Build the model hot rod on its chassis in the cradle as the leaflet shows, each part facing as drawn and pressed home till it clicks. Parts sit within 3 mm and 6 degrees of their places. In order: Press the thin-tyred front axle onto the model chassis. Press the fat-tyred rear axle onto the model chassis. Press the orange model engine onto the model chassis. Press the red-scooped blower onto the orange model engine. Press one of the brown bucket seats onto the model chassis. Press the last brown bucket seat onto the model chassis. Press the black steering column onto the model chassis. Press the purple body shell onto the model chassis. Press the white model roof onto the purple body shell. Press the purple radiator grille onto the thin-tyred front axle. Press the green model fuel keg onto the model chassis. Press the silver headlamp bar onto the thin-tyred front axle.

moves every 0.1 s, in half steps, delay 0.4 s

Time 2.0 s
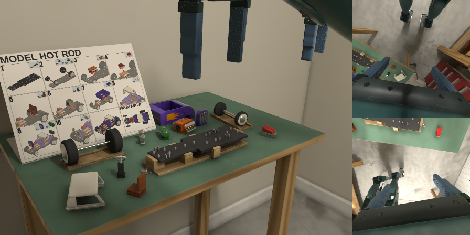C521 R577539436501600500556500583110e649500422 L513529356500600500444500417110e477480290

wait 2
R499504501497502500500
R497510506494504503500
R495518509490508505500e500524506
R493524510487510505500e498532509
R491532510483512504500e492536512
R485538511480512504500e489544515
R481546509479514505500e485544516
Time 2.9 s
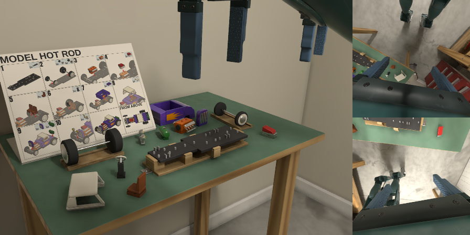C521 R576540436499600497558503582110e649500422 L513529356500600500444500417110e477480290

R473552508478514504500e477546517
R466558504475512501500e470554521
R459562500474510498500e460550523
R453562498477510495500e454544520
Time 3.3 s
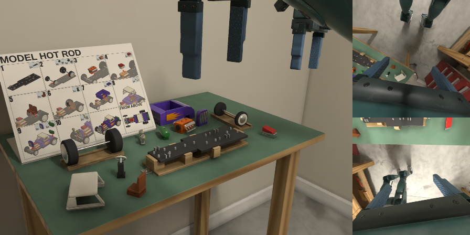C521 R574548439495599484565516575110e647509425 L513529356500600500444500417110e477480290

R449560494480508495500e447542519
R446562488481506491500e439534520
R444558487484504488500e430524520
R441552487491502486500e427518517
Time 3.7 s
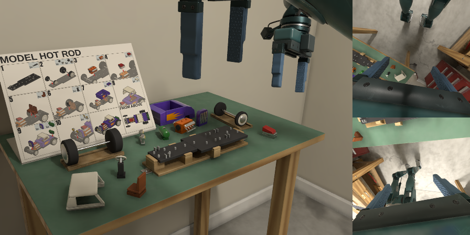C521 R566561439493594466571529564110e640520429 L513529356500600500444500417110e477480290

R444548487495500485500e424512515
R450542489499498483500e427502512
R454536494502498483500e427496509
R457528499505498483500e429488506
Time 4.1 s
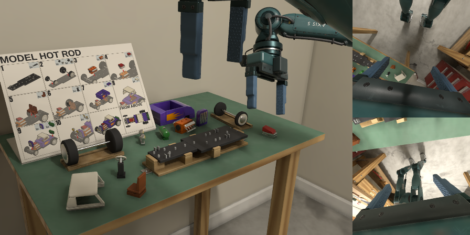C521 R554574437498588453576531557110e626527434 L513529356500600500444500417110e477480290

R463520504509500484500e434482504
R469514510514500485500e445480501
R476508511512500487500e452478499
R479504511512500490500e462480497
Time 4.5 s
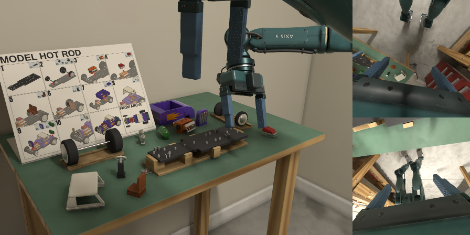C521 R542584435512588453579520558110e605528436 L513529356500600500444500417110e477480290

R484500512511500491500e467482497
R488500510510500493500e476486497
R492500509507500495500e483490498
hold
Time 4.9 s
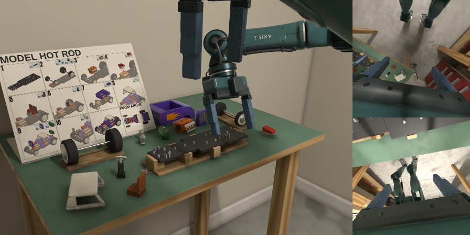C521 R536585437521589460581508559110e596524436 L513529356500600500444500417110e478480290

hold
R500500500
hold
hold
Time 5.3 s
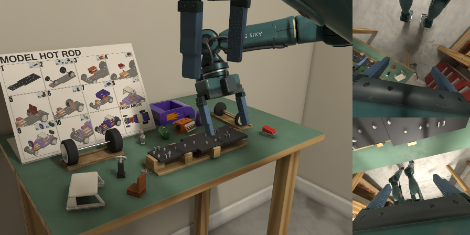C521 R534585439525591466581500559110e591521436 L513529356500600500444500417110e478480290

hold
B502497499
B506492498
B509487498
B512484497
B515480496
B518476495
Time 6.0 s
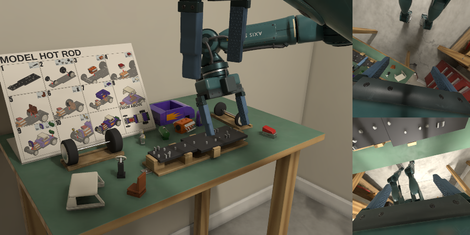C521 R534585440525591466581500559110e591521436 L513529356500600500444500417110e477480291

B520472495
B522470494
B524467494
B525465494
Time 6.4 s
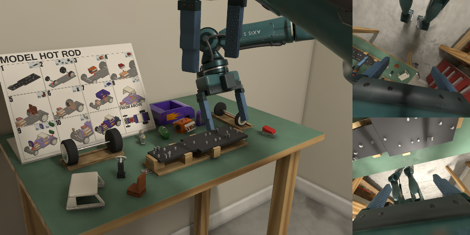C521 R535585449525591466581500558110e591521445 L513529366500600500443500418110e477480300

B526464493
B527464493
B527463493
B527463493
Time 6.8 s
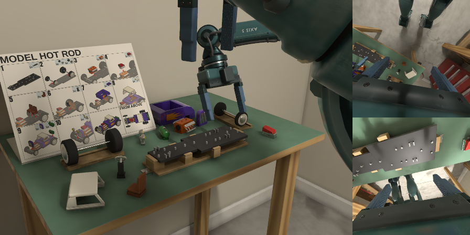C521 R537585466524591465582500557110e593521461 L513529383500600500442500419110e476480318

B526463493
B525465493
B524467493
B523469494
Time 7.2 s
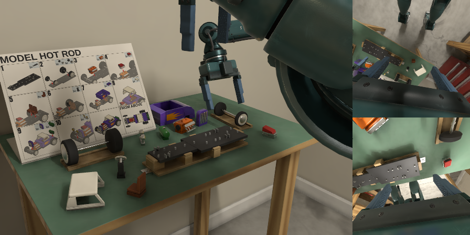C521 R540585487523591465583500555110e596521481 L514529405500600500440500420110e476480341

B521472495
B518475495
B516478495
B513482497
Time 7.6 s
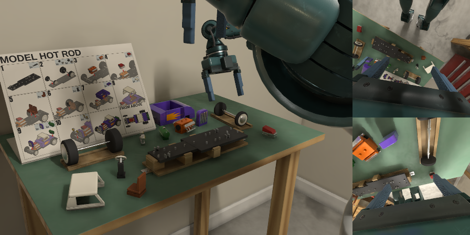C521 R543585507522591464585500553110e599521500 L516529426500600500438500421110e476480362

B510487498
B506491498
B503495499
hold
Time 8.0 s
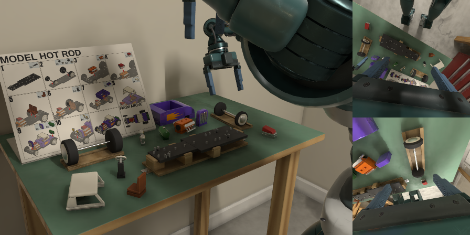C521 R546585522522591464585500552110e601521514 L517529441500600500437500422110e476480378

hold
hold
hold
hold
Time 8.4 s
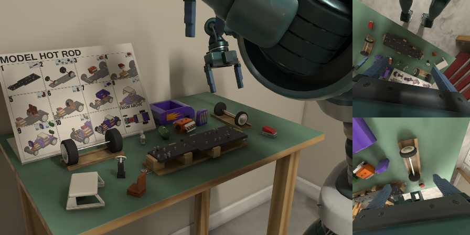C521 R547585528522591464586500551110e602521519 L518529447500600500437499423110e477480384

R500502500500500500492 L483508477500492500500
R501506501500500500478 L465518449500484500500
R500508503 L447526424500476500500
R500510503500500500475 L434530407500470500500e460520393
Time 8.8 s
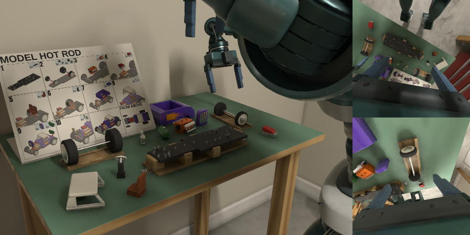C521 R546585528522591464586500552110e602521519 L518529446500600500437500423110e477480384

R500512503 L429534400500468500500e468522378
R503512503500500500479 L427534396500466500500
R503512503 L426536394497466500500
R502512504500500500479 L425536393497466500500
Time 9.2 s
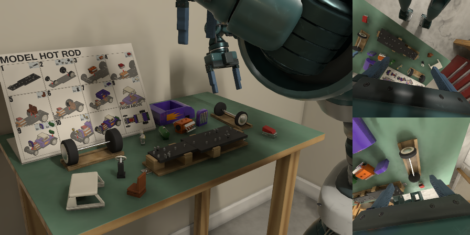C521 R547587528522591464586500551089e602522519 L511532437500600500446500416110e471482373

R500512503 L425536393499466501500e514548366
R500512503501500499481 L426536391499466501500e528550371
R503514503 L426536391499464501500e540554377
R501516501500500500492 L425536393497466500500
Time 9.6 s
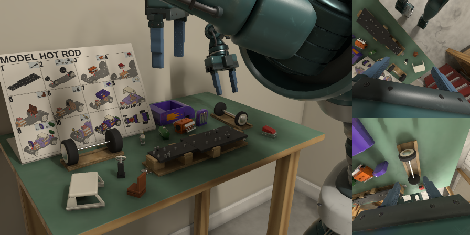C521 R547589529522591464586500551059e602523519 L495540414500600500468500405110e465490345

R503516500 L425536393497466500500
R504516496 L426536394497466500500
R504512496 L430536398499468501500
L436538407499470501500
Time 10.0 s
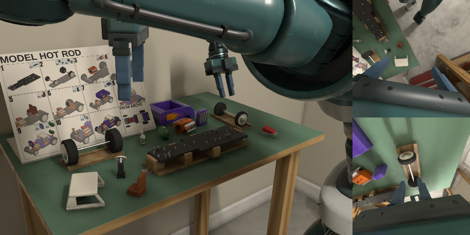C521 R547592529522591464586499552031e601524519 L479548391500600501494501400110e471501316

R500502500 L452536429497478500500
L468530458499486501500
L484518479
L493504493499498501500
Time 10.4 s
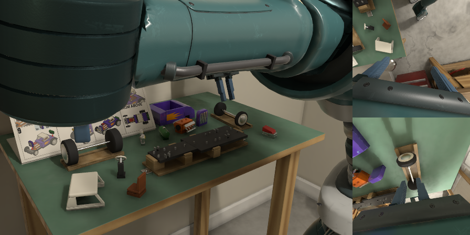C521 R548595529522590464586500552026e601525518 L463556369500600501519501402110e484513297

hold
hold
hold
R505514494
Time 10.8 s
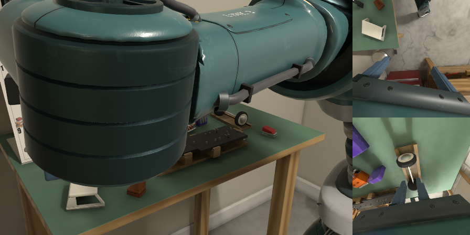C521 R548595529522591464586500552026e601525518 L456562358500600501531501405110e490517292

R508528488500502500500
R511538483
R511540483
R508530486
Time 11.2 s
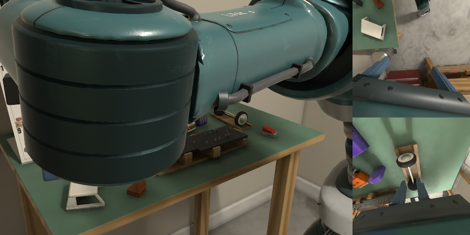C521 R548596529522591464586500552026e602526518 L456562358500600500531500405110e490517292

R505520491500500500474
R503510497
hold
hold
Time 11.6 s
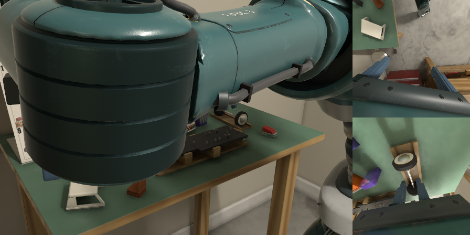C521 R550603526522591464586499551026e603528518 L456562358500600500531500405110e490517292

hold
hold
R500498500
R500486500
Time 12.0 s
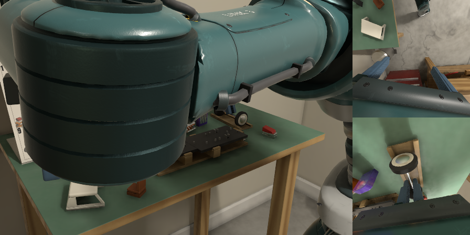C521 R551606524522591464586499551006e604529518 L456562358500600500531500405110e490517292

R500470500
R500448500
R499430499
R491424489
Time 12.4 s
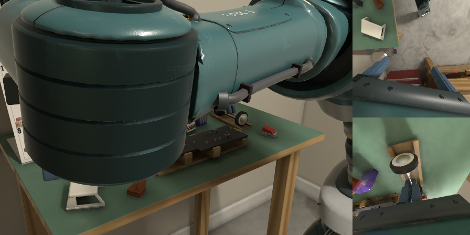C521 R551605524522591464586499551005e604529518 L456562358500600500531500405110e490517292

R483428477
R468450455499498499500
R452474431e469490499
R441494413500496500500e455496496
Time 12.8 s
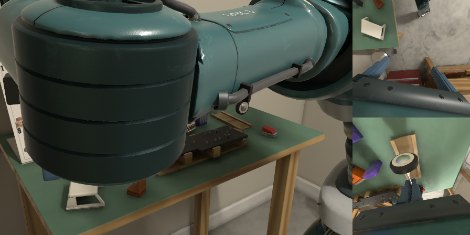C521 R550591523522591464586500551005e607523519 L456562358500600500531500405110e490517292

R434504407e444504493
R431508401497498500500e433512487
R431508401497498500500e431510483
R431508401500496500500e425506478
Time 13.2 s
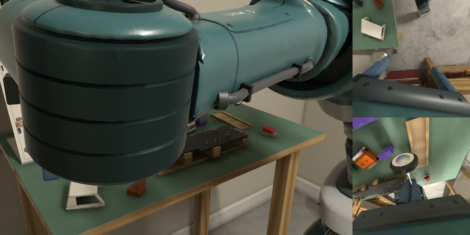C521 R542584512523590464586499552005e603521519 L456562358500600500531500405110e490517292

R431508401
R431508404499498501500
R429508403499498501500
R431508401499496501500
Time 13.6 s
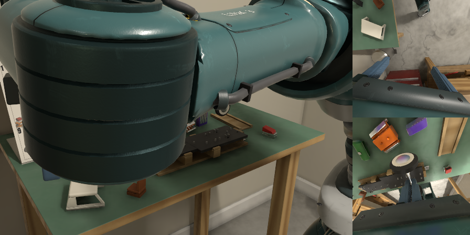C521 R527585491524590464584499554005e589523516 L456562358500600500531500405110e490517292

R432508402
R432510405501498501500
R435514411501498501500
R450524427500498500500
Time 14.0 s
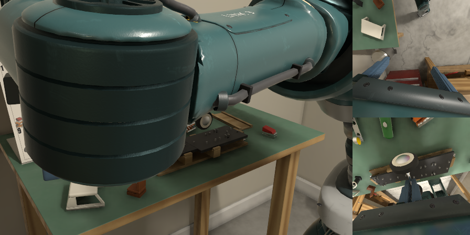C521 R511587469525590465583499556005e571525508 L456562358500600500531500405110e490517292

R467532450499498501500
R480536474
R493534490
R499522499
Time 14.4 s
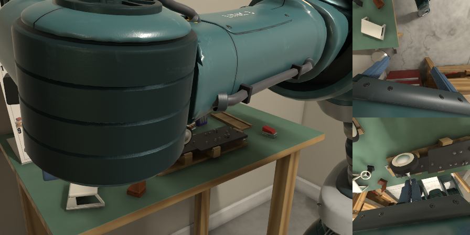C521 R496590449525590466582499558005e554528494 L456562358500600500531500405110e490517292

R499510501
R500502500
hold
R500500500
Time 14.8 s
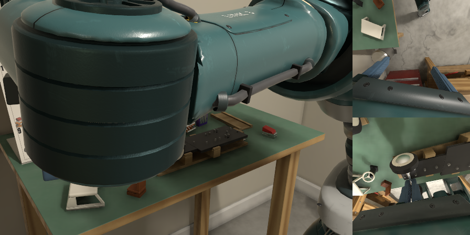C521 R493597444525590465581500558005e549532486 L456562358500600500531500405110e490517292

hold
hold
R499504501
R499508501
R499512501
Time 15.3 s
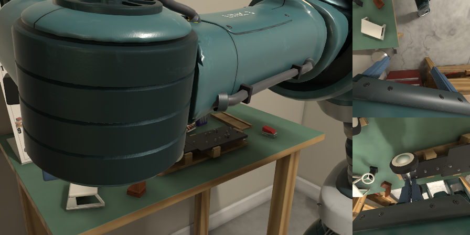C521 R493598444525591465581500558005e549533486 L456562358500600500531500405110e490517292

R499512501
R500514500
R500516500
R500520500
R500522500
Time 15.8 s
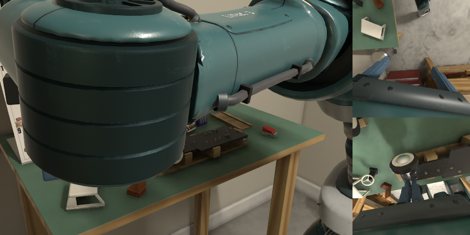C521 R493600444525590465581500558005e548534486 L456562358500600500531500405110e490517292

R500520500
R500524500
hold
R500524500503500500500
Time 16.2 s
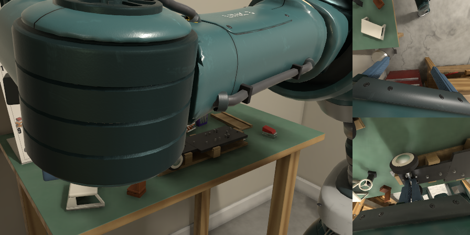C521 R493603444525590465581500558005e548535485 L456562358500600500531500405110e490517292

hold
hold
R500508500
R500496500
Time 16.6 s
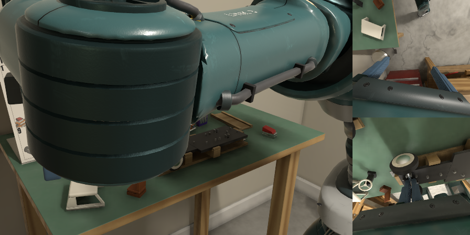C521 R493603444525590465581500559005e548536484 L456562358500600500531500405110e490517292

R500492500
hold
hold
hold
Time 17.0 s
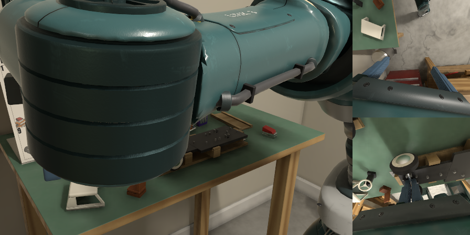C521 R493603444525590466581499559005e548536484 L456562358500600500531500405110e490517292

hold
hold
hold
R500504500 L497510530501498499493
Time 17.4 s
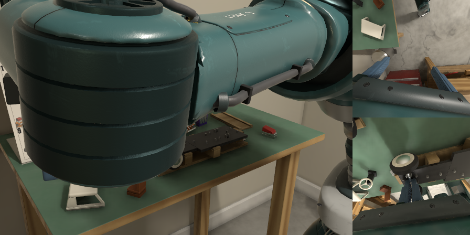C521 R493602444525591466581500559005e548535485 L456562358500600500531500405110e490517292

R500508500500500500510 L493518561506496497481
R499506501500500500509 L488526590507492495500
R499500501 L484532610510490495483
R497486506 L484536621510490495500e433468588
R498472514500502500500 L483538625510488495484
R508464532503504500500 L483536628511488494500
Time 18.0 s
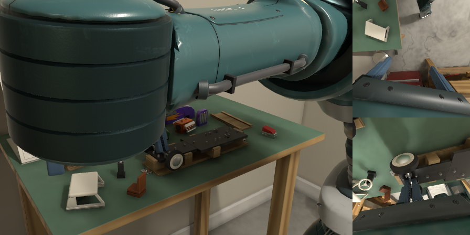C521 R493603444525591466581499559011e548535484 L455564365501600502532501405096e486515296

R522462550506508500500e526466546 L484536627510490493483
R545466569510514501500 L483536628511490494500
R565474584513516501500 L483536628511488494483
R578478593514518499500 L484536627511488494500
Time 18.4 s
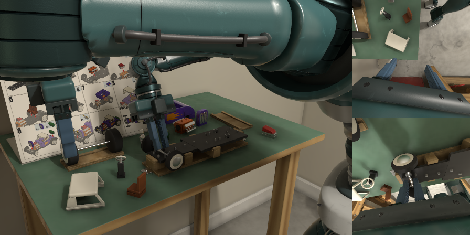C521 R492599446525591466582499558014e549533487 L451572394506599509542506409066e468509320

R582480594514520499500 L484536627511490494486
R582480594514522502500 L485536620508490494500
R582480597514522502500 L488536608508490494494
R584480598514522502500 L489532583507492495500
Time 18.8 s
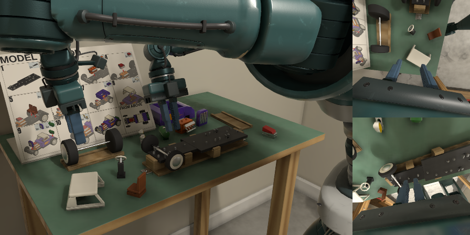C521 R501593460521593471586496550014e559527500 L448579418510598515549508413044e462510339

R581480596514520502500e606472532 L492526553
R582480597514522502500e601472522 L497516527503498500500
R582480597514522502500 L499506510
R582480597513522504500
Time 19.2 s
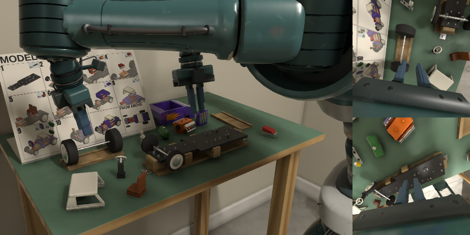C521 R520588481515596478594493535014e582521514 L445587444514597522556510418026e461517363

R581480596513522504500 L500500500
R581480596513522504500
R581480596512522505500
R576484589512520505500
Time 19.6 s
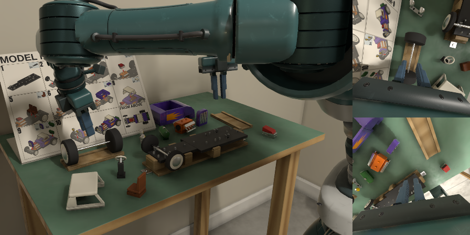C521 R538584502510599487598493518014e606516519 L444591452515596524557511419026e463520371

R569490582510518504500
R551500560507514504500
R533508538506508503500
R515506519
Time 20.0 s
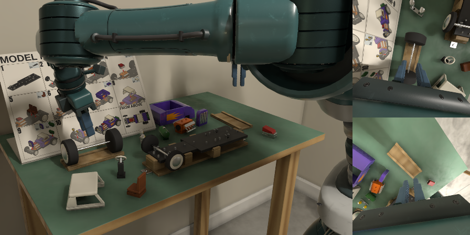C521 R556579523504600494600496500014e628514518 L444591452515596524557512419026e463520371

R503502506500502500500
hold
hold
hold
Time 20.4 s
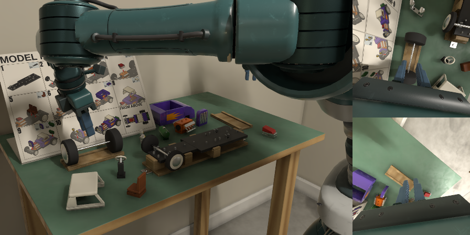C521 R568579537500600500599500490014e639515514 L444591452515596524557512419026e463520370

hold
L500502500
hold
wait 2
L501510501
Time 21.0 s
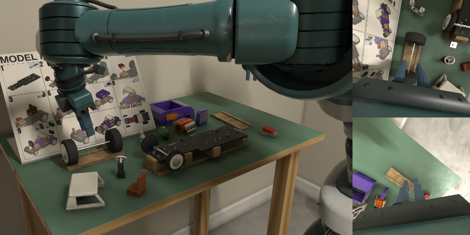C521 R568579537500600500599500489014e639515514 L444591452515596524557512419026e463520371

L503522506
L505532507501500501500
L505536510
L505536507
L505530507
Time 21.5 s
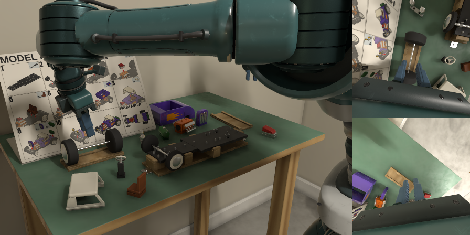C521 R568579537500600500599500489014e639515514 L444592452515596524557512419026e463521371

L503522506
L502514504500498500474
hold
L500502500500500500500
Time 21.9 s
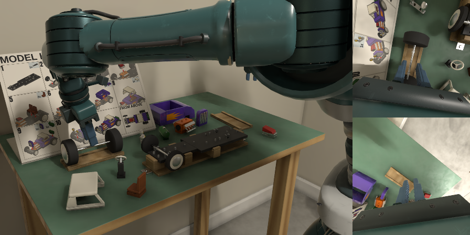C521 R568579537500600500599500489014e639515514 L445600454514596525558512419026e464525373

hold
hold
hold
L500498500
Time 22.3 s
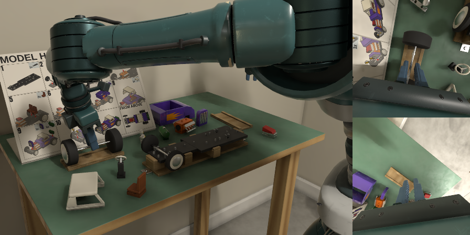C521 R568579537500600500599500489014e639515514 L446603455514596525558512420008e464527375

L503486500
L509470502500496500500
L526454507499486499500
L546444512496476499500
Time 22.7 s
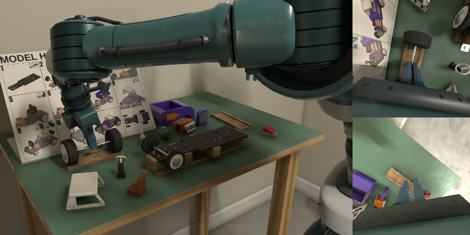C521 R568579537500600500599500489014e639515514 L446603455514596525558512419004e464527375

L574440519494464497500e496442499
L599442525494452497500e502434510
R500500500 L610444528494444497500
L613446528496442496500
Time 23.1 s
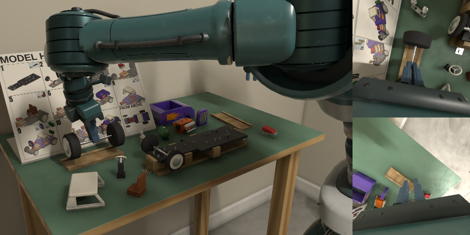C521 R568579537500600500599500489014e639515514 L448597455513596525562512422004e463523373

L615454529497442494500
L615466529497440494500
L616484530498440496500
L617504529500440497500e546472577
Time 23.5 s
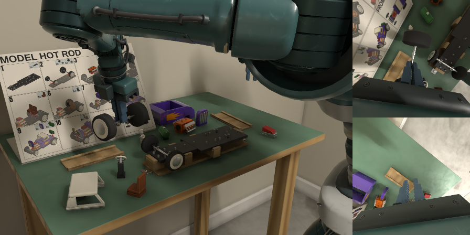C521 R568579537500600500599500489014e639515514 L471583460505597524587507452004e465507377

L620522529503438497500e555486585
L617534529504440496500e563498588
L617538529504440496500e570508586
L609538526506442497500
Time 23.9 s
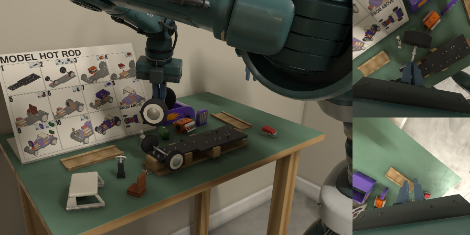C521 R568579537500600500599500489014e639515514 L493578466498597523599504488004e470500386

L592544521506452497500
L566550514504466498500
L536546508503480500500
L516538504e509536511
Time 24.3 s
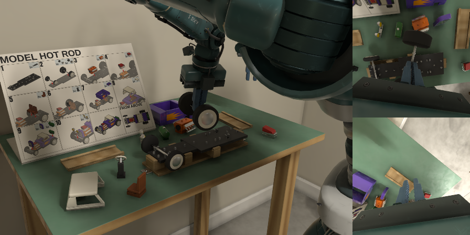C521 R568579537500600500599500489014e639515514 L519585472490597521594502533005e484499406

L504522501501498499500e494534500
L499508499e494518497
Re501492501 L499502499e497506497
L500500500e499502499
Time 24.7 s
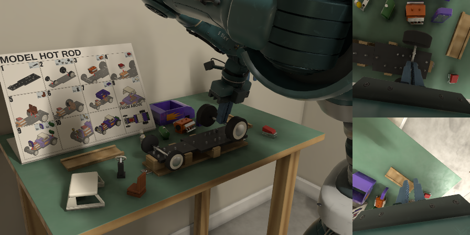C521 R568579537500600500599500489014e639515514 L534596475484597521581501558005e496508418

Le501500501
hold
hold
hold
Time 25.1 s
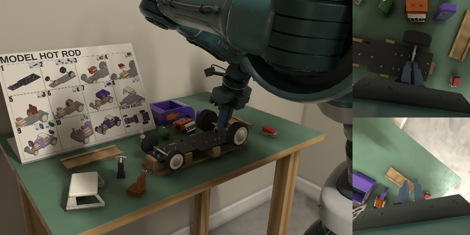C521 R568579537500600500599500489014e639515514 L535598475485597521581500558005e495511417

hold
L500504494
L500508492499500501500
L500510494
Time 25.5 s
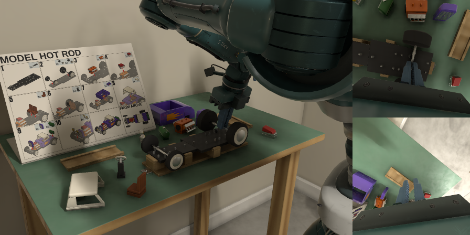C521 R568579537500600500599500489014e639514514 L535598475485597521581500558005e495511417

L500510497
L500512500e494518497
Re500500500 L500514500e493526499
L500520500e497528497
L500524500e497528497
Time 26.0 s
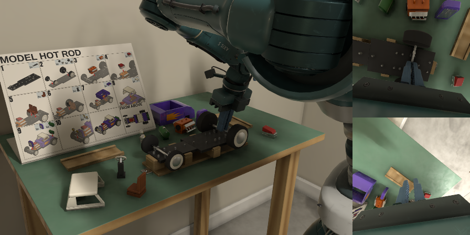C521 R568579537500600500599500489014e639514514 L534600474484597521581501558005e495512417

L499522499
R499502501 L499526499
hold
hold
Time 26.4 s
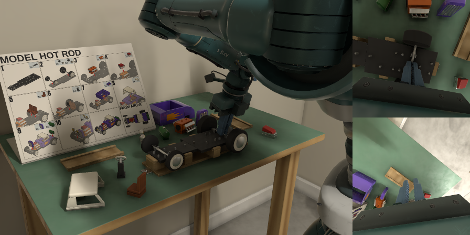C521 R568579537501600500599499489014e639515514 L535602474484597521581501558005e494516417

hold
L500510500
L500494500
L500492500
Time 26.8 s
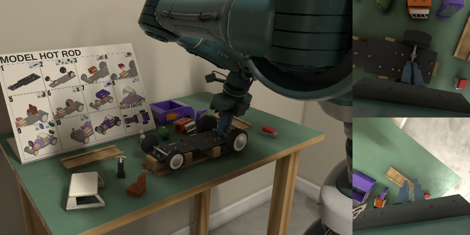C521 R568579537500600500599500489014e639514514 L535602474484596522581501558005e494517417

hold
hold
hold
hold
hold
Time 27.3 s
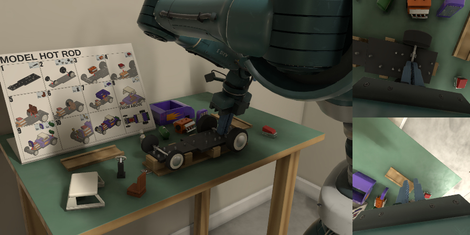C521 R568579537500600500599500489014e639515514 L535602474484597521581501558005e494516417

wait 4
R490492493500494500503 L500502500
R477484487500488500513 L500506500500500500510
R452488475500478500500 L500504500500500500509
R429500462500468500516 L501500499
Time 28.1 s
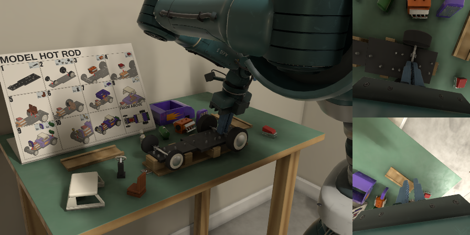C521 R568579537500600500599500489014e639514514 L535602474484597521581501558005e494516416

R412516454500460500500 L501486496
R403524449501454501516 L504468493
R400528446500452500500e404502513 L501452487e496486499
R400528446500452500516e397502509 L498442479499500499500e482460484
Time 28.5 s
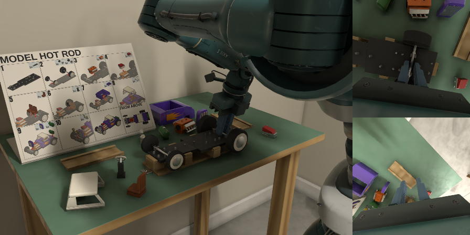C521 R561577533500600500600500502031e634514516 L535602474484597521581501558014e494517417

R400528446500454500500 L480448460
R400526446501454501516 L463458439497500497500
R401528448501454501500 L444470419496500496500
R410532453500458500509 L431484404493500496500
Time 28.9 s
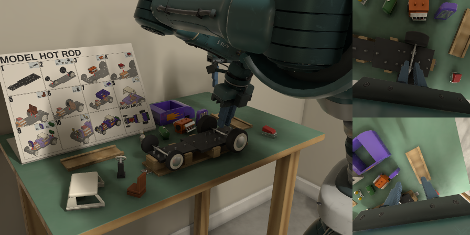C521 R536583521501600500592499540060e609515520 L535592471484597520581501558014e491510414

R429538462499468501500 L426490397493500496500
R449542472500476503500 L426490394493500496500e436478392
R474540487501488501500 L426492394493500496500e447480386
R490536496500496500500 L425492396493500496500e455482375
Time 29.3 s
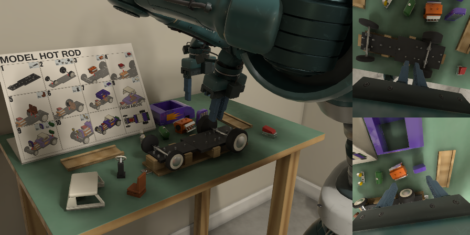C521 R517588511501600501575499566081e592517517 L526586457486597518581500558014e482504405

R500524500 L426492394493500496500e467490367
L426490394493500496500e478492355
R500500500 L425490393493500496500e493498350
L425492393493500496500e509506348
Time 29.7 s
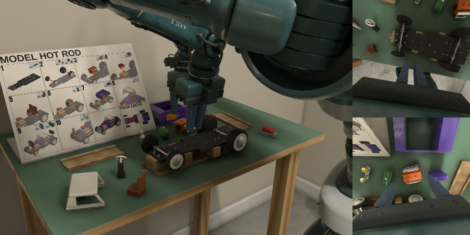C521 R508597506501600501564499577082e579522513 L509583434490598514581500558014e467500381

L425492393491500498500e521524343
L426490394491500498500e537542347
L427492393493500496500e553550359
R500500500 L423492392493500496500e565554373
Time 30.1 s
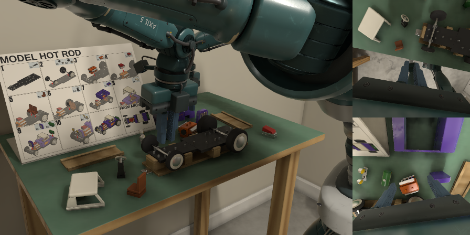C521 R508599506501600500564499577082e579524513 L493581411493599510581500558014e462498349

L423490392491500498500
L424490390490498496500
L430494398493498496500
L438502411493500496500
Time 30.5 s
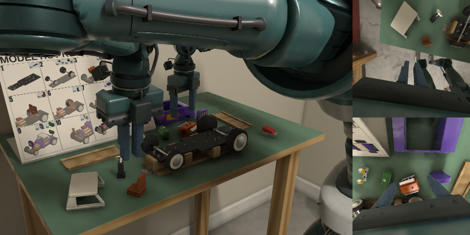C521 R508599506501600500564499577082e579523513 L477578388496600506581499558014e471506315

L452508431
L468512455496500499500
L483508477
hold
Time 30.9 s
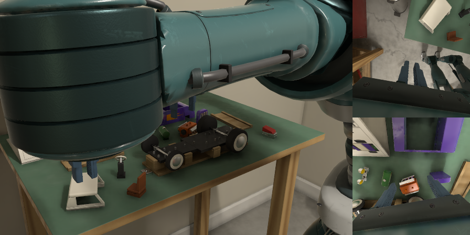C521 R508599506501600500564499577082e579524513 L462577367499600502581499558014e486516296

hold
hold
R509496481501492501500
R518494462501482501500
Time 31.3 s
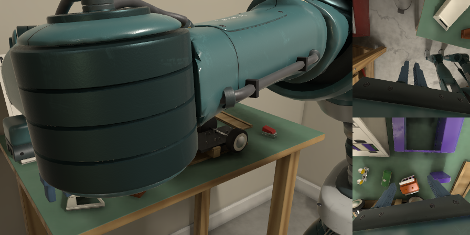C521 R508599506501600500564499577082e579524513 L456578358500600500581500558014e490519292

R520498461500482500500
R516502468499484499500
R510506480
R504506493500498500500
hold
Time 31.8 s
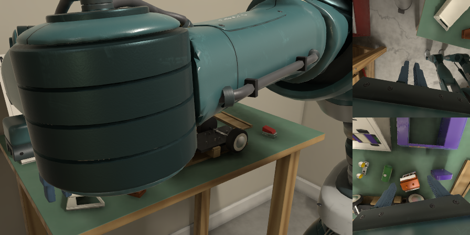C521 R509599501500600501559499581082e580523513 L456578359500600500581500558014e490518292

hold
hold
R500510500
R500522500
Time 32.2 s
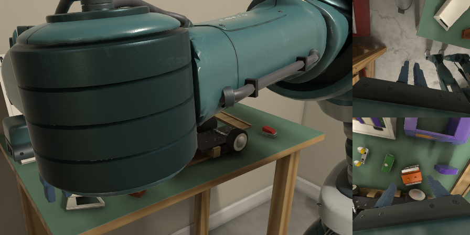C521 R512599497500600501553499585082e581523514 L456578358500600500581500558014e490518292

R500532500
R500536500
R500536500
R500530500
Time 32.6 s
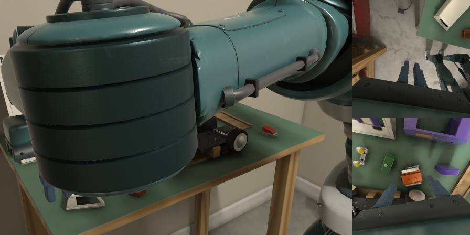C521 R512601497500600501553499585082e581524514 L456578358500600500581500558014e490518292

R500520500
R500512500500500500460
R500506500499500499460
R500502500500500500460
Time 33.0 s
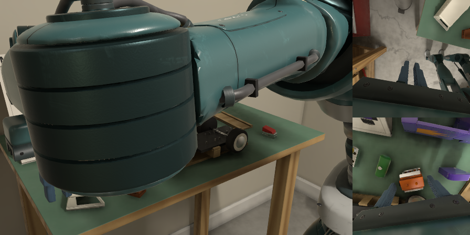C521 R512609497500600501553499585082e580527513 L456578359500600500581500558014e490518292

R500500500500500500460
R500500500500500500460
R500500500500500500490
R500496500500500500490
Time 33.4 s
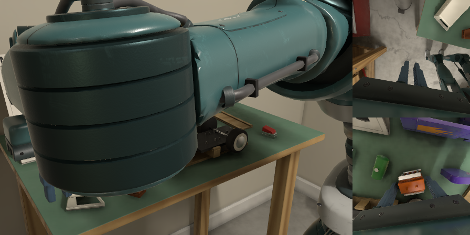C521 R512611497501600500553499585069e580529512 L456578359500600500581500558014e490518292

R500484500500500500490
R500468500
R500444500
R500420500
R500404500
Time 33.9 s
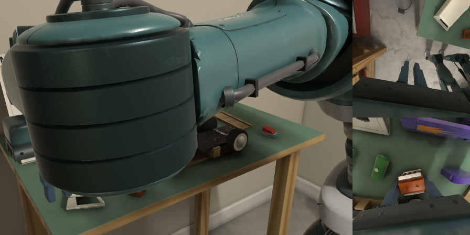C521 R512611497501600500553499585061e580529512 L456578359500600500581500558014e490518292

R500400497e507446507
R498414485499504499500
R494438465499508499500
R489476435500516500500
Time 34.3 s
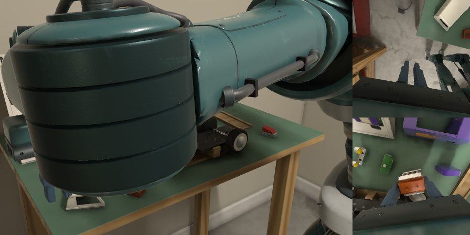C521 R512599497500600500553500585061e582523514 L456578359500600500581500558014e490518292

R483510412500522500500
R480534392500526500500
R478544388500530500500
R480548392500528500500
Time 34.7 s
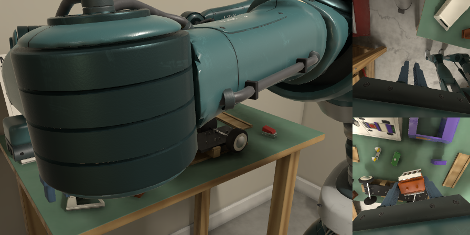C521 R511581493500600500556500583061e582514514 L456578358500600500581500558014e490519292

R481548399497526500500
R485542424499520501500
R492532452500512500500
R498518476500506500500 L500500500
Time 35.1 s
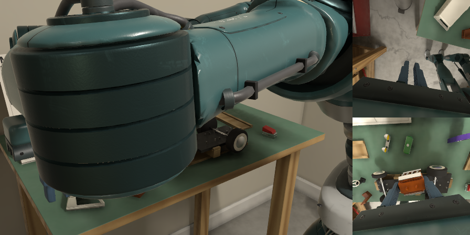C521 R507586471500600501571499571061e570517508 L456578358500600500581500558014e490519292

R498508493
hold
hold
hold
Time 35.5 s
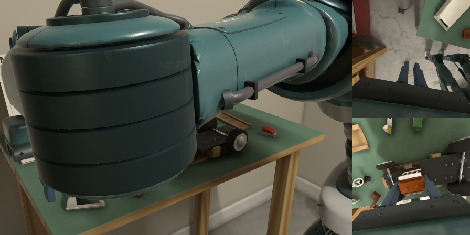C521 R503595454501600501581499559061e559523500 L456578358500600500581500558014e490519292

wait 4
R501500501
hold
hold
hold
R500504500503500503500
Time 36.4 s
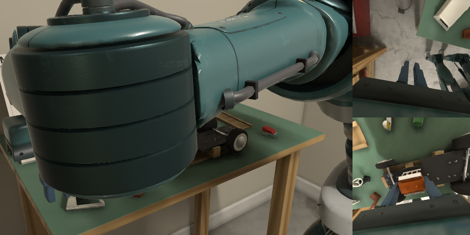C521 R503596453500600501581499559061e559524500 L456578358500600500581500558014e490519292

R501508501506500505500
R501510499
R500510500501500501500
R500514500
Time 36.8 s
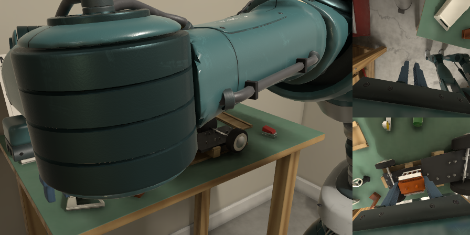C521 R503597453500600501581499559061e559524500 L456578358500600500581500558014e490519292

R500516500
R500520500
R500528500
R500532500
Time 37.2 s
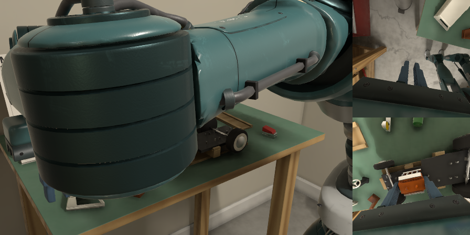C521 R504599453498600503581500559061e559524500 L456578358500600500581500558014e490519292

R500534500
R500536500
L496502502
hold
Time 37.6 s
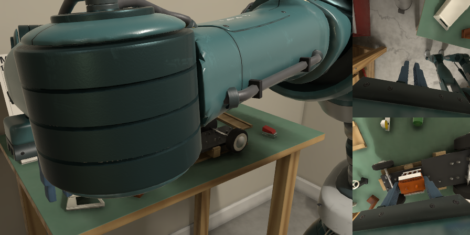C521 R504600453498600504581499559061e558525499 L457578358500600500581500558014e490519292

hold
R501506501
R501494501
R501492501
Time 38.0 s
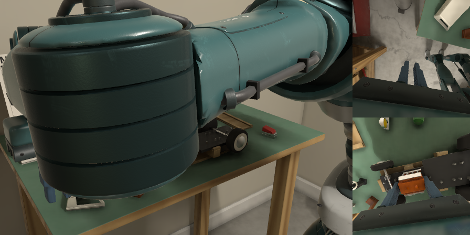C521 R503602453498600503581500559061e558526499 L456578358500600500581500558014e490519292

hold
hold
hold
hold
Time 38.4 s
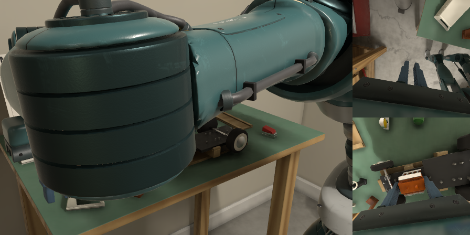C521 R503601453498600503581500559061e559526499 L456579358500600500581500558014e490519292

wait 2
R500500500
R500504500501500499510
hold
R501502499
hold
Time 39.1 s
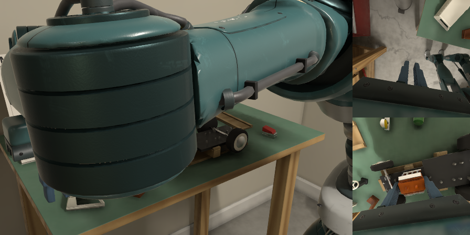C521 R503601454497600503581501559061e559526500 L456578358500600500581500558014e490519292

R500498500
R500486500
R501468499
R503446500
R504432501500502500500
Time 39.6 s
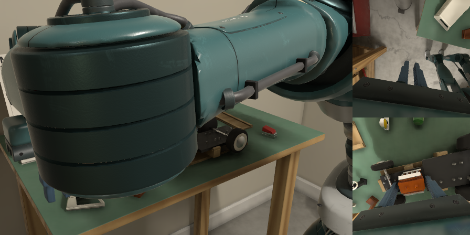C521 R503602453497600503581500559071e559526499 L456578358500600500581500558014e490519292

R510430507499512499500
R523438513497526497496e521462519
R541454527496550496500
R558472537494570492493
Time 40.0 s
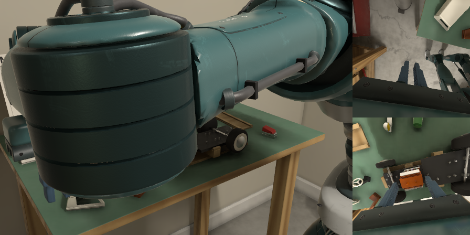C521 R504595453497600503581500559071e559522500 L456578358500600500581500558014e490519292

R568486544493582490500
R573490548494588489497
R576494548497590486500
R573496548498590485497
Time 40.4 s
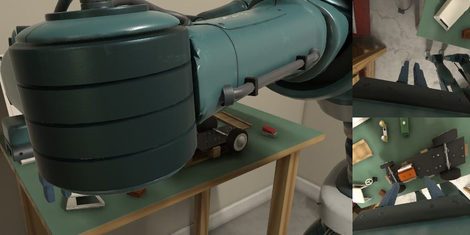C521 R509581456499600502592500540067e565515505 L456578358500600500581500558014e490518292

R574500549498592485500e582492526
R577506549499592483496
R576518548503590481500
R574530546503588479497
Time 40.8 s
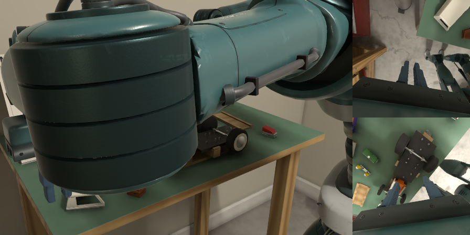C521 R527578468507600495594492468058e585514515 L456578358500600500581500558014e490518292

R573538548506590478500
R574544549507590477497
R576546548509588476500
R573546548510586474497
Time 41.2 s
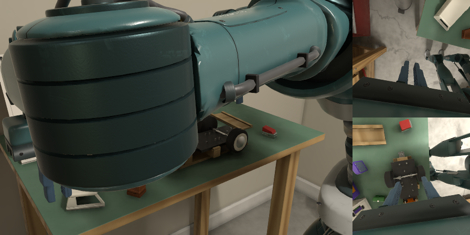C521 R542580477513599489557484420054e599514519 L456578358500600500581500558014e490518292

R568546544512580475500e558506493
R563546538510572477500e548504492
R548538528508554483500
R533530517505534488500
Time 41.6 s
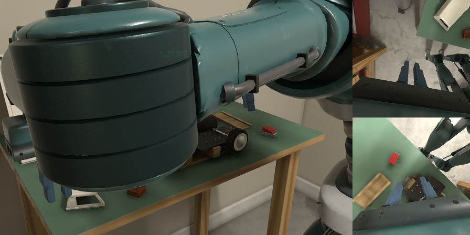C521 R558589488520596483490485402048e617518519 L456578358500600500581500558014e490518292

R517518508504516493500
R504508501
hold
R500500500
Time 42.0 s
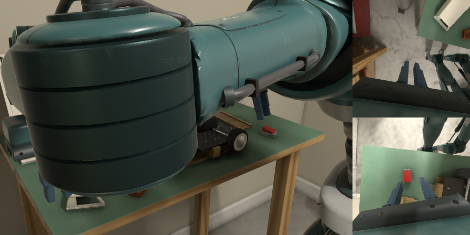C521 R573600496525594477437498422045e628520517 L456578358500600500581500558014e490518292

hold
R500500500
hold
hold
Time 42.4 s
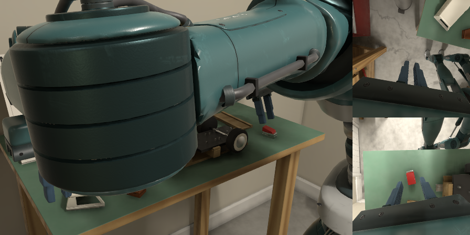C521 R574601497526594477434500425045e628520517 L456578358500600500581500558014e490518292

R504514496 L513510528508518497503
R510528493500502500500 L527520557520538496506
R511536491 L540528583530554497500
R511536491 L553534602537568498505
R508530494 L556538611543574504500
R507520495501500501460 L556538616547574508503
R501508499501500501460 L554538612546568512500
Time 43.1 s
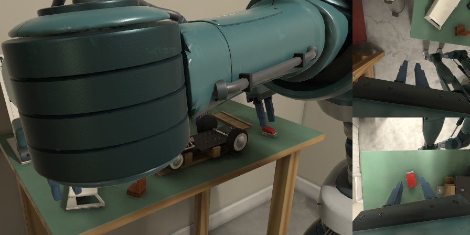C521 R575605496526594477434501425045e628521517 L459581364502600507588495546020e489518293

R501502499499500501460 L553536602543562515500
R500500500 L542532579535546513500
R500498500500500500500 L526526554523528510500
R494490497500498500500 L513514528512514505500
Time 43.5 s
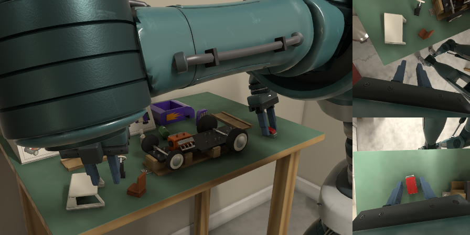C521 R577611494526594478434501425040e628523517 L471588388510594533599492493028e482516299

R486478492501492501500 L503506511504504501500
R468464482502482504500
R449452470502472504500
R430444461502464504500e426482513
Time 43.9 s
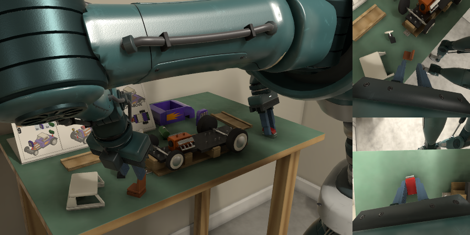C521 R577611494526594477434500425023e628523517 L479595405517585551591507459028e474517310

R417442454503458506500e406476511
R413440450503454506500
R414442451502452504500
R412448451500452503500
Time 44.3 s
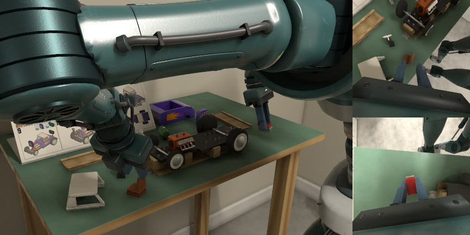C521 R570604490526595482444499417023e623522518 L480596407517584552590508457028e473517311

R409458449501452501500
R406474446503450500500
R403488446503448500500
R401500445503446497500
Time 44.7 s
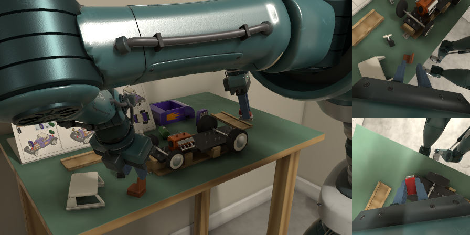C521 R551590480527596493475500403023e600517519 L480596407517584552590508457028e473517311

R401506445503446497500
R407510447501450496500
R416514453503456494500
R436518466501466496500
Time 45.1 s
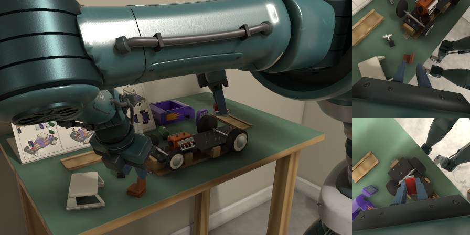C521 R530584468528596505514501401023e573515510 L480596407517584552590508457028e473517311

R459518479501478499500
R483512492
R494506500500498500500
R499504501
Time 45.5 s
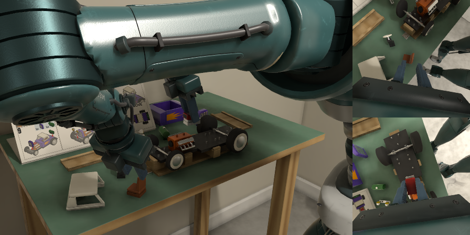C521 R510586457529594517550501413023e551517493 L480596407517584552590508457028e473517311

hold
hold
hold
hold
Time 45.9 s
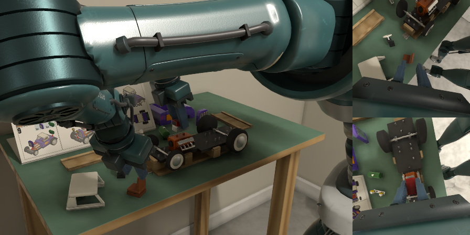C521 R504588454528594520558500419023e547519487 L480596407517584552590508457028e473517311

R501504501
R500508503
R499510501
R500512500
R500514500
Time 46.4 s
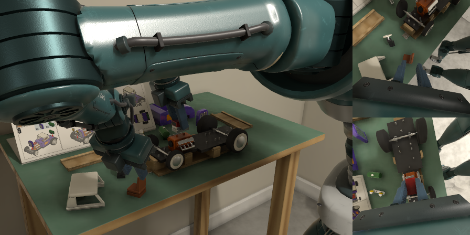C521 R504589454528594520558500419023e547519487 L480596407517584552590508457028e473517311

R500516500
R500522500
R500526500
R500528500
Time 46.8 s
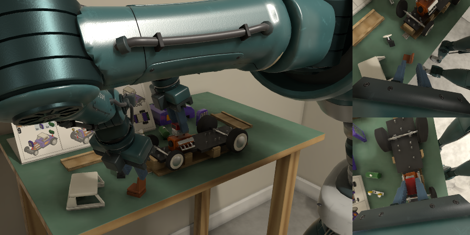C521 R504591454528594520558500419023e547520487 L480596407517584552590508457028e473517311

R500528500
R500530500
hold
hold
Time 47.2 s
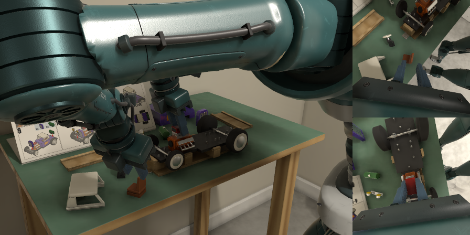C521 R504593454528594521558500419023e546521486 L480596407517584552590508457028e473517311

R501512501
R501496501
R500492500
hold
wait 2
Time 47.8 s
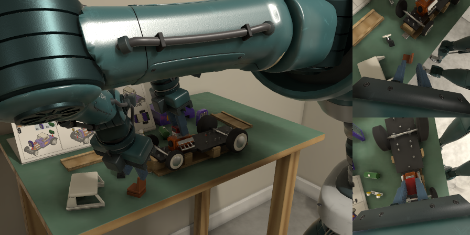C521 R504593454528594520558500419023e546521486 L480596407517584552590508457028e473517311

hold
hold
hold
R501502501 L503510506
R501506501501500499510 L506520514
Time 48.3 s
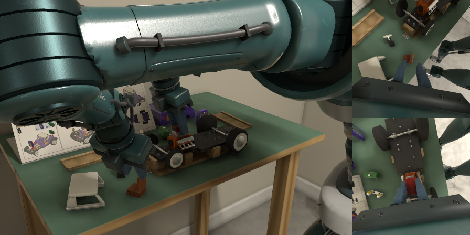C521 R504592454527594520558500419023e547521487 L480596407517584552590508457028e473517311

R500504500 L509528519501498501500
R499500499 L509530522
R496486496 L508530521
R494470495 L505526518501500499500
R496454499 L503518511
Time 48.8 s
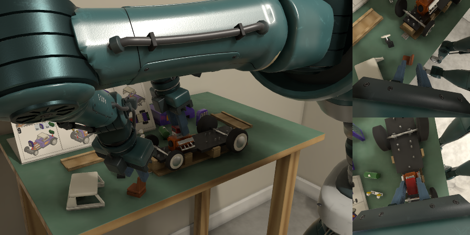C521 R504593454528594520558500419032e547521487 L481599409517584552590508458028e472518313

R503446508499500501500 L502510507500500500472
R523454532499500504500 L500504503
R542466558497500506500e555466564
R560482579493500507500
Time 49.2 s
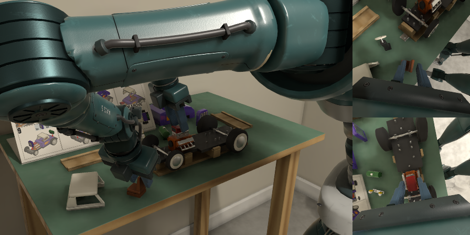C521 R503588454528594520558500419033e546520486 L482605413517583553590508458028e468520319

R571492592493500507500 L501498501
R575496596493500507500 L502486504501498499500
R574498594493500507500 L505468510501492496500
R575498596493500507500 L511444524501482490500e500484500
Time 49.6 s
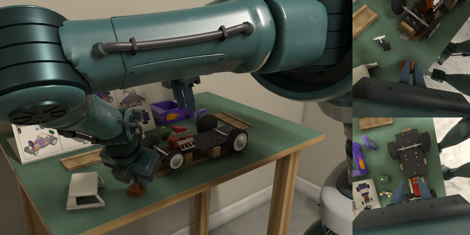C521 R510579463524595519558501419033e553513494 L482606413517583553590508458008e468521321

R574496594493500507500 L519428539499472486500
R572498593495500509500 L528424555501464487500
R570498589495500509500 L538430568502460489500
R567498586493500507500 L544438576504456496500
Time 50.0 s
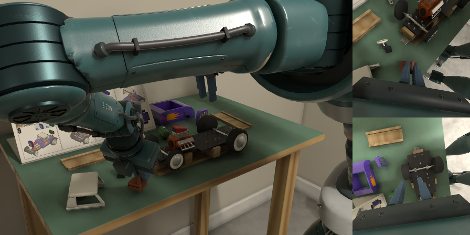C521 R526578484518598513559500419033e577511512 L483601415516583554592506462007e468520320

R565498584493500507500 L549448580506454500500
R568498589496500507500 L553452587507452501500
R571496595495500509500 L558454591507452501500e487520656
R571498595495500509500 L568466589503454503500e505514681
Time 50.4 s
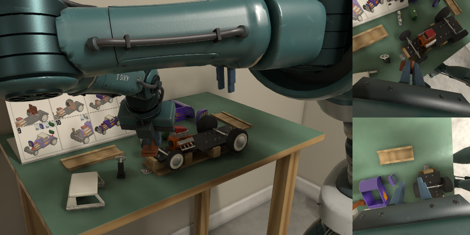C521 R542578504511599508559500419033e604511519 L490585428508581557599498489007e466518325

R566502588495500509500 L573486583495456506500e533514695
R554508568495500506500 L581508574486460506500e561518691
R537514548497500503500 L588528567480464507500e584520678
R521512527 L586546554485472505500
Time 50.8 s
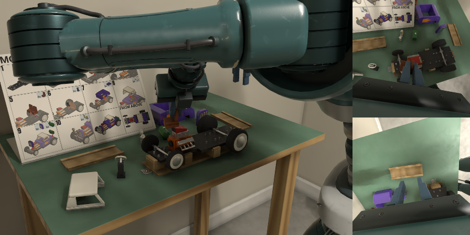C521 R558577524504600503559500419033e627513518 L502575446486579560597500523007e461522352

R509506511 L578558542492478503500
L561558528500486500500
L542554517504494498500
L523540507504498498500
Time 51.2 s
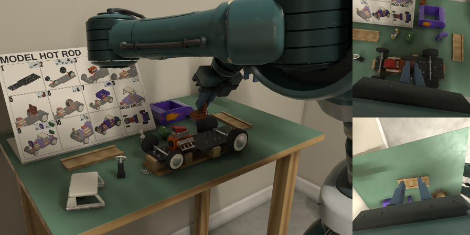C521 R568579537500600500559500419033e639514514 L520579462467584544586509550007e473526394

L509520502
L503506500
hold
hold
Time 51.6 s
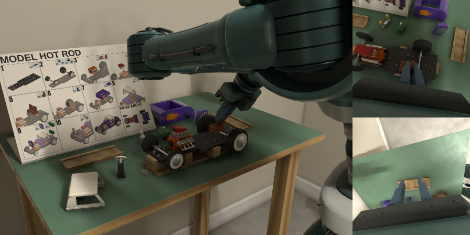C521 R569580538500600500559500419033e639515514 L532591468462584540581509558007e487535409

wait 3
L500504500
L500508500
L500512500
L500514500500502500500
L500516500
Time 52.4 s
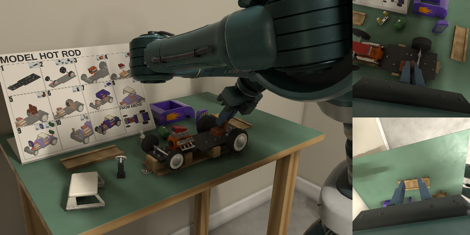C521 R569580537500600500559500419033e639515514 L533592468462584540581509558007e489536409

L500518500
L500522500
L500524500
L499526499
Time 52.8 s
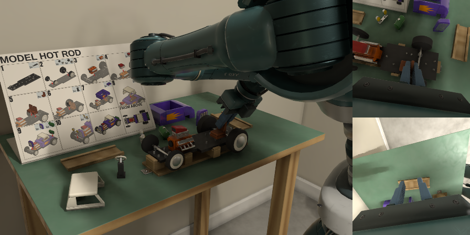C521 R569580537500600500559500419033e639515514 L532595468463583540581509557007e489537409

L499526499
hold
hold
L499510499
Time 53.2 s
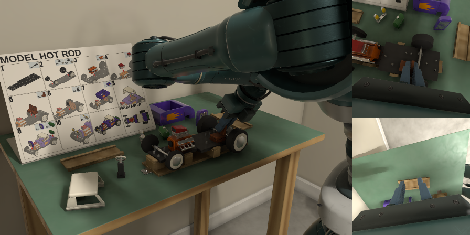C521 R569579537500600500559500419033e639515514 L533597468462583541581509557007e489539409

L499498499
L499494499
hold
hold
hold
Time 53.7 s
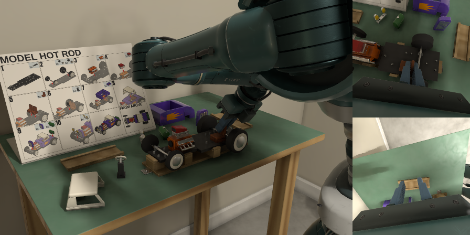C521 R569580537500600500559500419033e639515514 L532597468462583541582509557007e489539409

hold
hold
hold
L501502499
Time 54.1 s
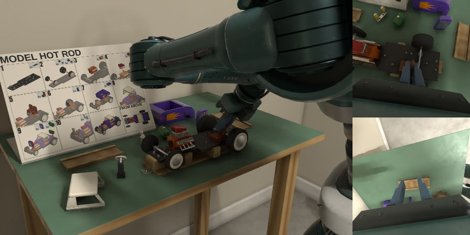C521 R569580538500600500559500419033e639515514 L532597468463584540582508557007e489539408

L501504499501500501513
L500504500
hold
L500502500
L501498499
L505488494
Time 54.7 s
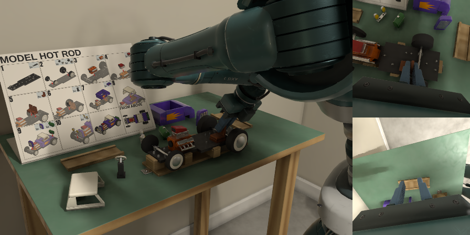C521 R569580537500600500559500419033e639515514 L532597468463583541582509557013e489539408

L511474488
L515458484
L515444481
L505436480499500499500e490456505
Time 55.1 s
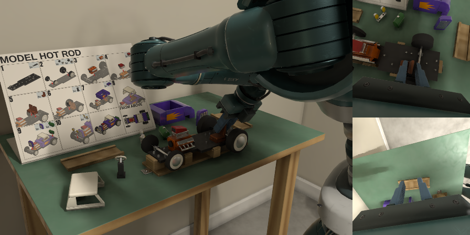C521 R569580537500600500559500419033e639515514 L533597468463583541582508557020e489539408

L491436478496500496500e480438498
L466450466493500493500e458446472
L441468452490498491500
L420484440487498488500
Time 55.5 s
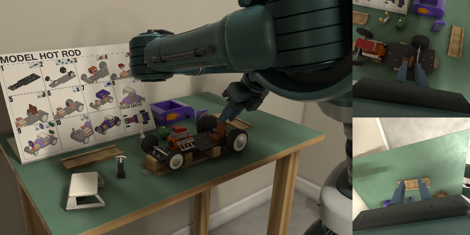C521 R569580537500600500559500419033e639515514 L536586464463583541582508557020e488536409

L408496432485500486500
L406502428482500487500
L405502426482500487500
L406500428484500485500
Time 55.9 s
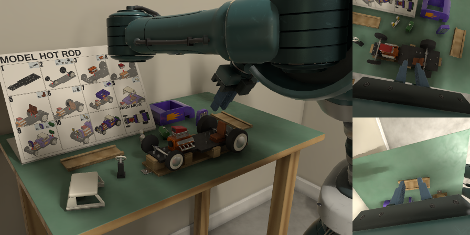C521 R569580538500600500559500419033e639515514 L526577455468588535582507557020e480525403

L408500426484500485500
L405500426482500487500
L405500426482500487500
L405500426484500485500
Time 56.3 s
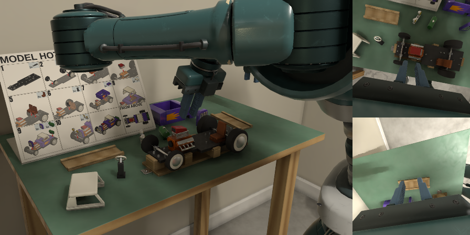C521 R569580537500600500559500419033e639515514 L505577439478594524583505556020e465523377

L405500426484500485500
L413504432484500488500
L424508438485500489500
L444512454490500493500
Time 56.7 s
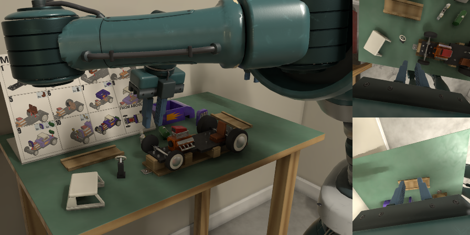C521 R569580537500600500559500419033e639515514 L485576423489599513583502556020e461521350

L462514471493500496500
L482510487
L496504496499500499500
hold
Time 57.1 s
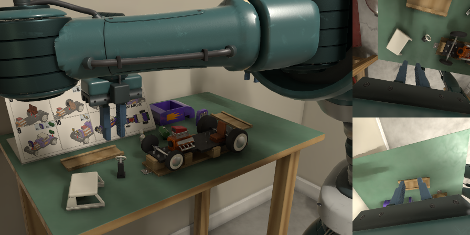C521 R569580537500600500559500419033e639515514 L467577409499600502583500556020e463520334

hold
B500500501
B504498510
B512495527
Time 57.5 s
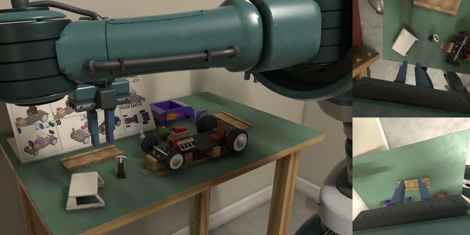C521 R569580537500600500559500419033e639515514 L463579407500600500583500555020e464521331

B521492545
L497502503 B526490556
B527489559
B525490555
B520492544
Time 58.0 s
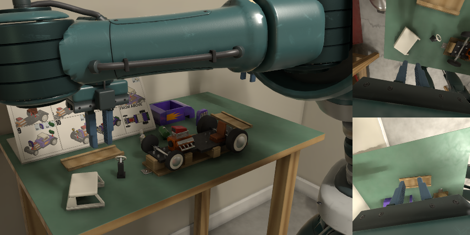C521 R563579539500600500562500421033e633515518 L462579404500600500581500558020e465521329

B512495529
B504498511
hold
hold
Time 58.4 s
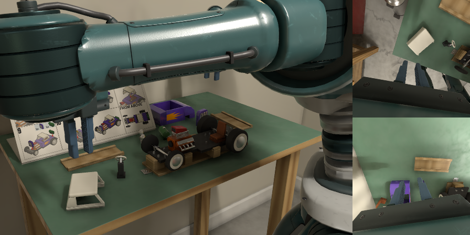C521 R530580544500600500574500433033e604515535 L455579394500600500570500572020e470521320

hold
hold
hold
R475508507498512509500
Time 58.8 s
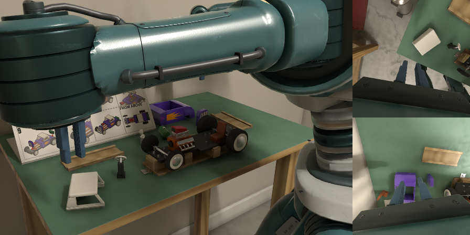C521 R521580544501600500578500437033e595515539 L453579390500600500566500575020e473521317

R444518517492526517500
R417528522486536528500
R399532527482544535497
R390534532476550535500
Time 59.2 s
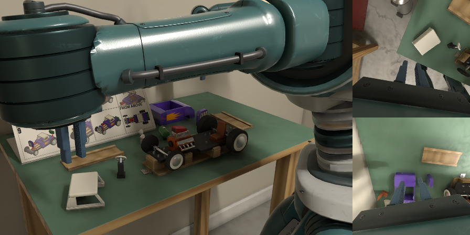C521 R521580544500600500578500437033e595515539 L453579390500600500566500575020e473521317

R385534533473550535500
R388534530472546534500
R401532526473540529500
R424530520478530521500
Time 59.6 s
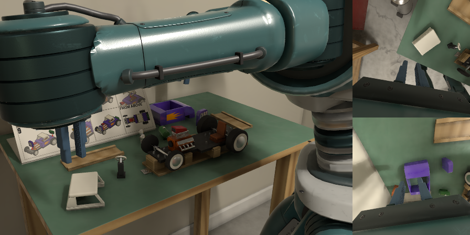C521 R502586549477597492554506416030e584518539 L453579390500600500566500575020e473521317

R448524512485520513500e458522489
R472514504493510507500
R489506500
hold
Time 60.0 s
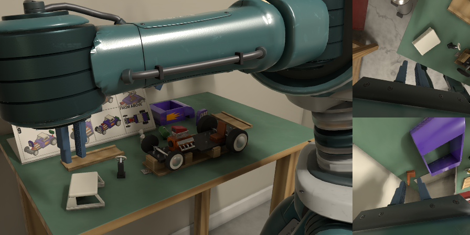C521 R479594555453587484524496403030e571526537 L453579390500600500566500575020e473521317

hold
hold
R496510496
R490520493501500501500
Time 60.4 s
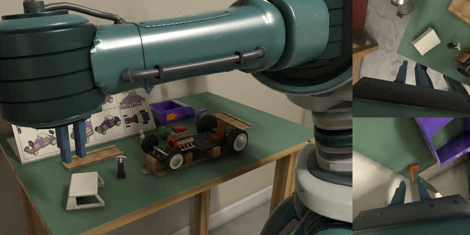C521 R474596556448584483518492402030e568528536 L453579390500600500566500575020e473521317

R483530492
R480534492
R480532492
R481528494
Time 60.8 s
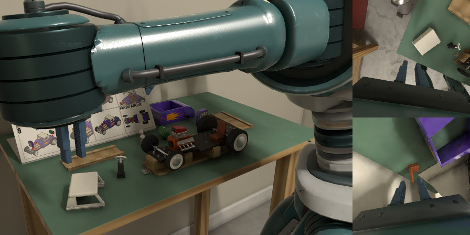C521 R473598556448584484518492402030e567528536 L453579390500600500566500575020e473521317

R487520496
R493512499500500500470
hold
R500502500
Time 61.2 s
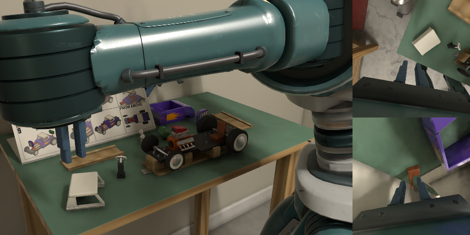C521 R469605554448584484518492402030e562532534 L453579390500600500566500575020e473521317

hold
hold
hold
R500498500
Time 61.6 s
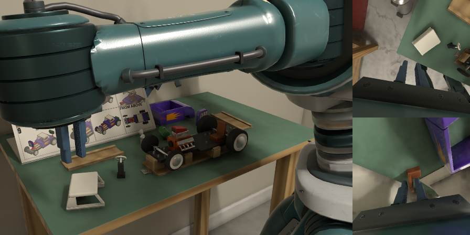C521 R467607554448584484518492402016e559534532 L453579390500600500566500575020e473521317

R500488500
R503472497
R511452485500502500500
R520436472
R532424456500502500500
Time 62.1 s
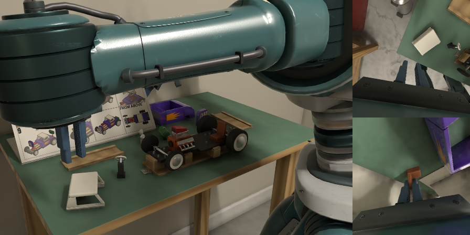C521 R467607554448584484518492402008e560533533 L453579390500600500566500575020e473521317

R544420443499504499500
R549420434
R549422428499504499500
R545432422498510496500
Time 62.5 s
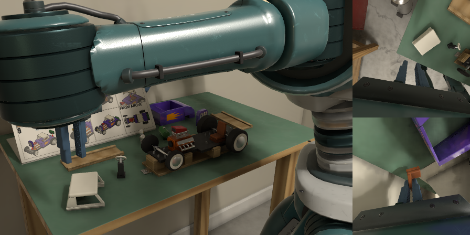C521 R470597551447584485517493402008e566528536 L453579390500600500566500575020e473521317

R536446416498516496500
R524464406500526494500
R515480395500534494500e480480498
R508492391500540494500
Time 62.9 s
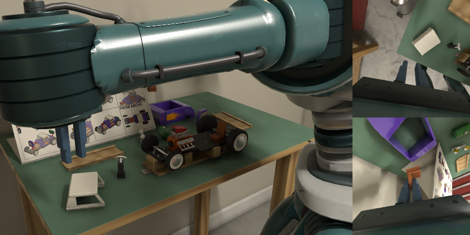C521 R480580537447584487514493401008e582518539 L453579390500600500566500575020e473521317

R504502398498542496500
R502516415499536499500
R501528436500526500500
R501536466499514501500
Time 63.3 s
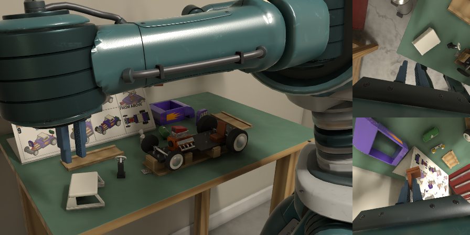C521 R486571516448586497495493400008e585514539 L453579390500600500566500575020e473521317

R502536486497506500500
R501522496
R499508499
hold
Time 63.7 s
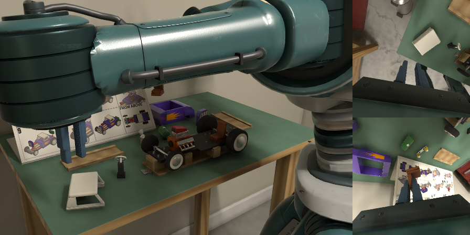C521 R486574497450586511469494405008e571514538 L453579390500600500566500575020e473521317

R500500500
B499500499
B497498489
B494494473
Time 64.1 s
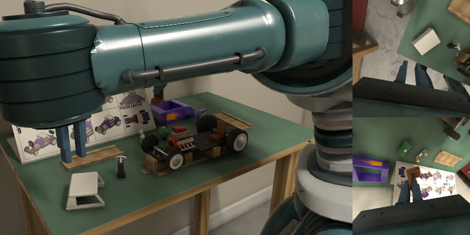C521 R486579496450586511466493406008e569516538 L453579390500600500566500575020e473521317

B490489456
B488486444
B487486440
B487487445
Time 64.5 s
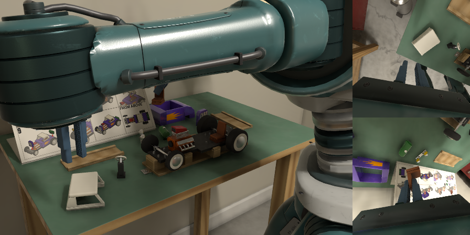C521 R489579497451586513464493407008e575516538 L453579393500600500568500574020e471521322

B489490456
B494494473
B498498490
hold
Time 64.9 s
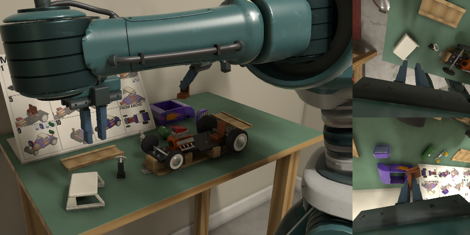C521 R514579514453586520449493414008e606516539 L461579417500600500579500561020e466521344

hold
hold
hold
hold
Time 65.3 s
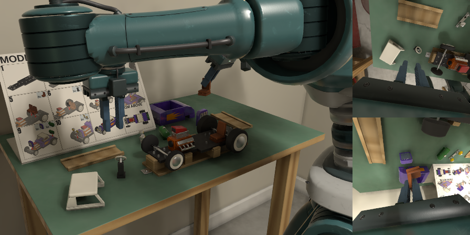C521 R524579519455586524443493418008e615516538 L465579425500600500583500555020e465521350

R502498474500506500500
R503496443500514500500
R505494415501522501500
R505492399501526501500
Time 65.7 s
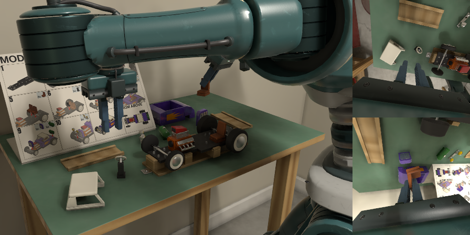C521 R524579518455586524443493418008e615516538 L465579425500600500583500555020e465521350

R506490389503528503500e373512476
R505496391503528503500e362516461
R504510406503524503500e378526453
R505530426501518501500e407536456
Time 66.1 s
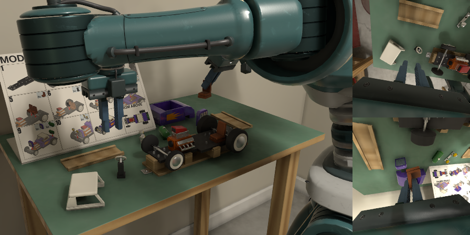C521 R525578507457586528436493424008e606518538 L465579425500600500583500555020e465521350

R502550459500510500500
R501562482499506501500
R501558493
R503542497500500500500
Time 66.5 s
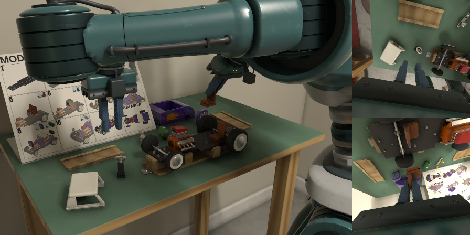C521 R526577484461584539422493438008e578522530 L465579425500600500583500555020e465520350

R500522500
R499510501
R500504500
hold
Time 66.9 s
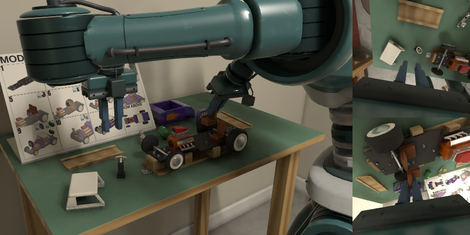C521 R526589478463583541419492442008e572531525 L465579425500600500583500555020e465521350

hold
hold
hold
R500504500
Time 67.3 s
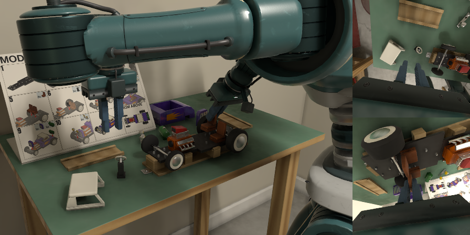C521 R526593478463583541419493442008e572533525 L465579425500600500583500555020e465521350

R499508501
R499512501
R500514500
R500516500
R500518500
R500522500e497506494
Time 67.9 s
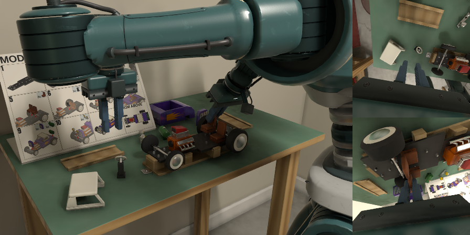C521 R526594478463583541419493442008e572533524 L465579425500600500583500555020e465521350

R501524499
R501528499
R500530500
hold
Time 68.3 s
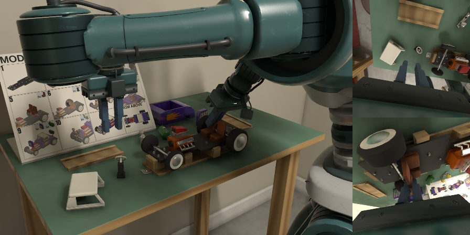C521 R526597478463583541419492442008e572535524 L465579425500600500583500555020e465521350

hold
R501512499
R501496499
R501494499
hold
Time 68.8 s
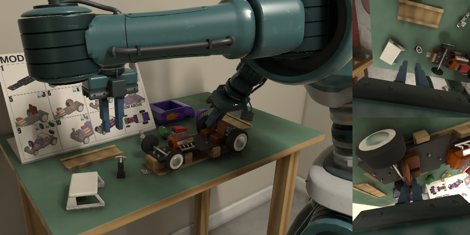C521 R526597478462582543419492442008e572535524 L465579425500600500583500555020e465521350

R500494500
hold
hold
hold
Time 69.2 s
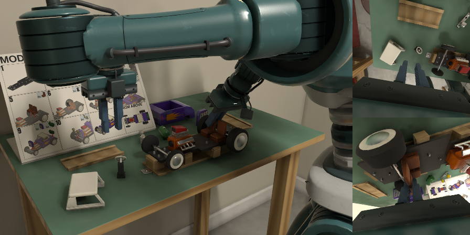C521 R526597478463583541419493442008e572535524 L465579425500600500583500555020e465521350

hold
R500502500 L503516511500518500509
R500506500500500500514 L507532522500538500522
L508548529500552500500
R501500499500500500500 L508556532500558500516
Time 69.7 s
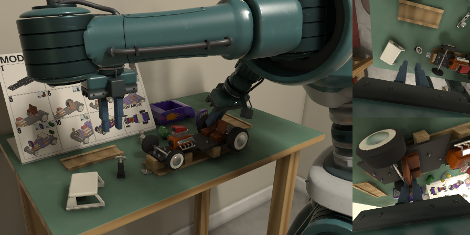C521 R526597478463583541419493442008e572535524 L465579425500600500583500555020e465521350

R507488493 L507552528500548500500
R511476488e489484498 L505540518501532501500
R515462484e479462497 L503522508501516501500
R519450488499500499500e484454499 L501510501
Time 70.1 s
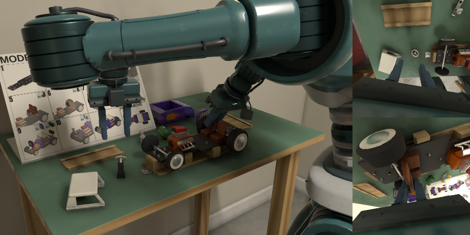C521 R526597478463583542419493442022e572535524 L466587430500600500596500528046e464523354

R523450510496500496500e516456518
R527458536491500492500 L500500500500500500500
R531470564487500488500
R535480589484500485500
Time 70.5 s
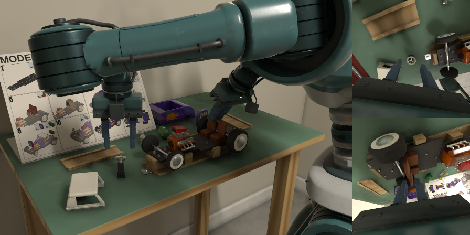C521 R528590475463583541419493442022e569531523 L467594434500600500600500507049e464527359

R538486600481500482500
R540490604479500481500
R540490604482500481500
R540490607482500481500
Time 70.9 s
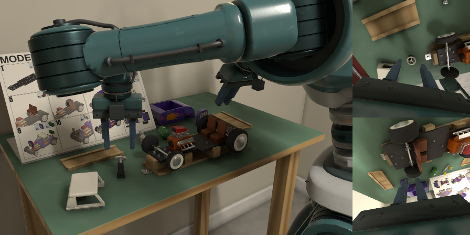C521 R535582486469589534418494443022e581522531 L467594434500600500600500507049e464527359

R541490606481500482500
R540490604481500482500
R538494597484500482500
R535498589485500484500
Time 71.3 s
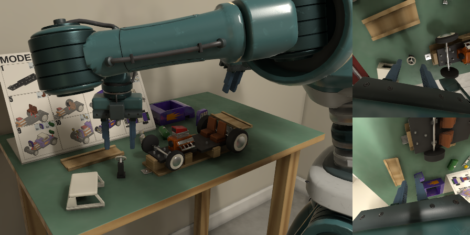C521 R544580509483596520418497443022e613516538 L467594434500600500600500507049e464527359

R525506564488500489500
R516512539493500493500
R508508518
R502502504500500497500
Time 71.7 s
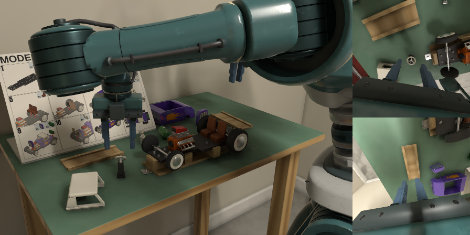C521 R553578531496600505417499444022e629515536 L467594434500600500600500507049e464527359

R500500500
hold
R496502502501496501508 L500502500
R479506500499482504500 L500514500500498500500
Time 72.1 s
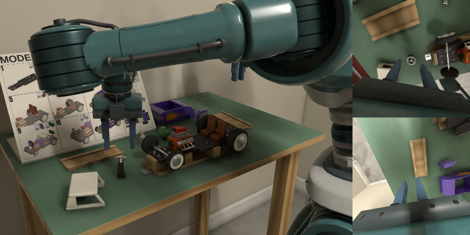C521 R556579538500600500417500444022e631515536 L467594434500600500600500507049e464527359

R457510496497466506519 L500528500500496500500
R435516497496450510500e450500511 L501536499
R419520496495436514522 L501538499501498499500
R414522497496430516500 L499530499
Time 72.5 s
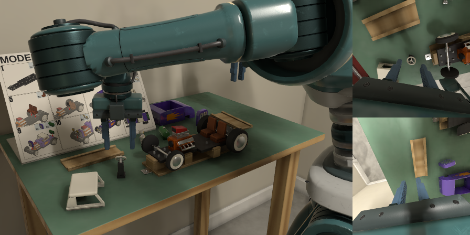C521 R555580538500600500419500442029e630515536 L467595434500600500600500507049e464527359

R409524495498426517522 L500520500500498500460
R406522496501426520500 L500510500500500500460
R409522495502428521522 L500502500500500500460
R409522495502428524500 L500500500500500500465
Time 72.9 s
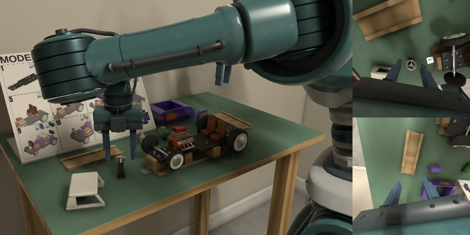C521 R540583538493600495450492414058e620516537 L467602433500600501600499510049e464530360

R409522495505430524521 L500496500
R414524497508434524500 L504484504
R421526495508440524510 L510468509500502503500
R440524497505456518500 L528446520500508506500
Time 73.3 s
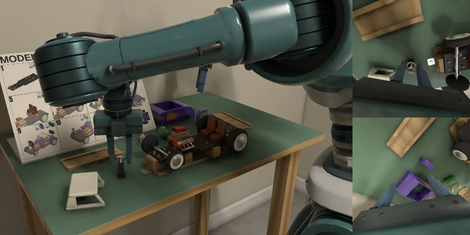C521 R517589537482597486512489401091e601522537 L468604433501600500600499510028e465531360

R460520496505472513500 L545428533499512507500e492472536
R480512498505486507500 L564420542496522504500e490464553
R494506500 L580418546496534502500
R500504500 L593420550497544497500
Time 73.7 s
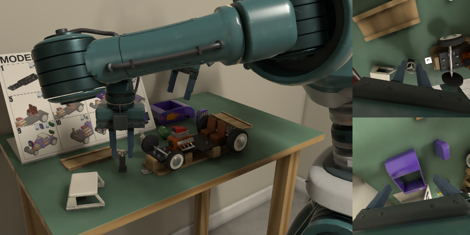C521 R502594536475595481552497414110e590527534 L469599435499600501600501508027e464530360

L600426551497552492500
L600438548497554489500
L597454545498552490500
L592490541500552494500
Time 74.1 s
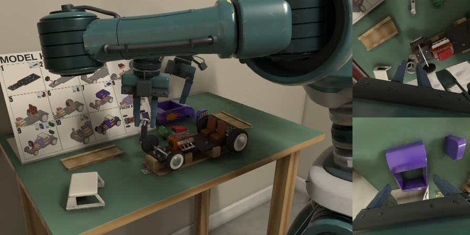C521 R498597535473594481560501420110e585530532 L485581444496600499599504487027e462523371

L584528536503552497500
L573566527504548498500
L562586521504542501500
L546578515504532501500
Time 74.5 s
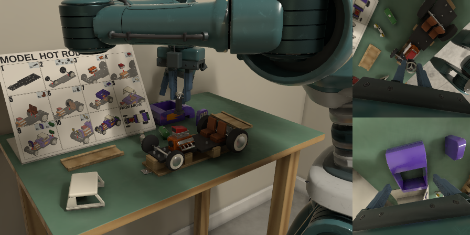C521 R498597535473594481559501420110e585530532 L506570454501600498586498449027e464519390

L530558509503522500500
L513532504
L501512501
L500504500500500500500
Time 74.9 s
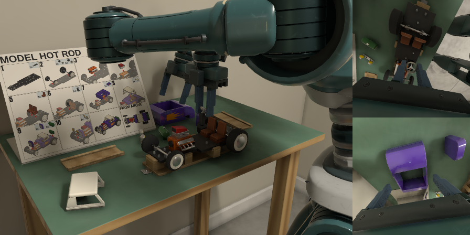C521 R498597535473594481559501420110e585530532 L521584460500600499563499423027e470525403

hold
hold
hold
hold
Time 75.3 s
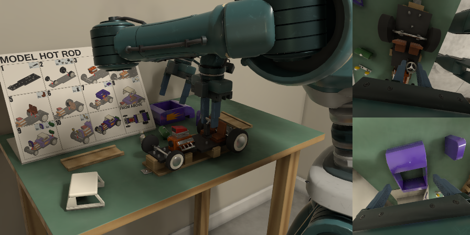C521 R498597535473594481559501420110e585530532 L524590460500600500558500419027e472530406

L500504497
L501508496
L501510499501500501500
L500510500
L500514500
L500516500
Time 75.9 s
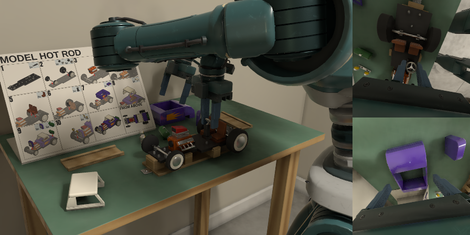C521 R498597535473594481559501420110e585530532 L524591460500600500558500419027e472530406

L500520500
L500524500
L499526499
R499502501 L499526499
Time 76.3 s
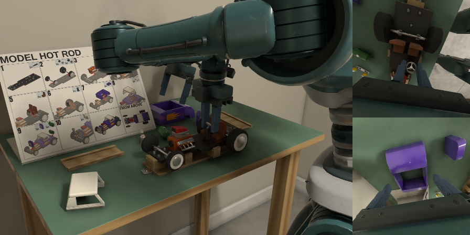C521 R498597535473594481559501420110e585530532 L524594460500600501558501419027e472531406

L499526499497500500500
hold
hold
L499506499
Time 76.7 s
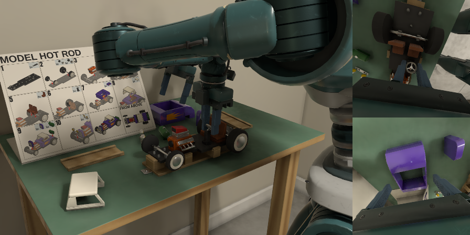C521 R498597535473594481559501420110e585530532 L525595460500600502558501418028e472532406

L499494499
L499492499
hold
L500494500
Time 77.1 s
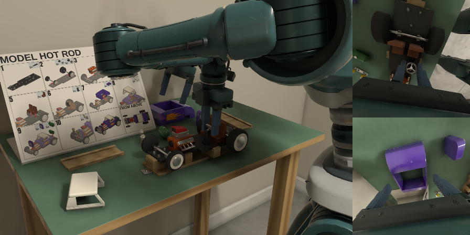C521 R498597535473594481559501420110e585530532 L525596460500600501558501418027e473533406

hold
hold
hold
hold
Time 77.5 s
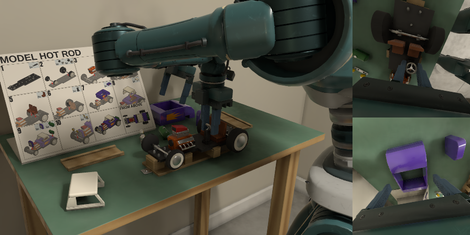C521 R498597535473594481559501420110e585530532 L524595460500600500558500419027e472532406

R497514497499502499500 L500502500
R494530495497502500500 L500506500500500500510
R491538492
R488538492 L500496500
R491532492 L500484500
R494520497500500500460 L499470499
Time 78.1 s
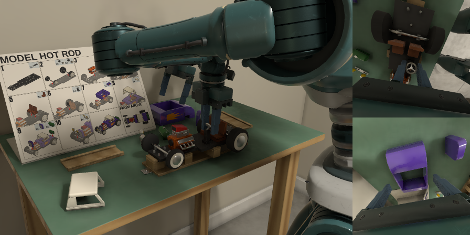C521 R498599535473594480559500419110e584532531 L524595460500600500558500419027e472533406

R499508499500500500460 L496456496500494500500
R500502500500500500460 L487446491500486500507
R500500500500500500460 L469452477500468500500
R500498500500500500460 L450464465500448500516
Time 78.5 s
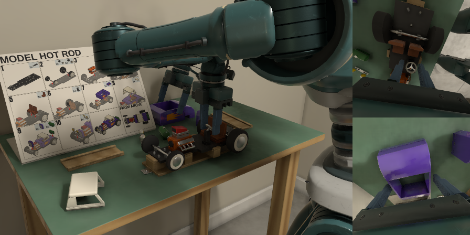C521 R496606534473594480559500419110e582535529 L524594460500600500558500418037e472532406

R500486500500500500490 L434478453500430500500
R500468500500500500490 L423488445500418500509e470484408
R500444500500500500490 L417494440500412500500e477490400
R500424500 L417494440500412500509e486496400
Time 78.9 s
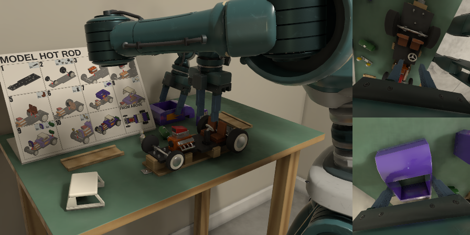C521 R496607534473594480559500419092e581535529 L519583456500600500572501430049e468526399

R499408501e508450512 L420498440497412500500e491498403
R501402499 L417502440497412500509e499494407
R507408487 L417510440500412500500
R513422474 L418520441500412500509
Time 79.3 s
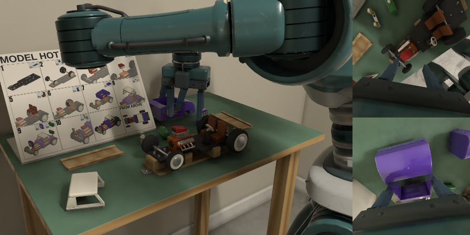C521 R496598533473594480559500419092e583530531 L502580444500600501599500486066e463524377

R523448448 L417530440499410501500
R535476423 L417536440499412501509
R544496402 L420538440499412501500
R549504390 L420538440499414501508
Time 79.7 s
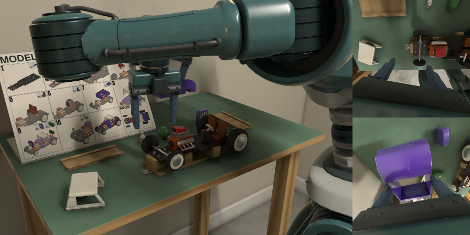C521 R496580533473594480559500419092e585522533 L487580433500600500590500544080e463523361

R553510386 L423538445500418503500
R552510387e513494504 L431538451501426501503e514500470
R552510387e501494501 L450534463500446500500e509500481
R550510386499500499500e490500499 L468528476499466501500e504502493
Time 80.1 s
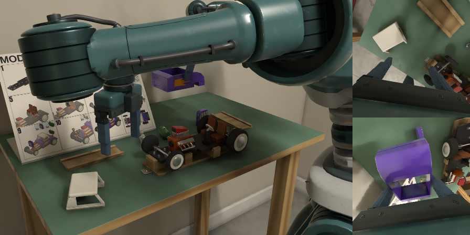C521 R503573517472594480558500419092e592518535 L468588420500600500542500591097e467525345

R549512393e480502495 L485518489499484501500
R544514405 L494508497
R531516431 L500502500
R521518454
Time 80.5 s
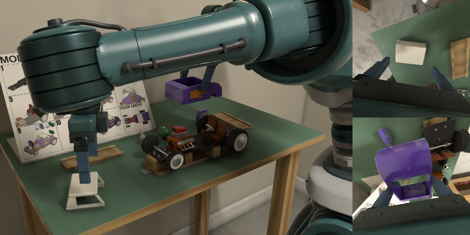C521 R514575492472594481558501419092e596517536 L453596410501600500488500599108e470526338

R509512478
hold
R500502500
hold
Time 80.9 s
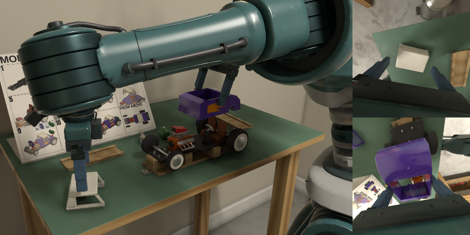C521 R523578471472594481558500419092e591519535 L451599408500600500481500598108e470526338

hold
hold
hold
R500504500
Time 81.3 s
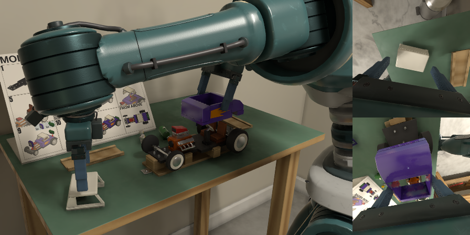C521 R524580469472594480558500419092e589520535 L452598408500600500481500598108e470526338

R501510499
R501526499
R500542500
R500548500
R500546500
R500534500
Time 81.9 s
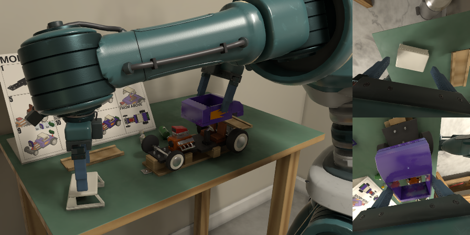C521 R524581469472594480558500419092e589521534 L452598408500600500481500598108e470526338

R500520500
R500510500
hold
R500502500
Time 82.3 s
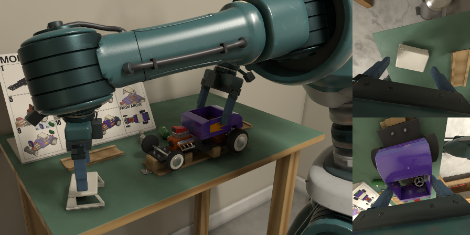C521 R524591469473594480558500419092e589526534 L452598408500600500481500598108e470526338

hold
hold
hold
hold
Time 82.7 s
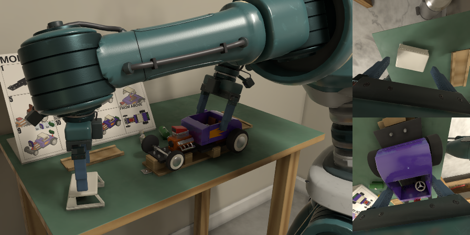C521 R524594468473594480558500419092e589528533 L452598408500600500481500598108e470526338

R501500501501500501500
R501502501
R501506499
R500508500
R500512500
R500514500e496500499
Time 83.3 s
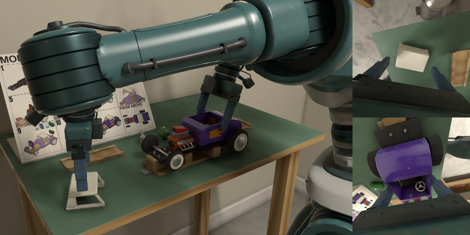C521 R524594469472594481558501419092e589528534 L452598408500600500481500598108e470526338

R500520500
R500522500
R501526501
R500528503501500499500
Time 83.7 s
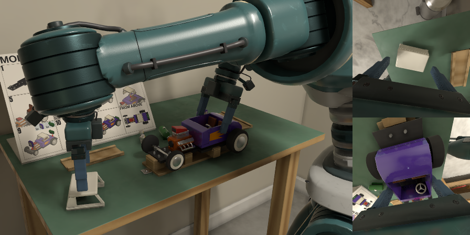C521 R525596469472594481558501419092e589529533 L452598408500600500481500598108e470526338

hold
hold
R500510500
R500496500
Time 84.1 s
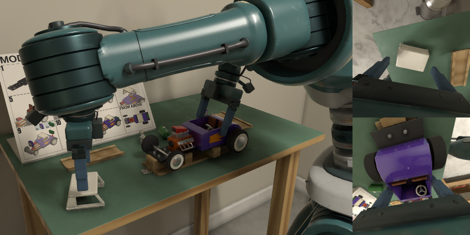C521 R525598468472594481558501419092e589529533 L452598408500600500481500598108e470526338

R500492500
R500492500
hold
hold
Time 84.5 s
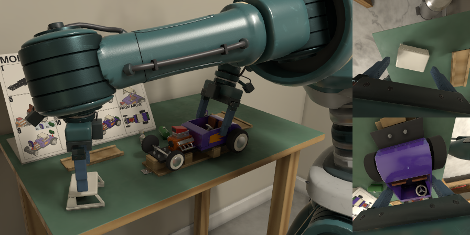C521 R524598468472594480558501419092e589529533 L452599408500600500481500598108e470526338

R500496500
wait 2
R500500500 L500514500
R500504500499500501510 L500526503
L500532503501500499500
R501500501 L501534501
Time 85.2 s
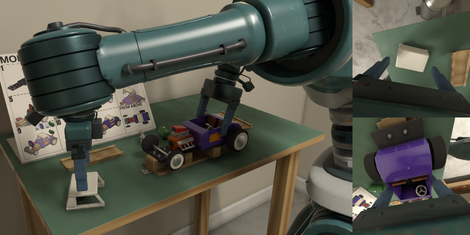C521 R524597469473594482558501419092e588529533 L452598408500600500481500598108e470526338

R506488503 L500528500
R509472505 L500516500500500500460
R512452508 L500508500500500500460
R510438509501498499497 L500502500501500501460
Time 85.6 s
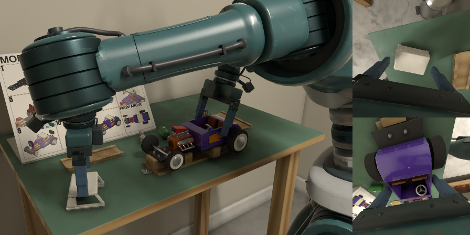C521 R524597469472594481558501419102e589529533 L451604409501600500481500598108e470528339

R505438518504488498500 L500500500501500501460
R500448530506474497495 L501498501500502500460
R495474550510456495500 L504488504500506500490
R492500565511438494493e509480502 L512476511500512500490
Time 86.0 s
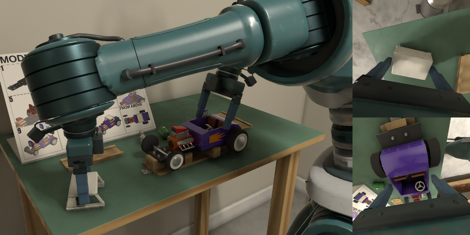C521 R526589470472594481559501419101e592524535 L451607409501600500481500598090e470529339

R489516577510426493500 L528460523500528500490
R489524583510420493493 L543448536500546500500
R491528587505416494500 L559438548500564500500
R491528587501416496493 L570434556499576499500e482482538
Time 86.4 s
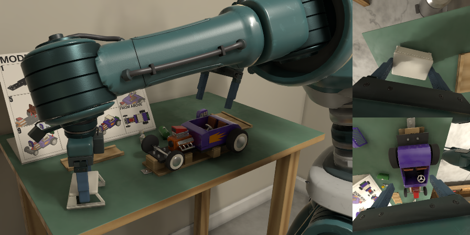C521 R526580476478596480573503432093e595519536 L452606409500600501483499599087e470529339

R488526587498414496500 L576430562499580499500e478480553
R488526587494414495494 L576430565500582500500e479482562
R491528581491420495500 L578432563500582500500e480482569
R493528572490428496500 L576436562500580500500
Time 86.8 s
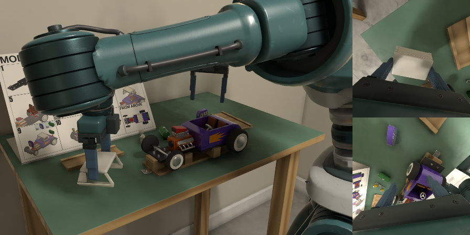C521 R524585494497597478599500485079e594519536 L461595416500600501517499599087e469527342

R495526553491446498500 L578448563499582499500
R499524534493464499500 L581462566500586497500
R499516518497480500500 L582482567501586499500
R500508506500494500497 L582498567501588499500
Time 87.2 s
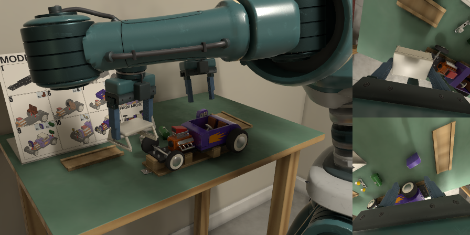C521 R522591513516596476589497546066e587522533 L478580430499600500572500570087e464523356

R500502500500500500497 L582504567500588500500
L582506567500588500500
L581508566501586499500
L576510562501582499500
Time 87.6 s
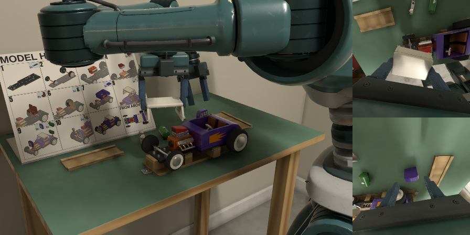C521 R522595521524594476571500570066e581525531 L496572444500600500599500512087e462520376

L562520548501566499500
L545532536501548499500
L525536520503526500500
L509534508501510501500
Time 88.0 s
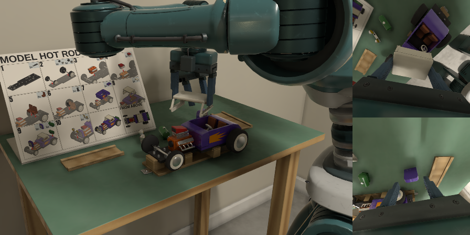C521 R522595521524594476571500570063e581525531 L514573458500600499585500447087e468521399

L501524501500502500500
L500510500
hold
hold
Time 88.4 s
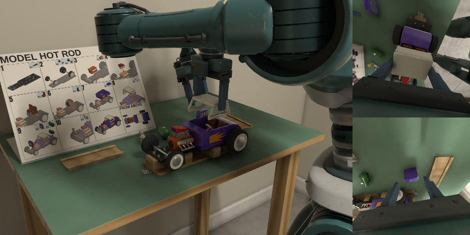C521 R522595521524594476571500570063e581525531 L524579467500600500559500419087e474524411

hold
L500500500
hold
hold
L501504499
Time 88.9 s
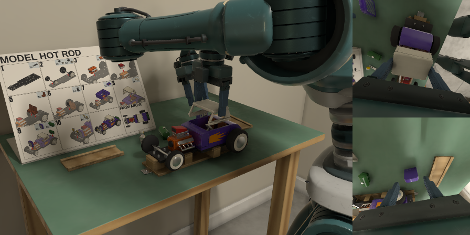C521 R522595521524594476571500570063e581525531 L524582467500600500558500419087e474526411

L501508499500502503500
L501506499504502504500
L501504499509500505500
L500506500
L500508500503500503500
R500502500 L501510499
L501510496
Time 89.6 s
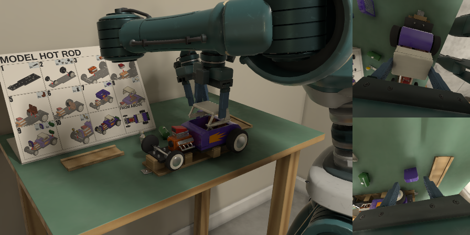C521 R522595521524594476571500570063e581525531 L525584467498600501557502418087e474527411

L499508499497500497500
L499510501491500495500
L500516503491500495500
L500522500
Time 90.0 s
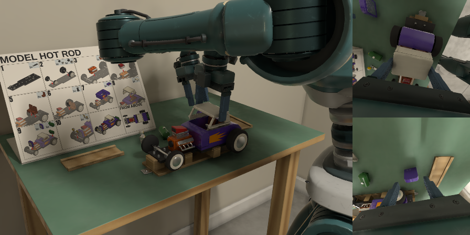C521 R522596521524594476571500570063e581525531 L525585466496600505557506418087e474527411

R500500500 L500526500
L500526500
L500528500
hold
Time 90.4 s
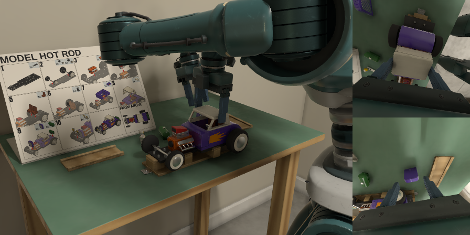C521 R522596521524594476571500570063e581525531 L525587466499600500558501418087e474528411

hold
L500510500
L500496500
L500492500
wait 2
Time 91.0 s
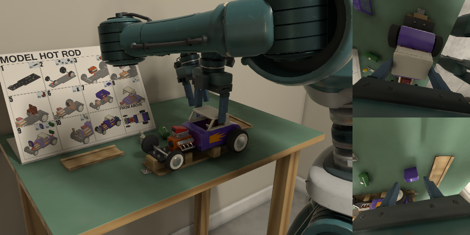C521 R522595521524594476571500570063e581525531 L525587466499600500558501418087e474529411

hold
hold
hold
hold
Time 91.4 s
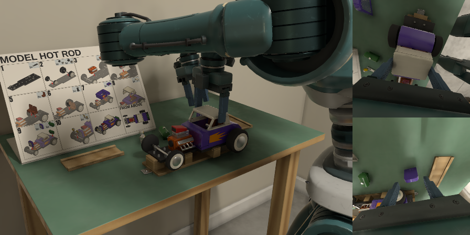C521 R522595521524594476571500570063e581525531 L525587466499600500558501418087e474528411

R503512497 L500500500
R505524494 L500504500500500500510
R508532491500498500500 L500504500
R509538490 L500498500
R509538490 L500486500
R508532491 L499468499
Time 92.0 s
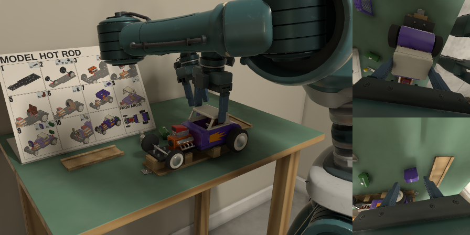C521 R522597521524594476571500570063e581526531 L525587467499600500558501418087e474528411

R507522493 L492456488
R503512497500500500460 L482452475
R501506499500500500460 L463462452e469472448
R500502500500500500460 L447478430
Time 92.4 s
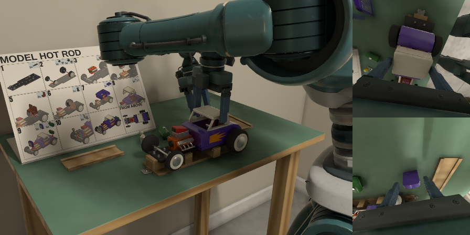C521 R524604519525594476571500571063e582529531 L524585467499600500558501418097e474528411

R500500500500500500460 L435490414
R499498499500500500490 L429498405
R495490493501504499490 L428502401
R491478483503508500490 L426502400497500500500
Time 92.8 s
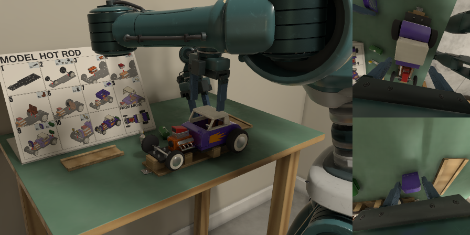C521 R525608518525594476571500571050e582531530 L520576461499600501558501418097e470522404

R477468463506520503500 L426502400
R462462444507532504500 L426504400
R448458423509540502500e471478490 L426504400
R441454408509548502500e460474485 L425502399
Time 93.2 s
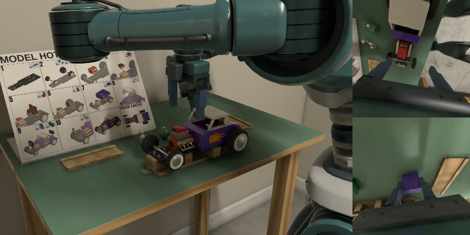C521 R525607518525594476571499570043e582531530 L505575440499600501558501418097e463521378

R439454404507552504500 L425502399
R439456404506552505500 L426502400
R436454404506552505500 L425502401
R436454404504554504500 L426502403
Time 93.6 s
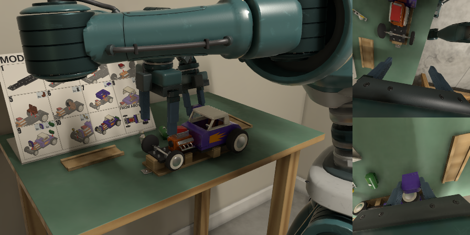C521 R517599506518596477585497553043e578527530 L489575419500600501558501418097e466519347

R436454404502554504500 L431506407
R438456405500554506500 L438508416
R439456406499554507500 L455514437
R445460409496554507500 L471516460
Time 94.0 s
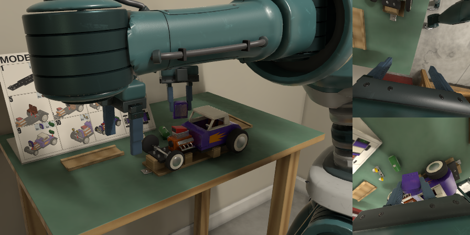C521 R503589484505597478599498516043e568522524 L473576397500600501558501418097e480517322

R468480419493558505500e467480465 L485510481
R496506436492560506500e485488484 Le500500500
R526536456489562506500
R548554474486558503500 L501500501499500499500
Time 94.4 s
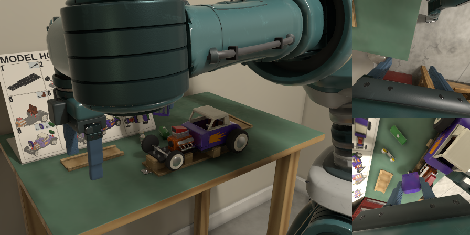C521 R489579463492598480597502475043e556517514 L459578380500600501558501418097e491515311

R546552485487544502500
R534544490490530502500
R517524496496514502500
R506512500
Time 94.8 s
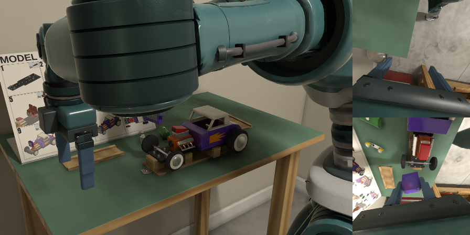C521 R487580449479596481576504435043e552515510 L457579377500600501558501418097e492515310

hold
hold
hold
hold
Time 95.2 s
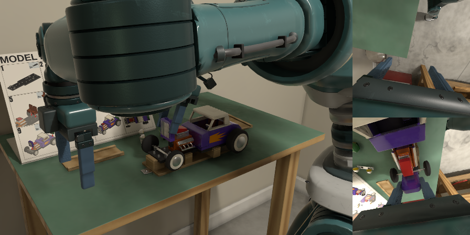C521 R494589447472594481559501419043e555519514 L457579377500600500558500418097e491515310

hold
R499504501501502499500
R496510502
R497526500
R500540500
R501536501
R500522500
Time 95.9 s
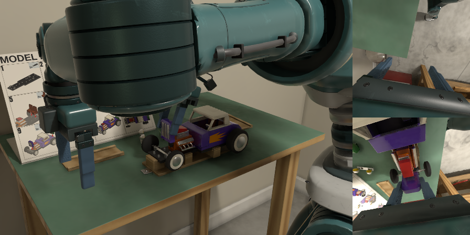C521 R494590447472594481558501419043e555520513 L458579377500600500558500418097e491515310

R500520500
R500524500
R501524501
R500524503
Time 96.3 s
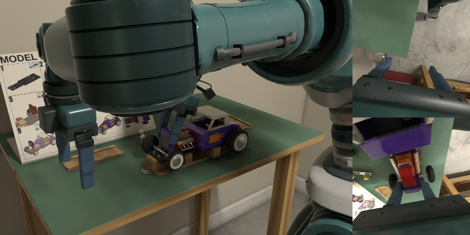C521 R494597447473594482558501419043e555524512 L458579377500600500558500418097e491515310

hold
hold
R500508503
R501496501
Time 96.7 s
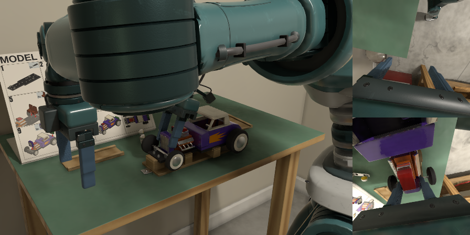C521 R494598447472594481558501419043e555525512 L458579377500600501558500418097e491515310

R501492501
hold
R500494500
hold
R500496500501500499500
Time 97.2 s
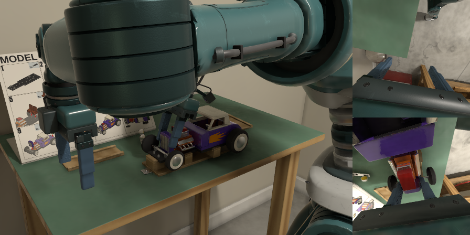C521 R494598447472594481558501419043e555525513 L457579377501600500558500418097e491515310

hold
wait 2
R500502500
R500506500501500499510
hold
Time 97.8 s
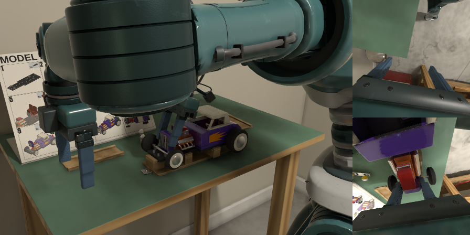C521 R494598447472594481558501419043e555525513 L457579377500600500558500418097e491515310

hold
hold
R501498501 L500498503
R504486504 L505488513
R510470507 L510476528500502500497
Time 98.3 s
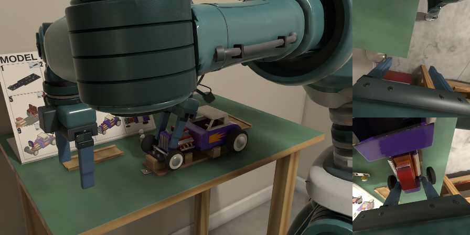C521 R494598447472594481558501419053e555525512 L458579377500600500558500418097e491515310

R512450508e509464514 L517474556500506500500
R512436511 L523478584501506501500
R518432519 L530486603500508500500
R524436530501500496500 L535492613500510500496e427504588
R536452552503500494500 L536494617500508500500e432500598
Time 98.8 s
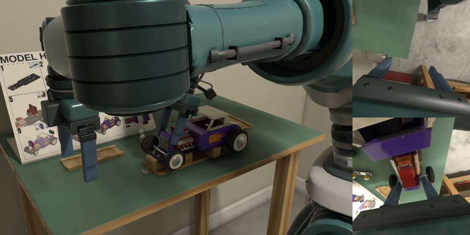C521 R495594448472594482558501419053e556520514 L459576382500600500557500418094e487516314

R550472573504500496500 L535494616500508500497e440500607
R563488591504500493500 L536496617500510500500e448500616
R570496602505500491500 L536498617503510500500
R571500603507500490500 L536510614503508500500
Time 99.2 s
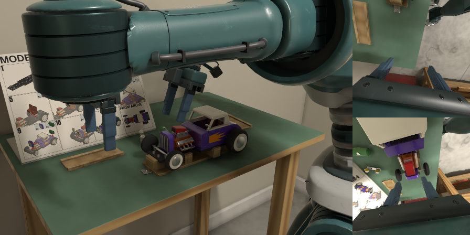C521 R499580452473595482558501418053e560514518 L465573401500600500552500414090e476517327

R573502604507500490500 L536522612500508500495
R573502607505500491500e603494529 L535536610500510500500
R573502607505500491500e603494521 L533546609503510500500
R570500605507500493500e600498513 L533548606503508500500
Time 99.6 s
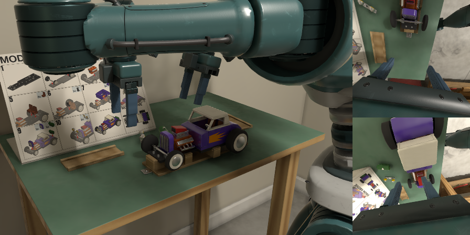C521 R512576471477596485558501418053e578510530 L473572427500600500546500411087e464517352

R571500603508500491500e599504507 L531552605501508501495
R571500606507500490500e588502499 L532550608501508501500
R571500606505500491500e587502493 L533550606500508500500
R571500606505500491500e577506490 L528550599503508500500
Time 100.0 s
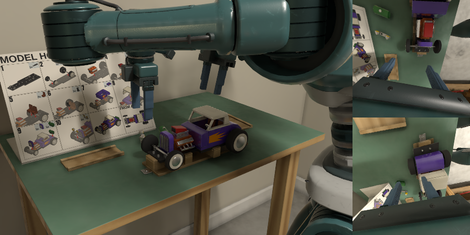C521 R528576494484598489558500418053e601509537 L481579452500600500540500408082e463521378

R570500605507500490500e570510488 L524550587503508500497
R570500605508500491500e559508486 L517542564501506501500
R570502605507500493500e549504485 L510534542501504501500
R565504598507500493500 L504522520
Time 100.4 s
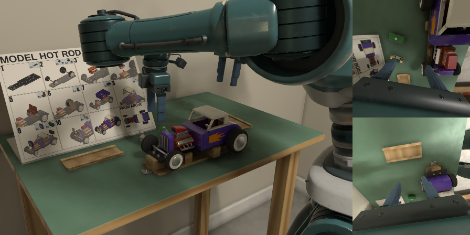C521 R544576517490599493558500418053e622509537 L488590475500600499534499406077e470527403

R559506587507500493500 L499510504
R544512565505500494500
R527514541
R512510519501500499500
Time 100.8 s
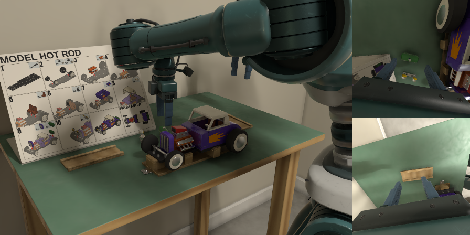C521 R560576540496600497558500418053e636511534 L493599490500600500530500405074e480532417

R503504506501500499500
hold
hold
hold
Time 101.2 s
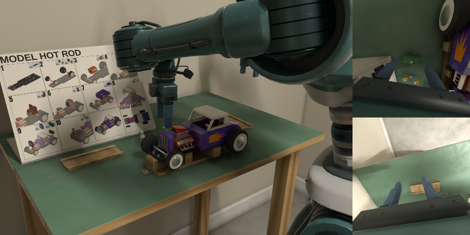C521 R570579555500600500558500419053e641513532 L493600491500600501530501405074e480533418

hold
R497498500
hold
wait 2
L500516500
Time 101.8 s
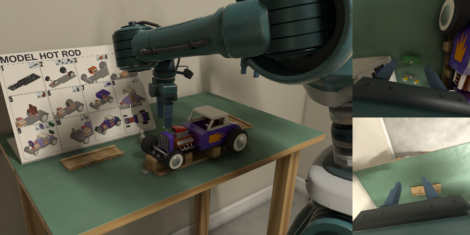C521 R571579556500600500558500419053e641513532 L493600491500600501530501405074e480533417

L500532500
L500542500
L501542499
L500534500
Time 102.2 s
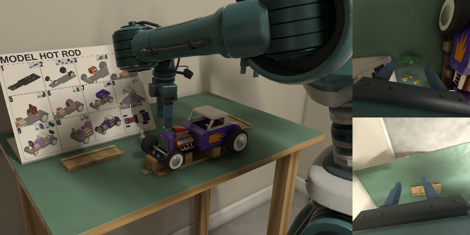C521 R571579556500600500558500419053e641513532 L492600491500600501530501405074e480533417

L500522500500500500460
L500510500500500500460
L500502500500502500460
L500500500500500500460
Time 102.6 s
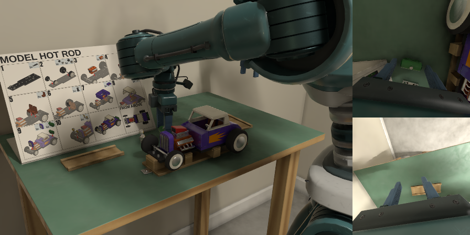C521 R571579556500600500558500419053e641513532 L492609491500600501530501405074e482537418

L500500500500500500460
L500500500500500500490
L501498501500500500490
L506488503500500500490
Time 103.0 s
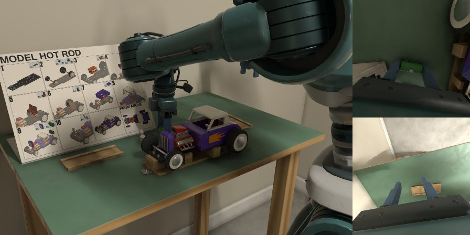C521 R571579556500600500558500419053e641513532 L492611491500600500529500404054e483538418

L513474504
L527456509499498501500
L543440512496496504500
L562428519496498504500
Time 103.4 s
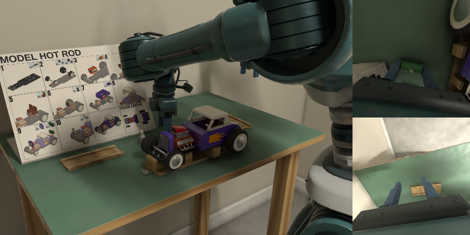C521 R571579556500600500558500419053e641513532 L493611491500600500530500405053e483538418

L573424521496496504500
L580428516496492504500
L587438509499490504500
L595454497504486504500
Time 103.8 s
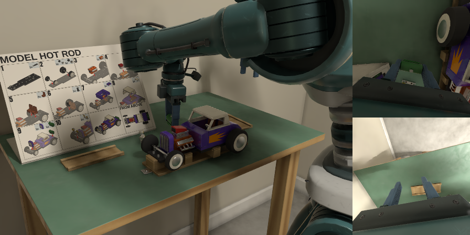C521 R571579556500600500558500419053e641513532 L500600493498600499531500405053e483534421

L601472484507482504500
L598492473509480502500
L589512465507480498500
L573538459502480491500
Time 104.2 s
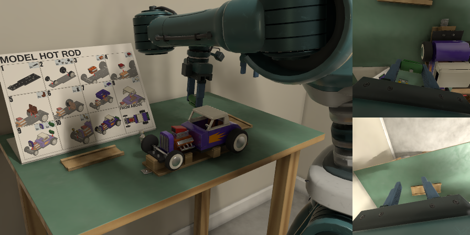C521 R571579556500600500558500419053e641513532 L519585496494600497537500407053e489526429

L552554458498482490500
L531556463497488492500
L517544475498492493500
L508526488
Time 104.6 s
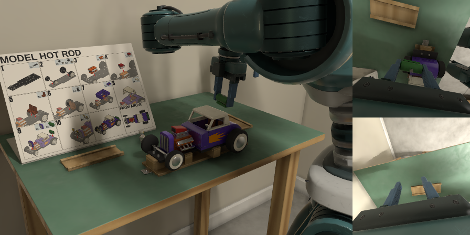C521 R571579556500600500558500419053e641513532 L539585489494600502550505414053e492526432

L501510496
hold
L500502500
hold
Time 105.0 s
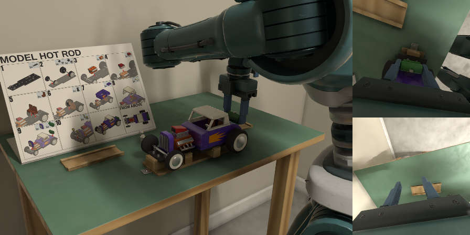C521 R571579556500600500558500419053e641513532 L545596482499600500558500419053e492534430

hold
hold
L499504499500502500500
L499508499
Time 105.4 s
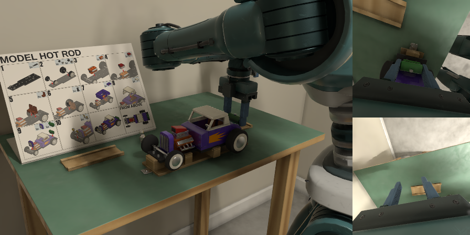C521 R571579556500600500558500419053e641513532 L545597482500600500558500419053e492535429

L499514499499502499500
L500518500
L500518500
L500518500
L500522500
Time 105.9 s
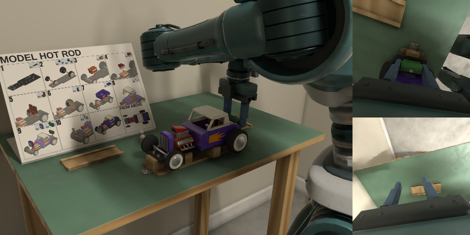C521 R571579556500600500558500419053e641513532 L545598482500600500557500418053e492535429

L501524499
L501528499
L500530500
hold
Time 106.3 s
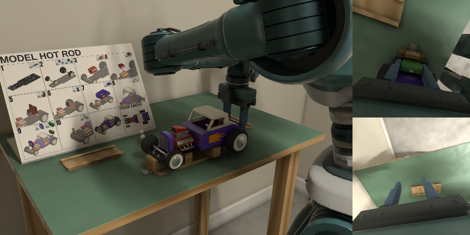C521 R571579556500600500558500419053e641513532 L545602482500600500557500418053e493537429

hold
L500510500
L500496500
L500492500
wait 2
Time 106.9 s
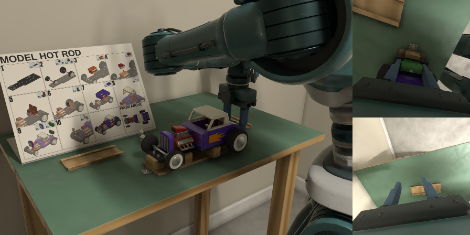C521 R571579555500600501558500419053e641513532 L545602482500600500557500418053e493537429

L500496500
R500502500
hold
hold
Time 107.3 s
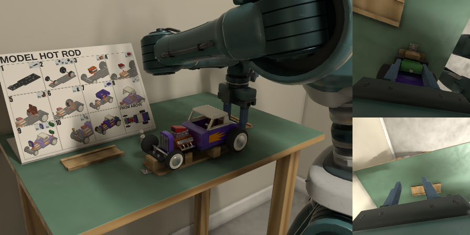C521 R571579556500600500558500419053e641513532 L545601482501600500557500418053e492537429

hold
L500500500
L500504500499500501510
hold
L500502500500500500500
hold
L499498499
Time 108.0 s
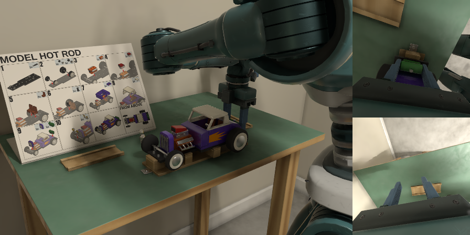C521 R571579556500600500558500419053e641513532 L545602482500600500557500418053e492537429

L500484497
L500466500
L499446501
L496428502500496500500
L486426501500484500500
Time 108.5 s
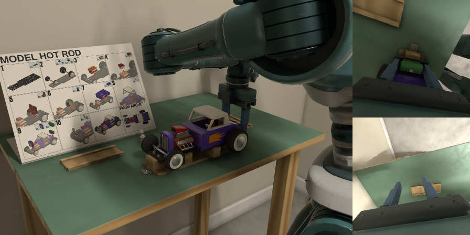C521 R571579556500600500558500419053e641513532 L545602482500600500557500418063e493537429

L472434498500466500503e480476490
L449448499500444500500e474482481
L432462500499424501500e468490470
L422472499499412501500e466492466
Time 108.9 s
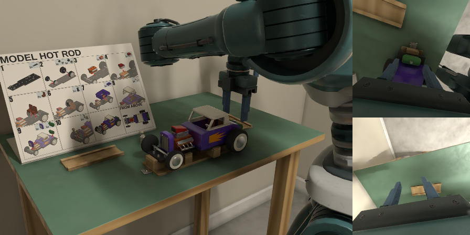C521 R571579556500600500558500419053e641513532 L545590482500600500558500418063e491531429

L419480499500408500504
L416482499500404500500
L415486501500404500500
L418500501499406501500
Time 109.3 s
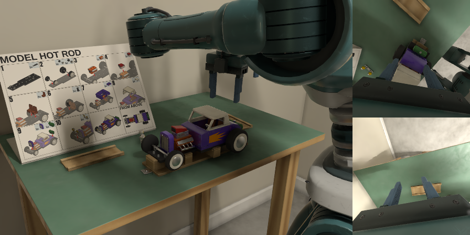C521 R571579556500600500558500419053e641513532 L534578482500600500586500448066e485527425

L416518499499404501504
L416538499500404500500
L416554499500404500500
L416562499499404501500
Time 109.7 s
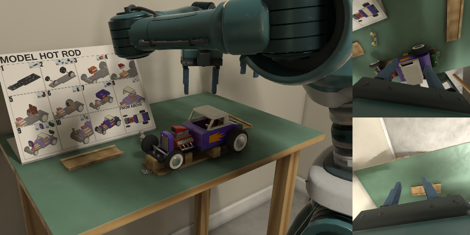C521 R571579556500600500558500419053e641513532 L517574482500600500599500517070e478526417

L416564499499406501503
L422562499501412501500
L431558499501420501500
L448550498499440501500
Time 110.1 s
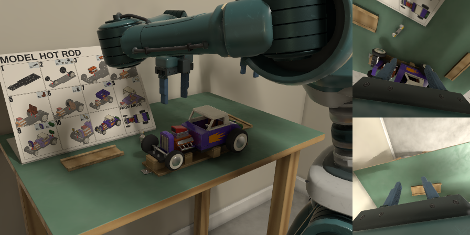C521 R571579556500600500558500419053e641513532 L498581482501600500561500579074e474530411

L467538500499462501500
L486522501501482501500
L497508500501494501500
L500502500
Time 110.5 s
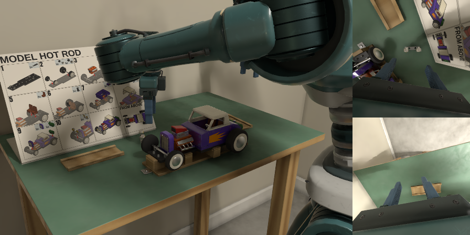C521 R571579556500600500558500419053e641513532 L481595482501600500498500600077e474536407

hold
hold
hold
L500512500
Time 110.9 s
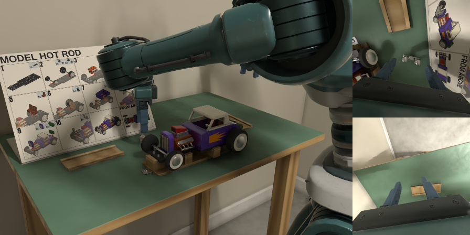C521 R571579556500600500558500419053e641513532 L476600482500600500479500598077e475539407

L501526501500502500500
L503536500
L501538499
L501532499
L500518500500500500460
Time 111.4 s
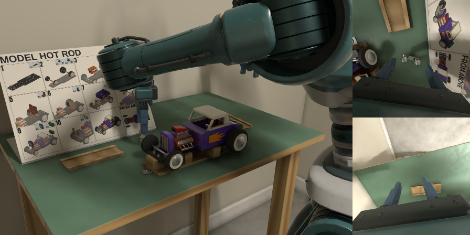C521 R571579556500600500558500419053e641513532 L476601482500600500480500598077e475539407

L500508500500500500460
L500502500500500500460
L500500500500500500460
L500500500500500500490
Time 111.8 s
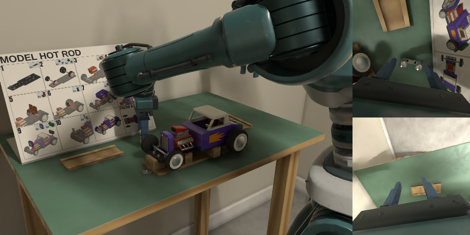C521 R571579556500600500558500419053e641513532 L477609482500600500481500598077e477543408

L500500500500500500490
L500498500500502500490
L500490497500506500490
L502478491500516500500
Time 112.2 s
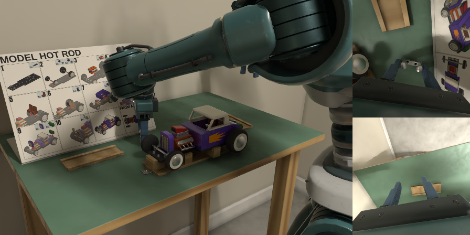C521 R571579556500600500558500419053e641513532 L477610482500600500481500598056e477543408

L505466480500536500500
L509458470500558500500
L510454460501576499500
L512452454499588499500
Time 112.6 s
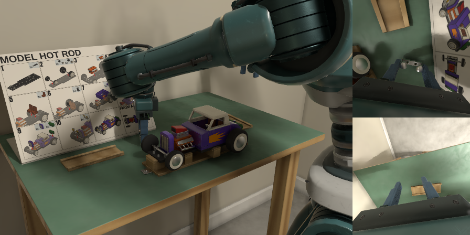C521 R571579556500600500558500419053e641513532 L477608482500600500484500599056e477543408

L512450451499594499500
L515452451499594499500
L513452450499594499500
L513452450500594500500
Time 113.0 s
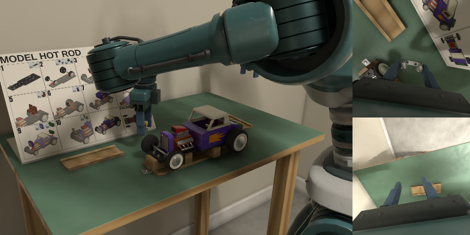C521 R571579556500600500558500419053e641513532 L479599474500600501532500595056e472538401

L513452450499594499500
L512450451499594499500
L513450453499594499500
L515452451499596499500
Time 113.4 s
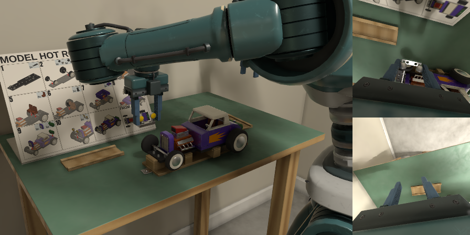C521 R571579556500600500558500419053e641513532 L482588463500600500587500550056e466532391

L513452453500594500500
L511458453500590500500
L510480460499578499500
L507508469499560499500
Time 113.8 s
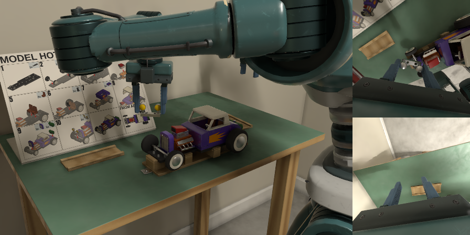C521 R571579556500600500558500419053e641513532 L485577452500600500598500480056e463525381

L506546481499536499500
L502576491500518500500
L503588497
L501582499
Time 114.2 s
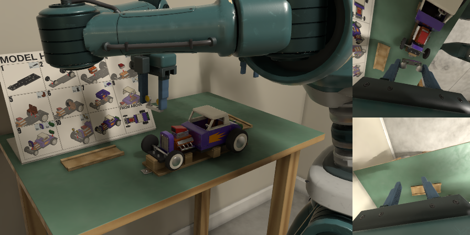C521 R571579556500600500558500419053e641513532 L487571442500600500567500426056e462521372

L500566500
L499546501500500500500
L500526500
L500510500
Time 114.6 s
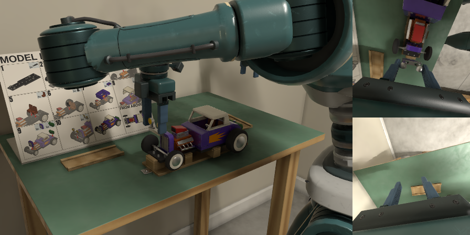C521 R571579556500600500558500419053e641513532 L488587441500600500557500418056e463527369

L500502500
Le497490500
hold
hold
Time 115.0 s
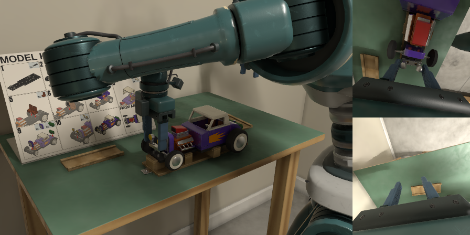C521 R571579556500600500558500419053e641513532 L488596441500600500557500418056e464532370

hold
L500504500
L499508501
L500510503501500501500
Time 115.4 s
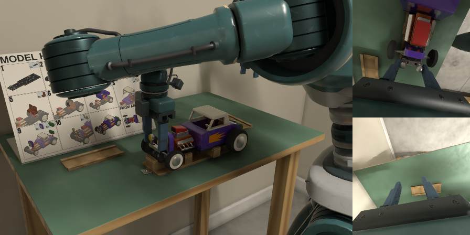C521 R571579556500600500558500419053e641513532 L488596441500600500557500418056e464531370

L501512501
L501514499
L500516500
L500522500
L500524500
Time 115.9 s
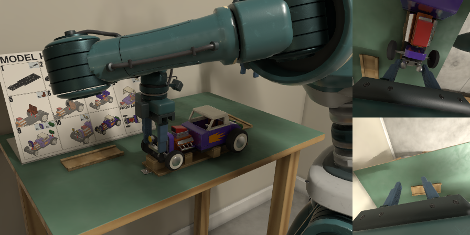C521 R571579556500600500558500419053e641513532 L488597441500600501557500418056e464532370

L500524500
L500526500
hold
L501526499
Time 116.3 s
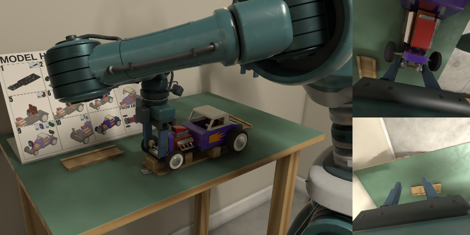C521 R571579556500600500558500419053e641513532 L488601441500600501557501418056e464534370

hold
hold
L501508499
L501496499
L500492500
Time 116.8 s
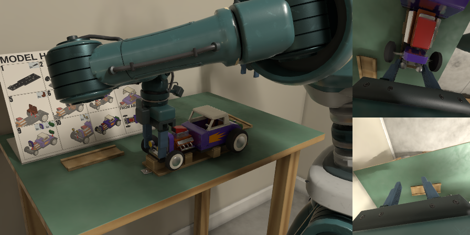C521 R571579555500600500558500419053e641513532 L488601441499600501557502418056e464534370

hold
hold
hold
hold
hold
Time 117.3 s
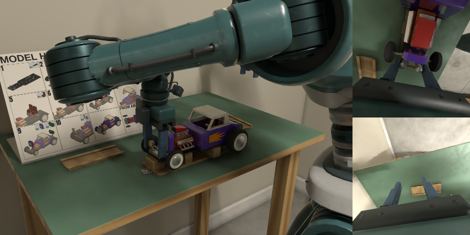C521 R570579556500600500558500419053e641513532 L488600441500600501558501418056e464534370

hold
L501502499
L501506499499500499511
hold
L500502500500500500500
hold
L500498500
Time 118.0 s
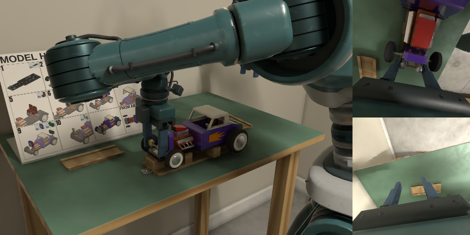C521 R571579556500600500558500419053e641513532 L488600441500600501557501418056e464534370

L500486500
L500470500
L500454500
L499440499
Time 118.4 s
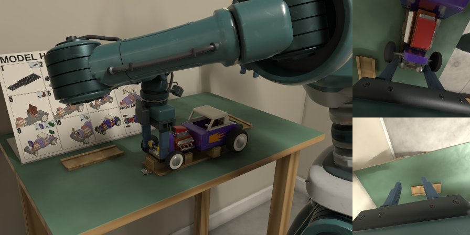C521 R571579556500600500558500419053e641513532 L488601441500600501557501418067e464534370

L500432489
L499430475
L498438449
L498450428
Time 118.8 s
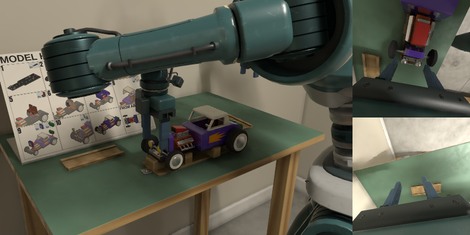C521 R571579556500600500558500419053e641513532 L488593441500600501557501418067e464531370

L498462417
L496476418
L497492438
L498502460
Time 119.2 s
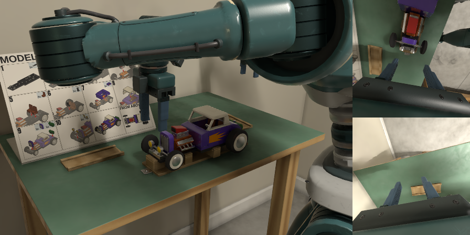C521 R571579556500600500558500419053e641513532 L488579433500600501557501418067e463525363

L499506483
hold
hold
L500500500
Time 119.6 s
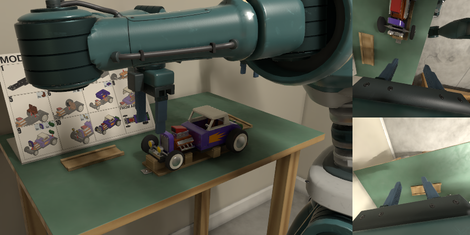C521 R571579556500600500558500419053e641513532 L487575417500600501557501418067e467521345

hold
hold
hold
hold
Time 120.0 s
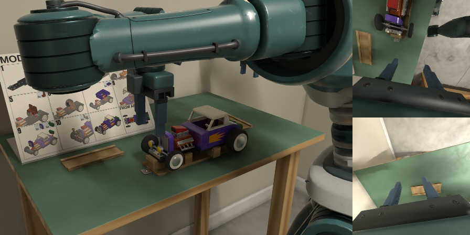C521 R571579556500600500558500419053e641513532 L487575416500600501557501418067e468521343

hold
hold
hold
hold
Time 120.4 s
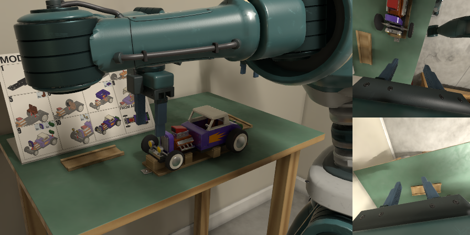C521 R571579556500600500558500419053e641513532 L487575416500600501557501418067e468521343

hold
hold
hold
hold
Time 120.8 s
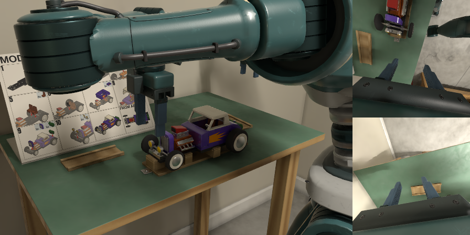C521 R571579556500600500558500419053e641513532 L487575416500600501557501418067e468521343

done
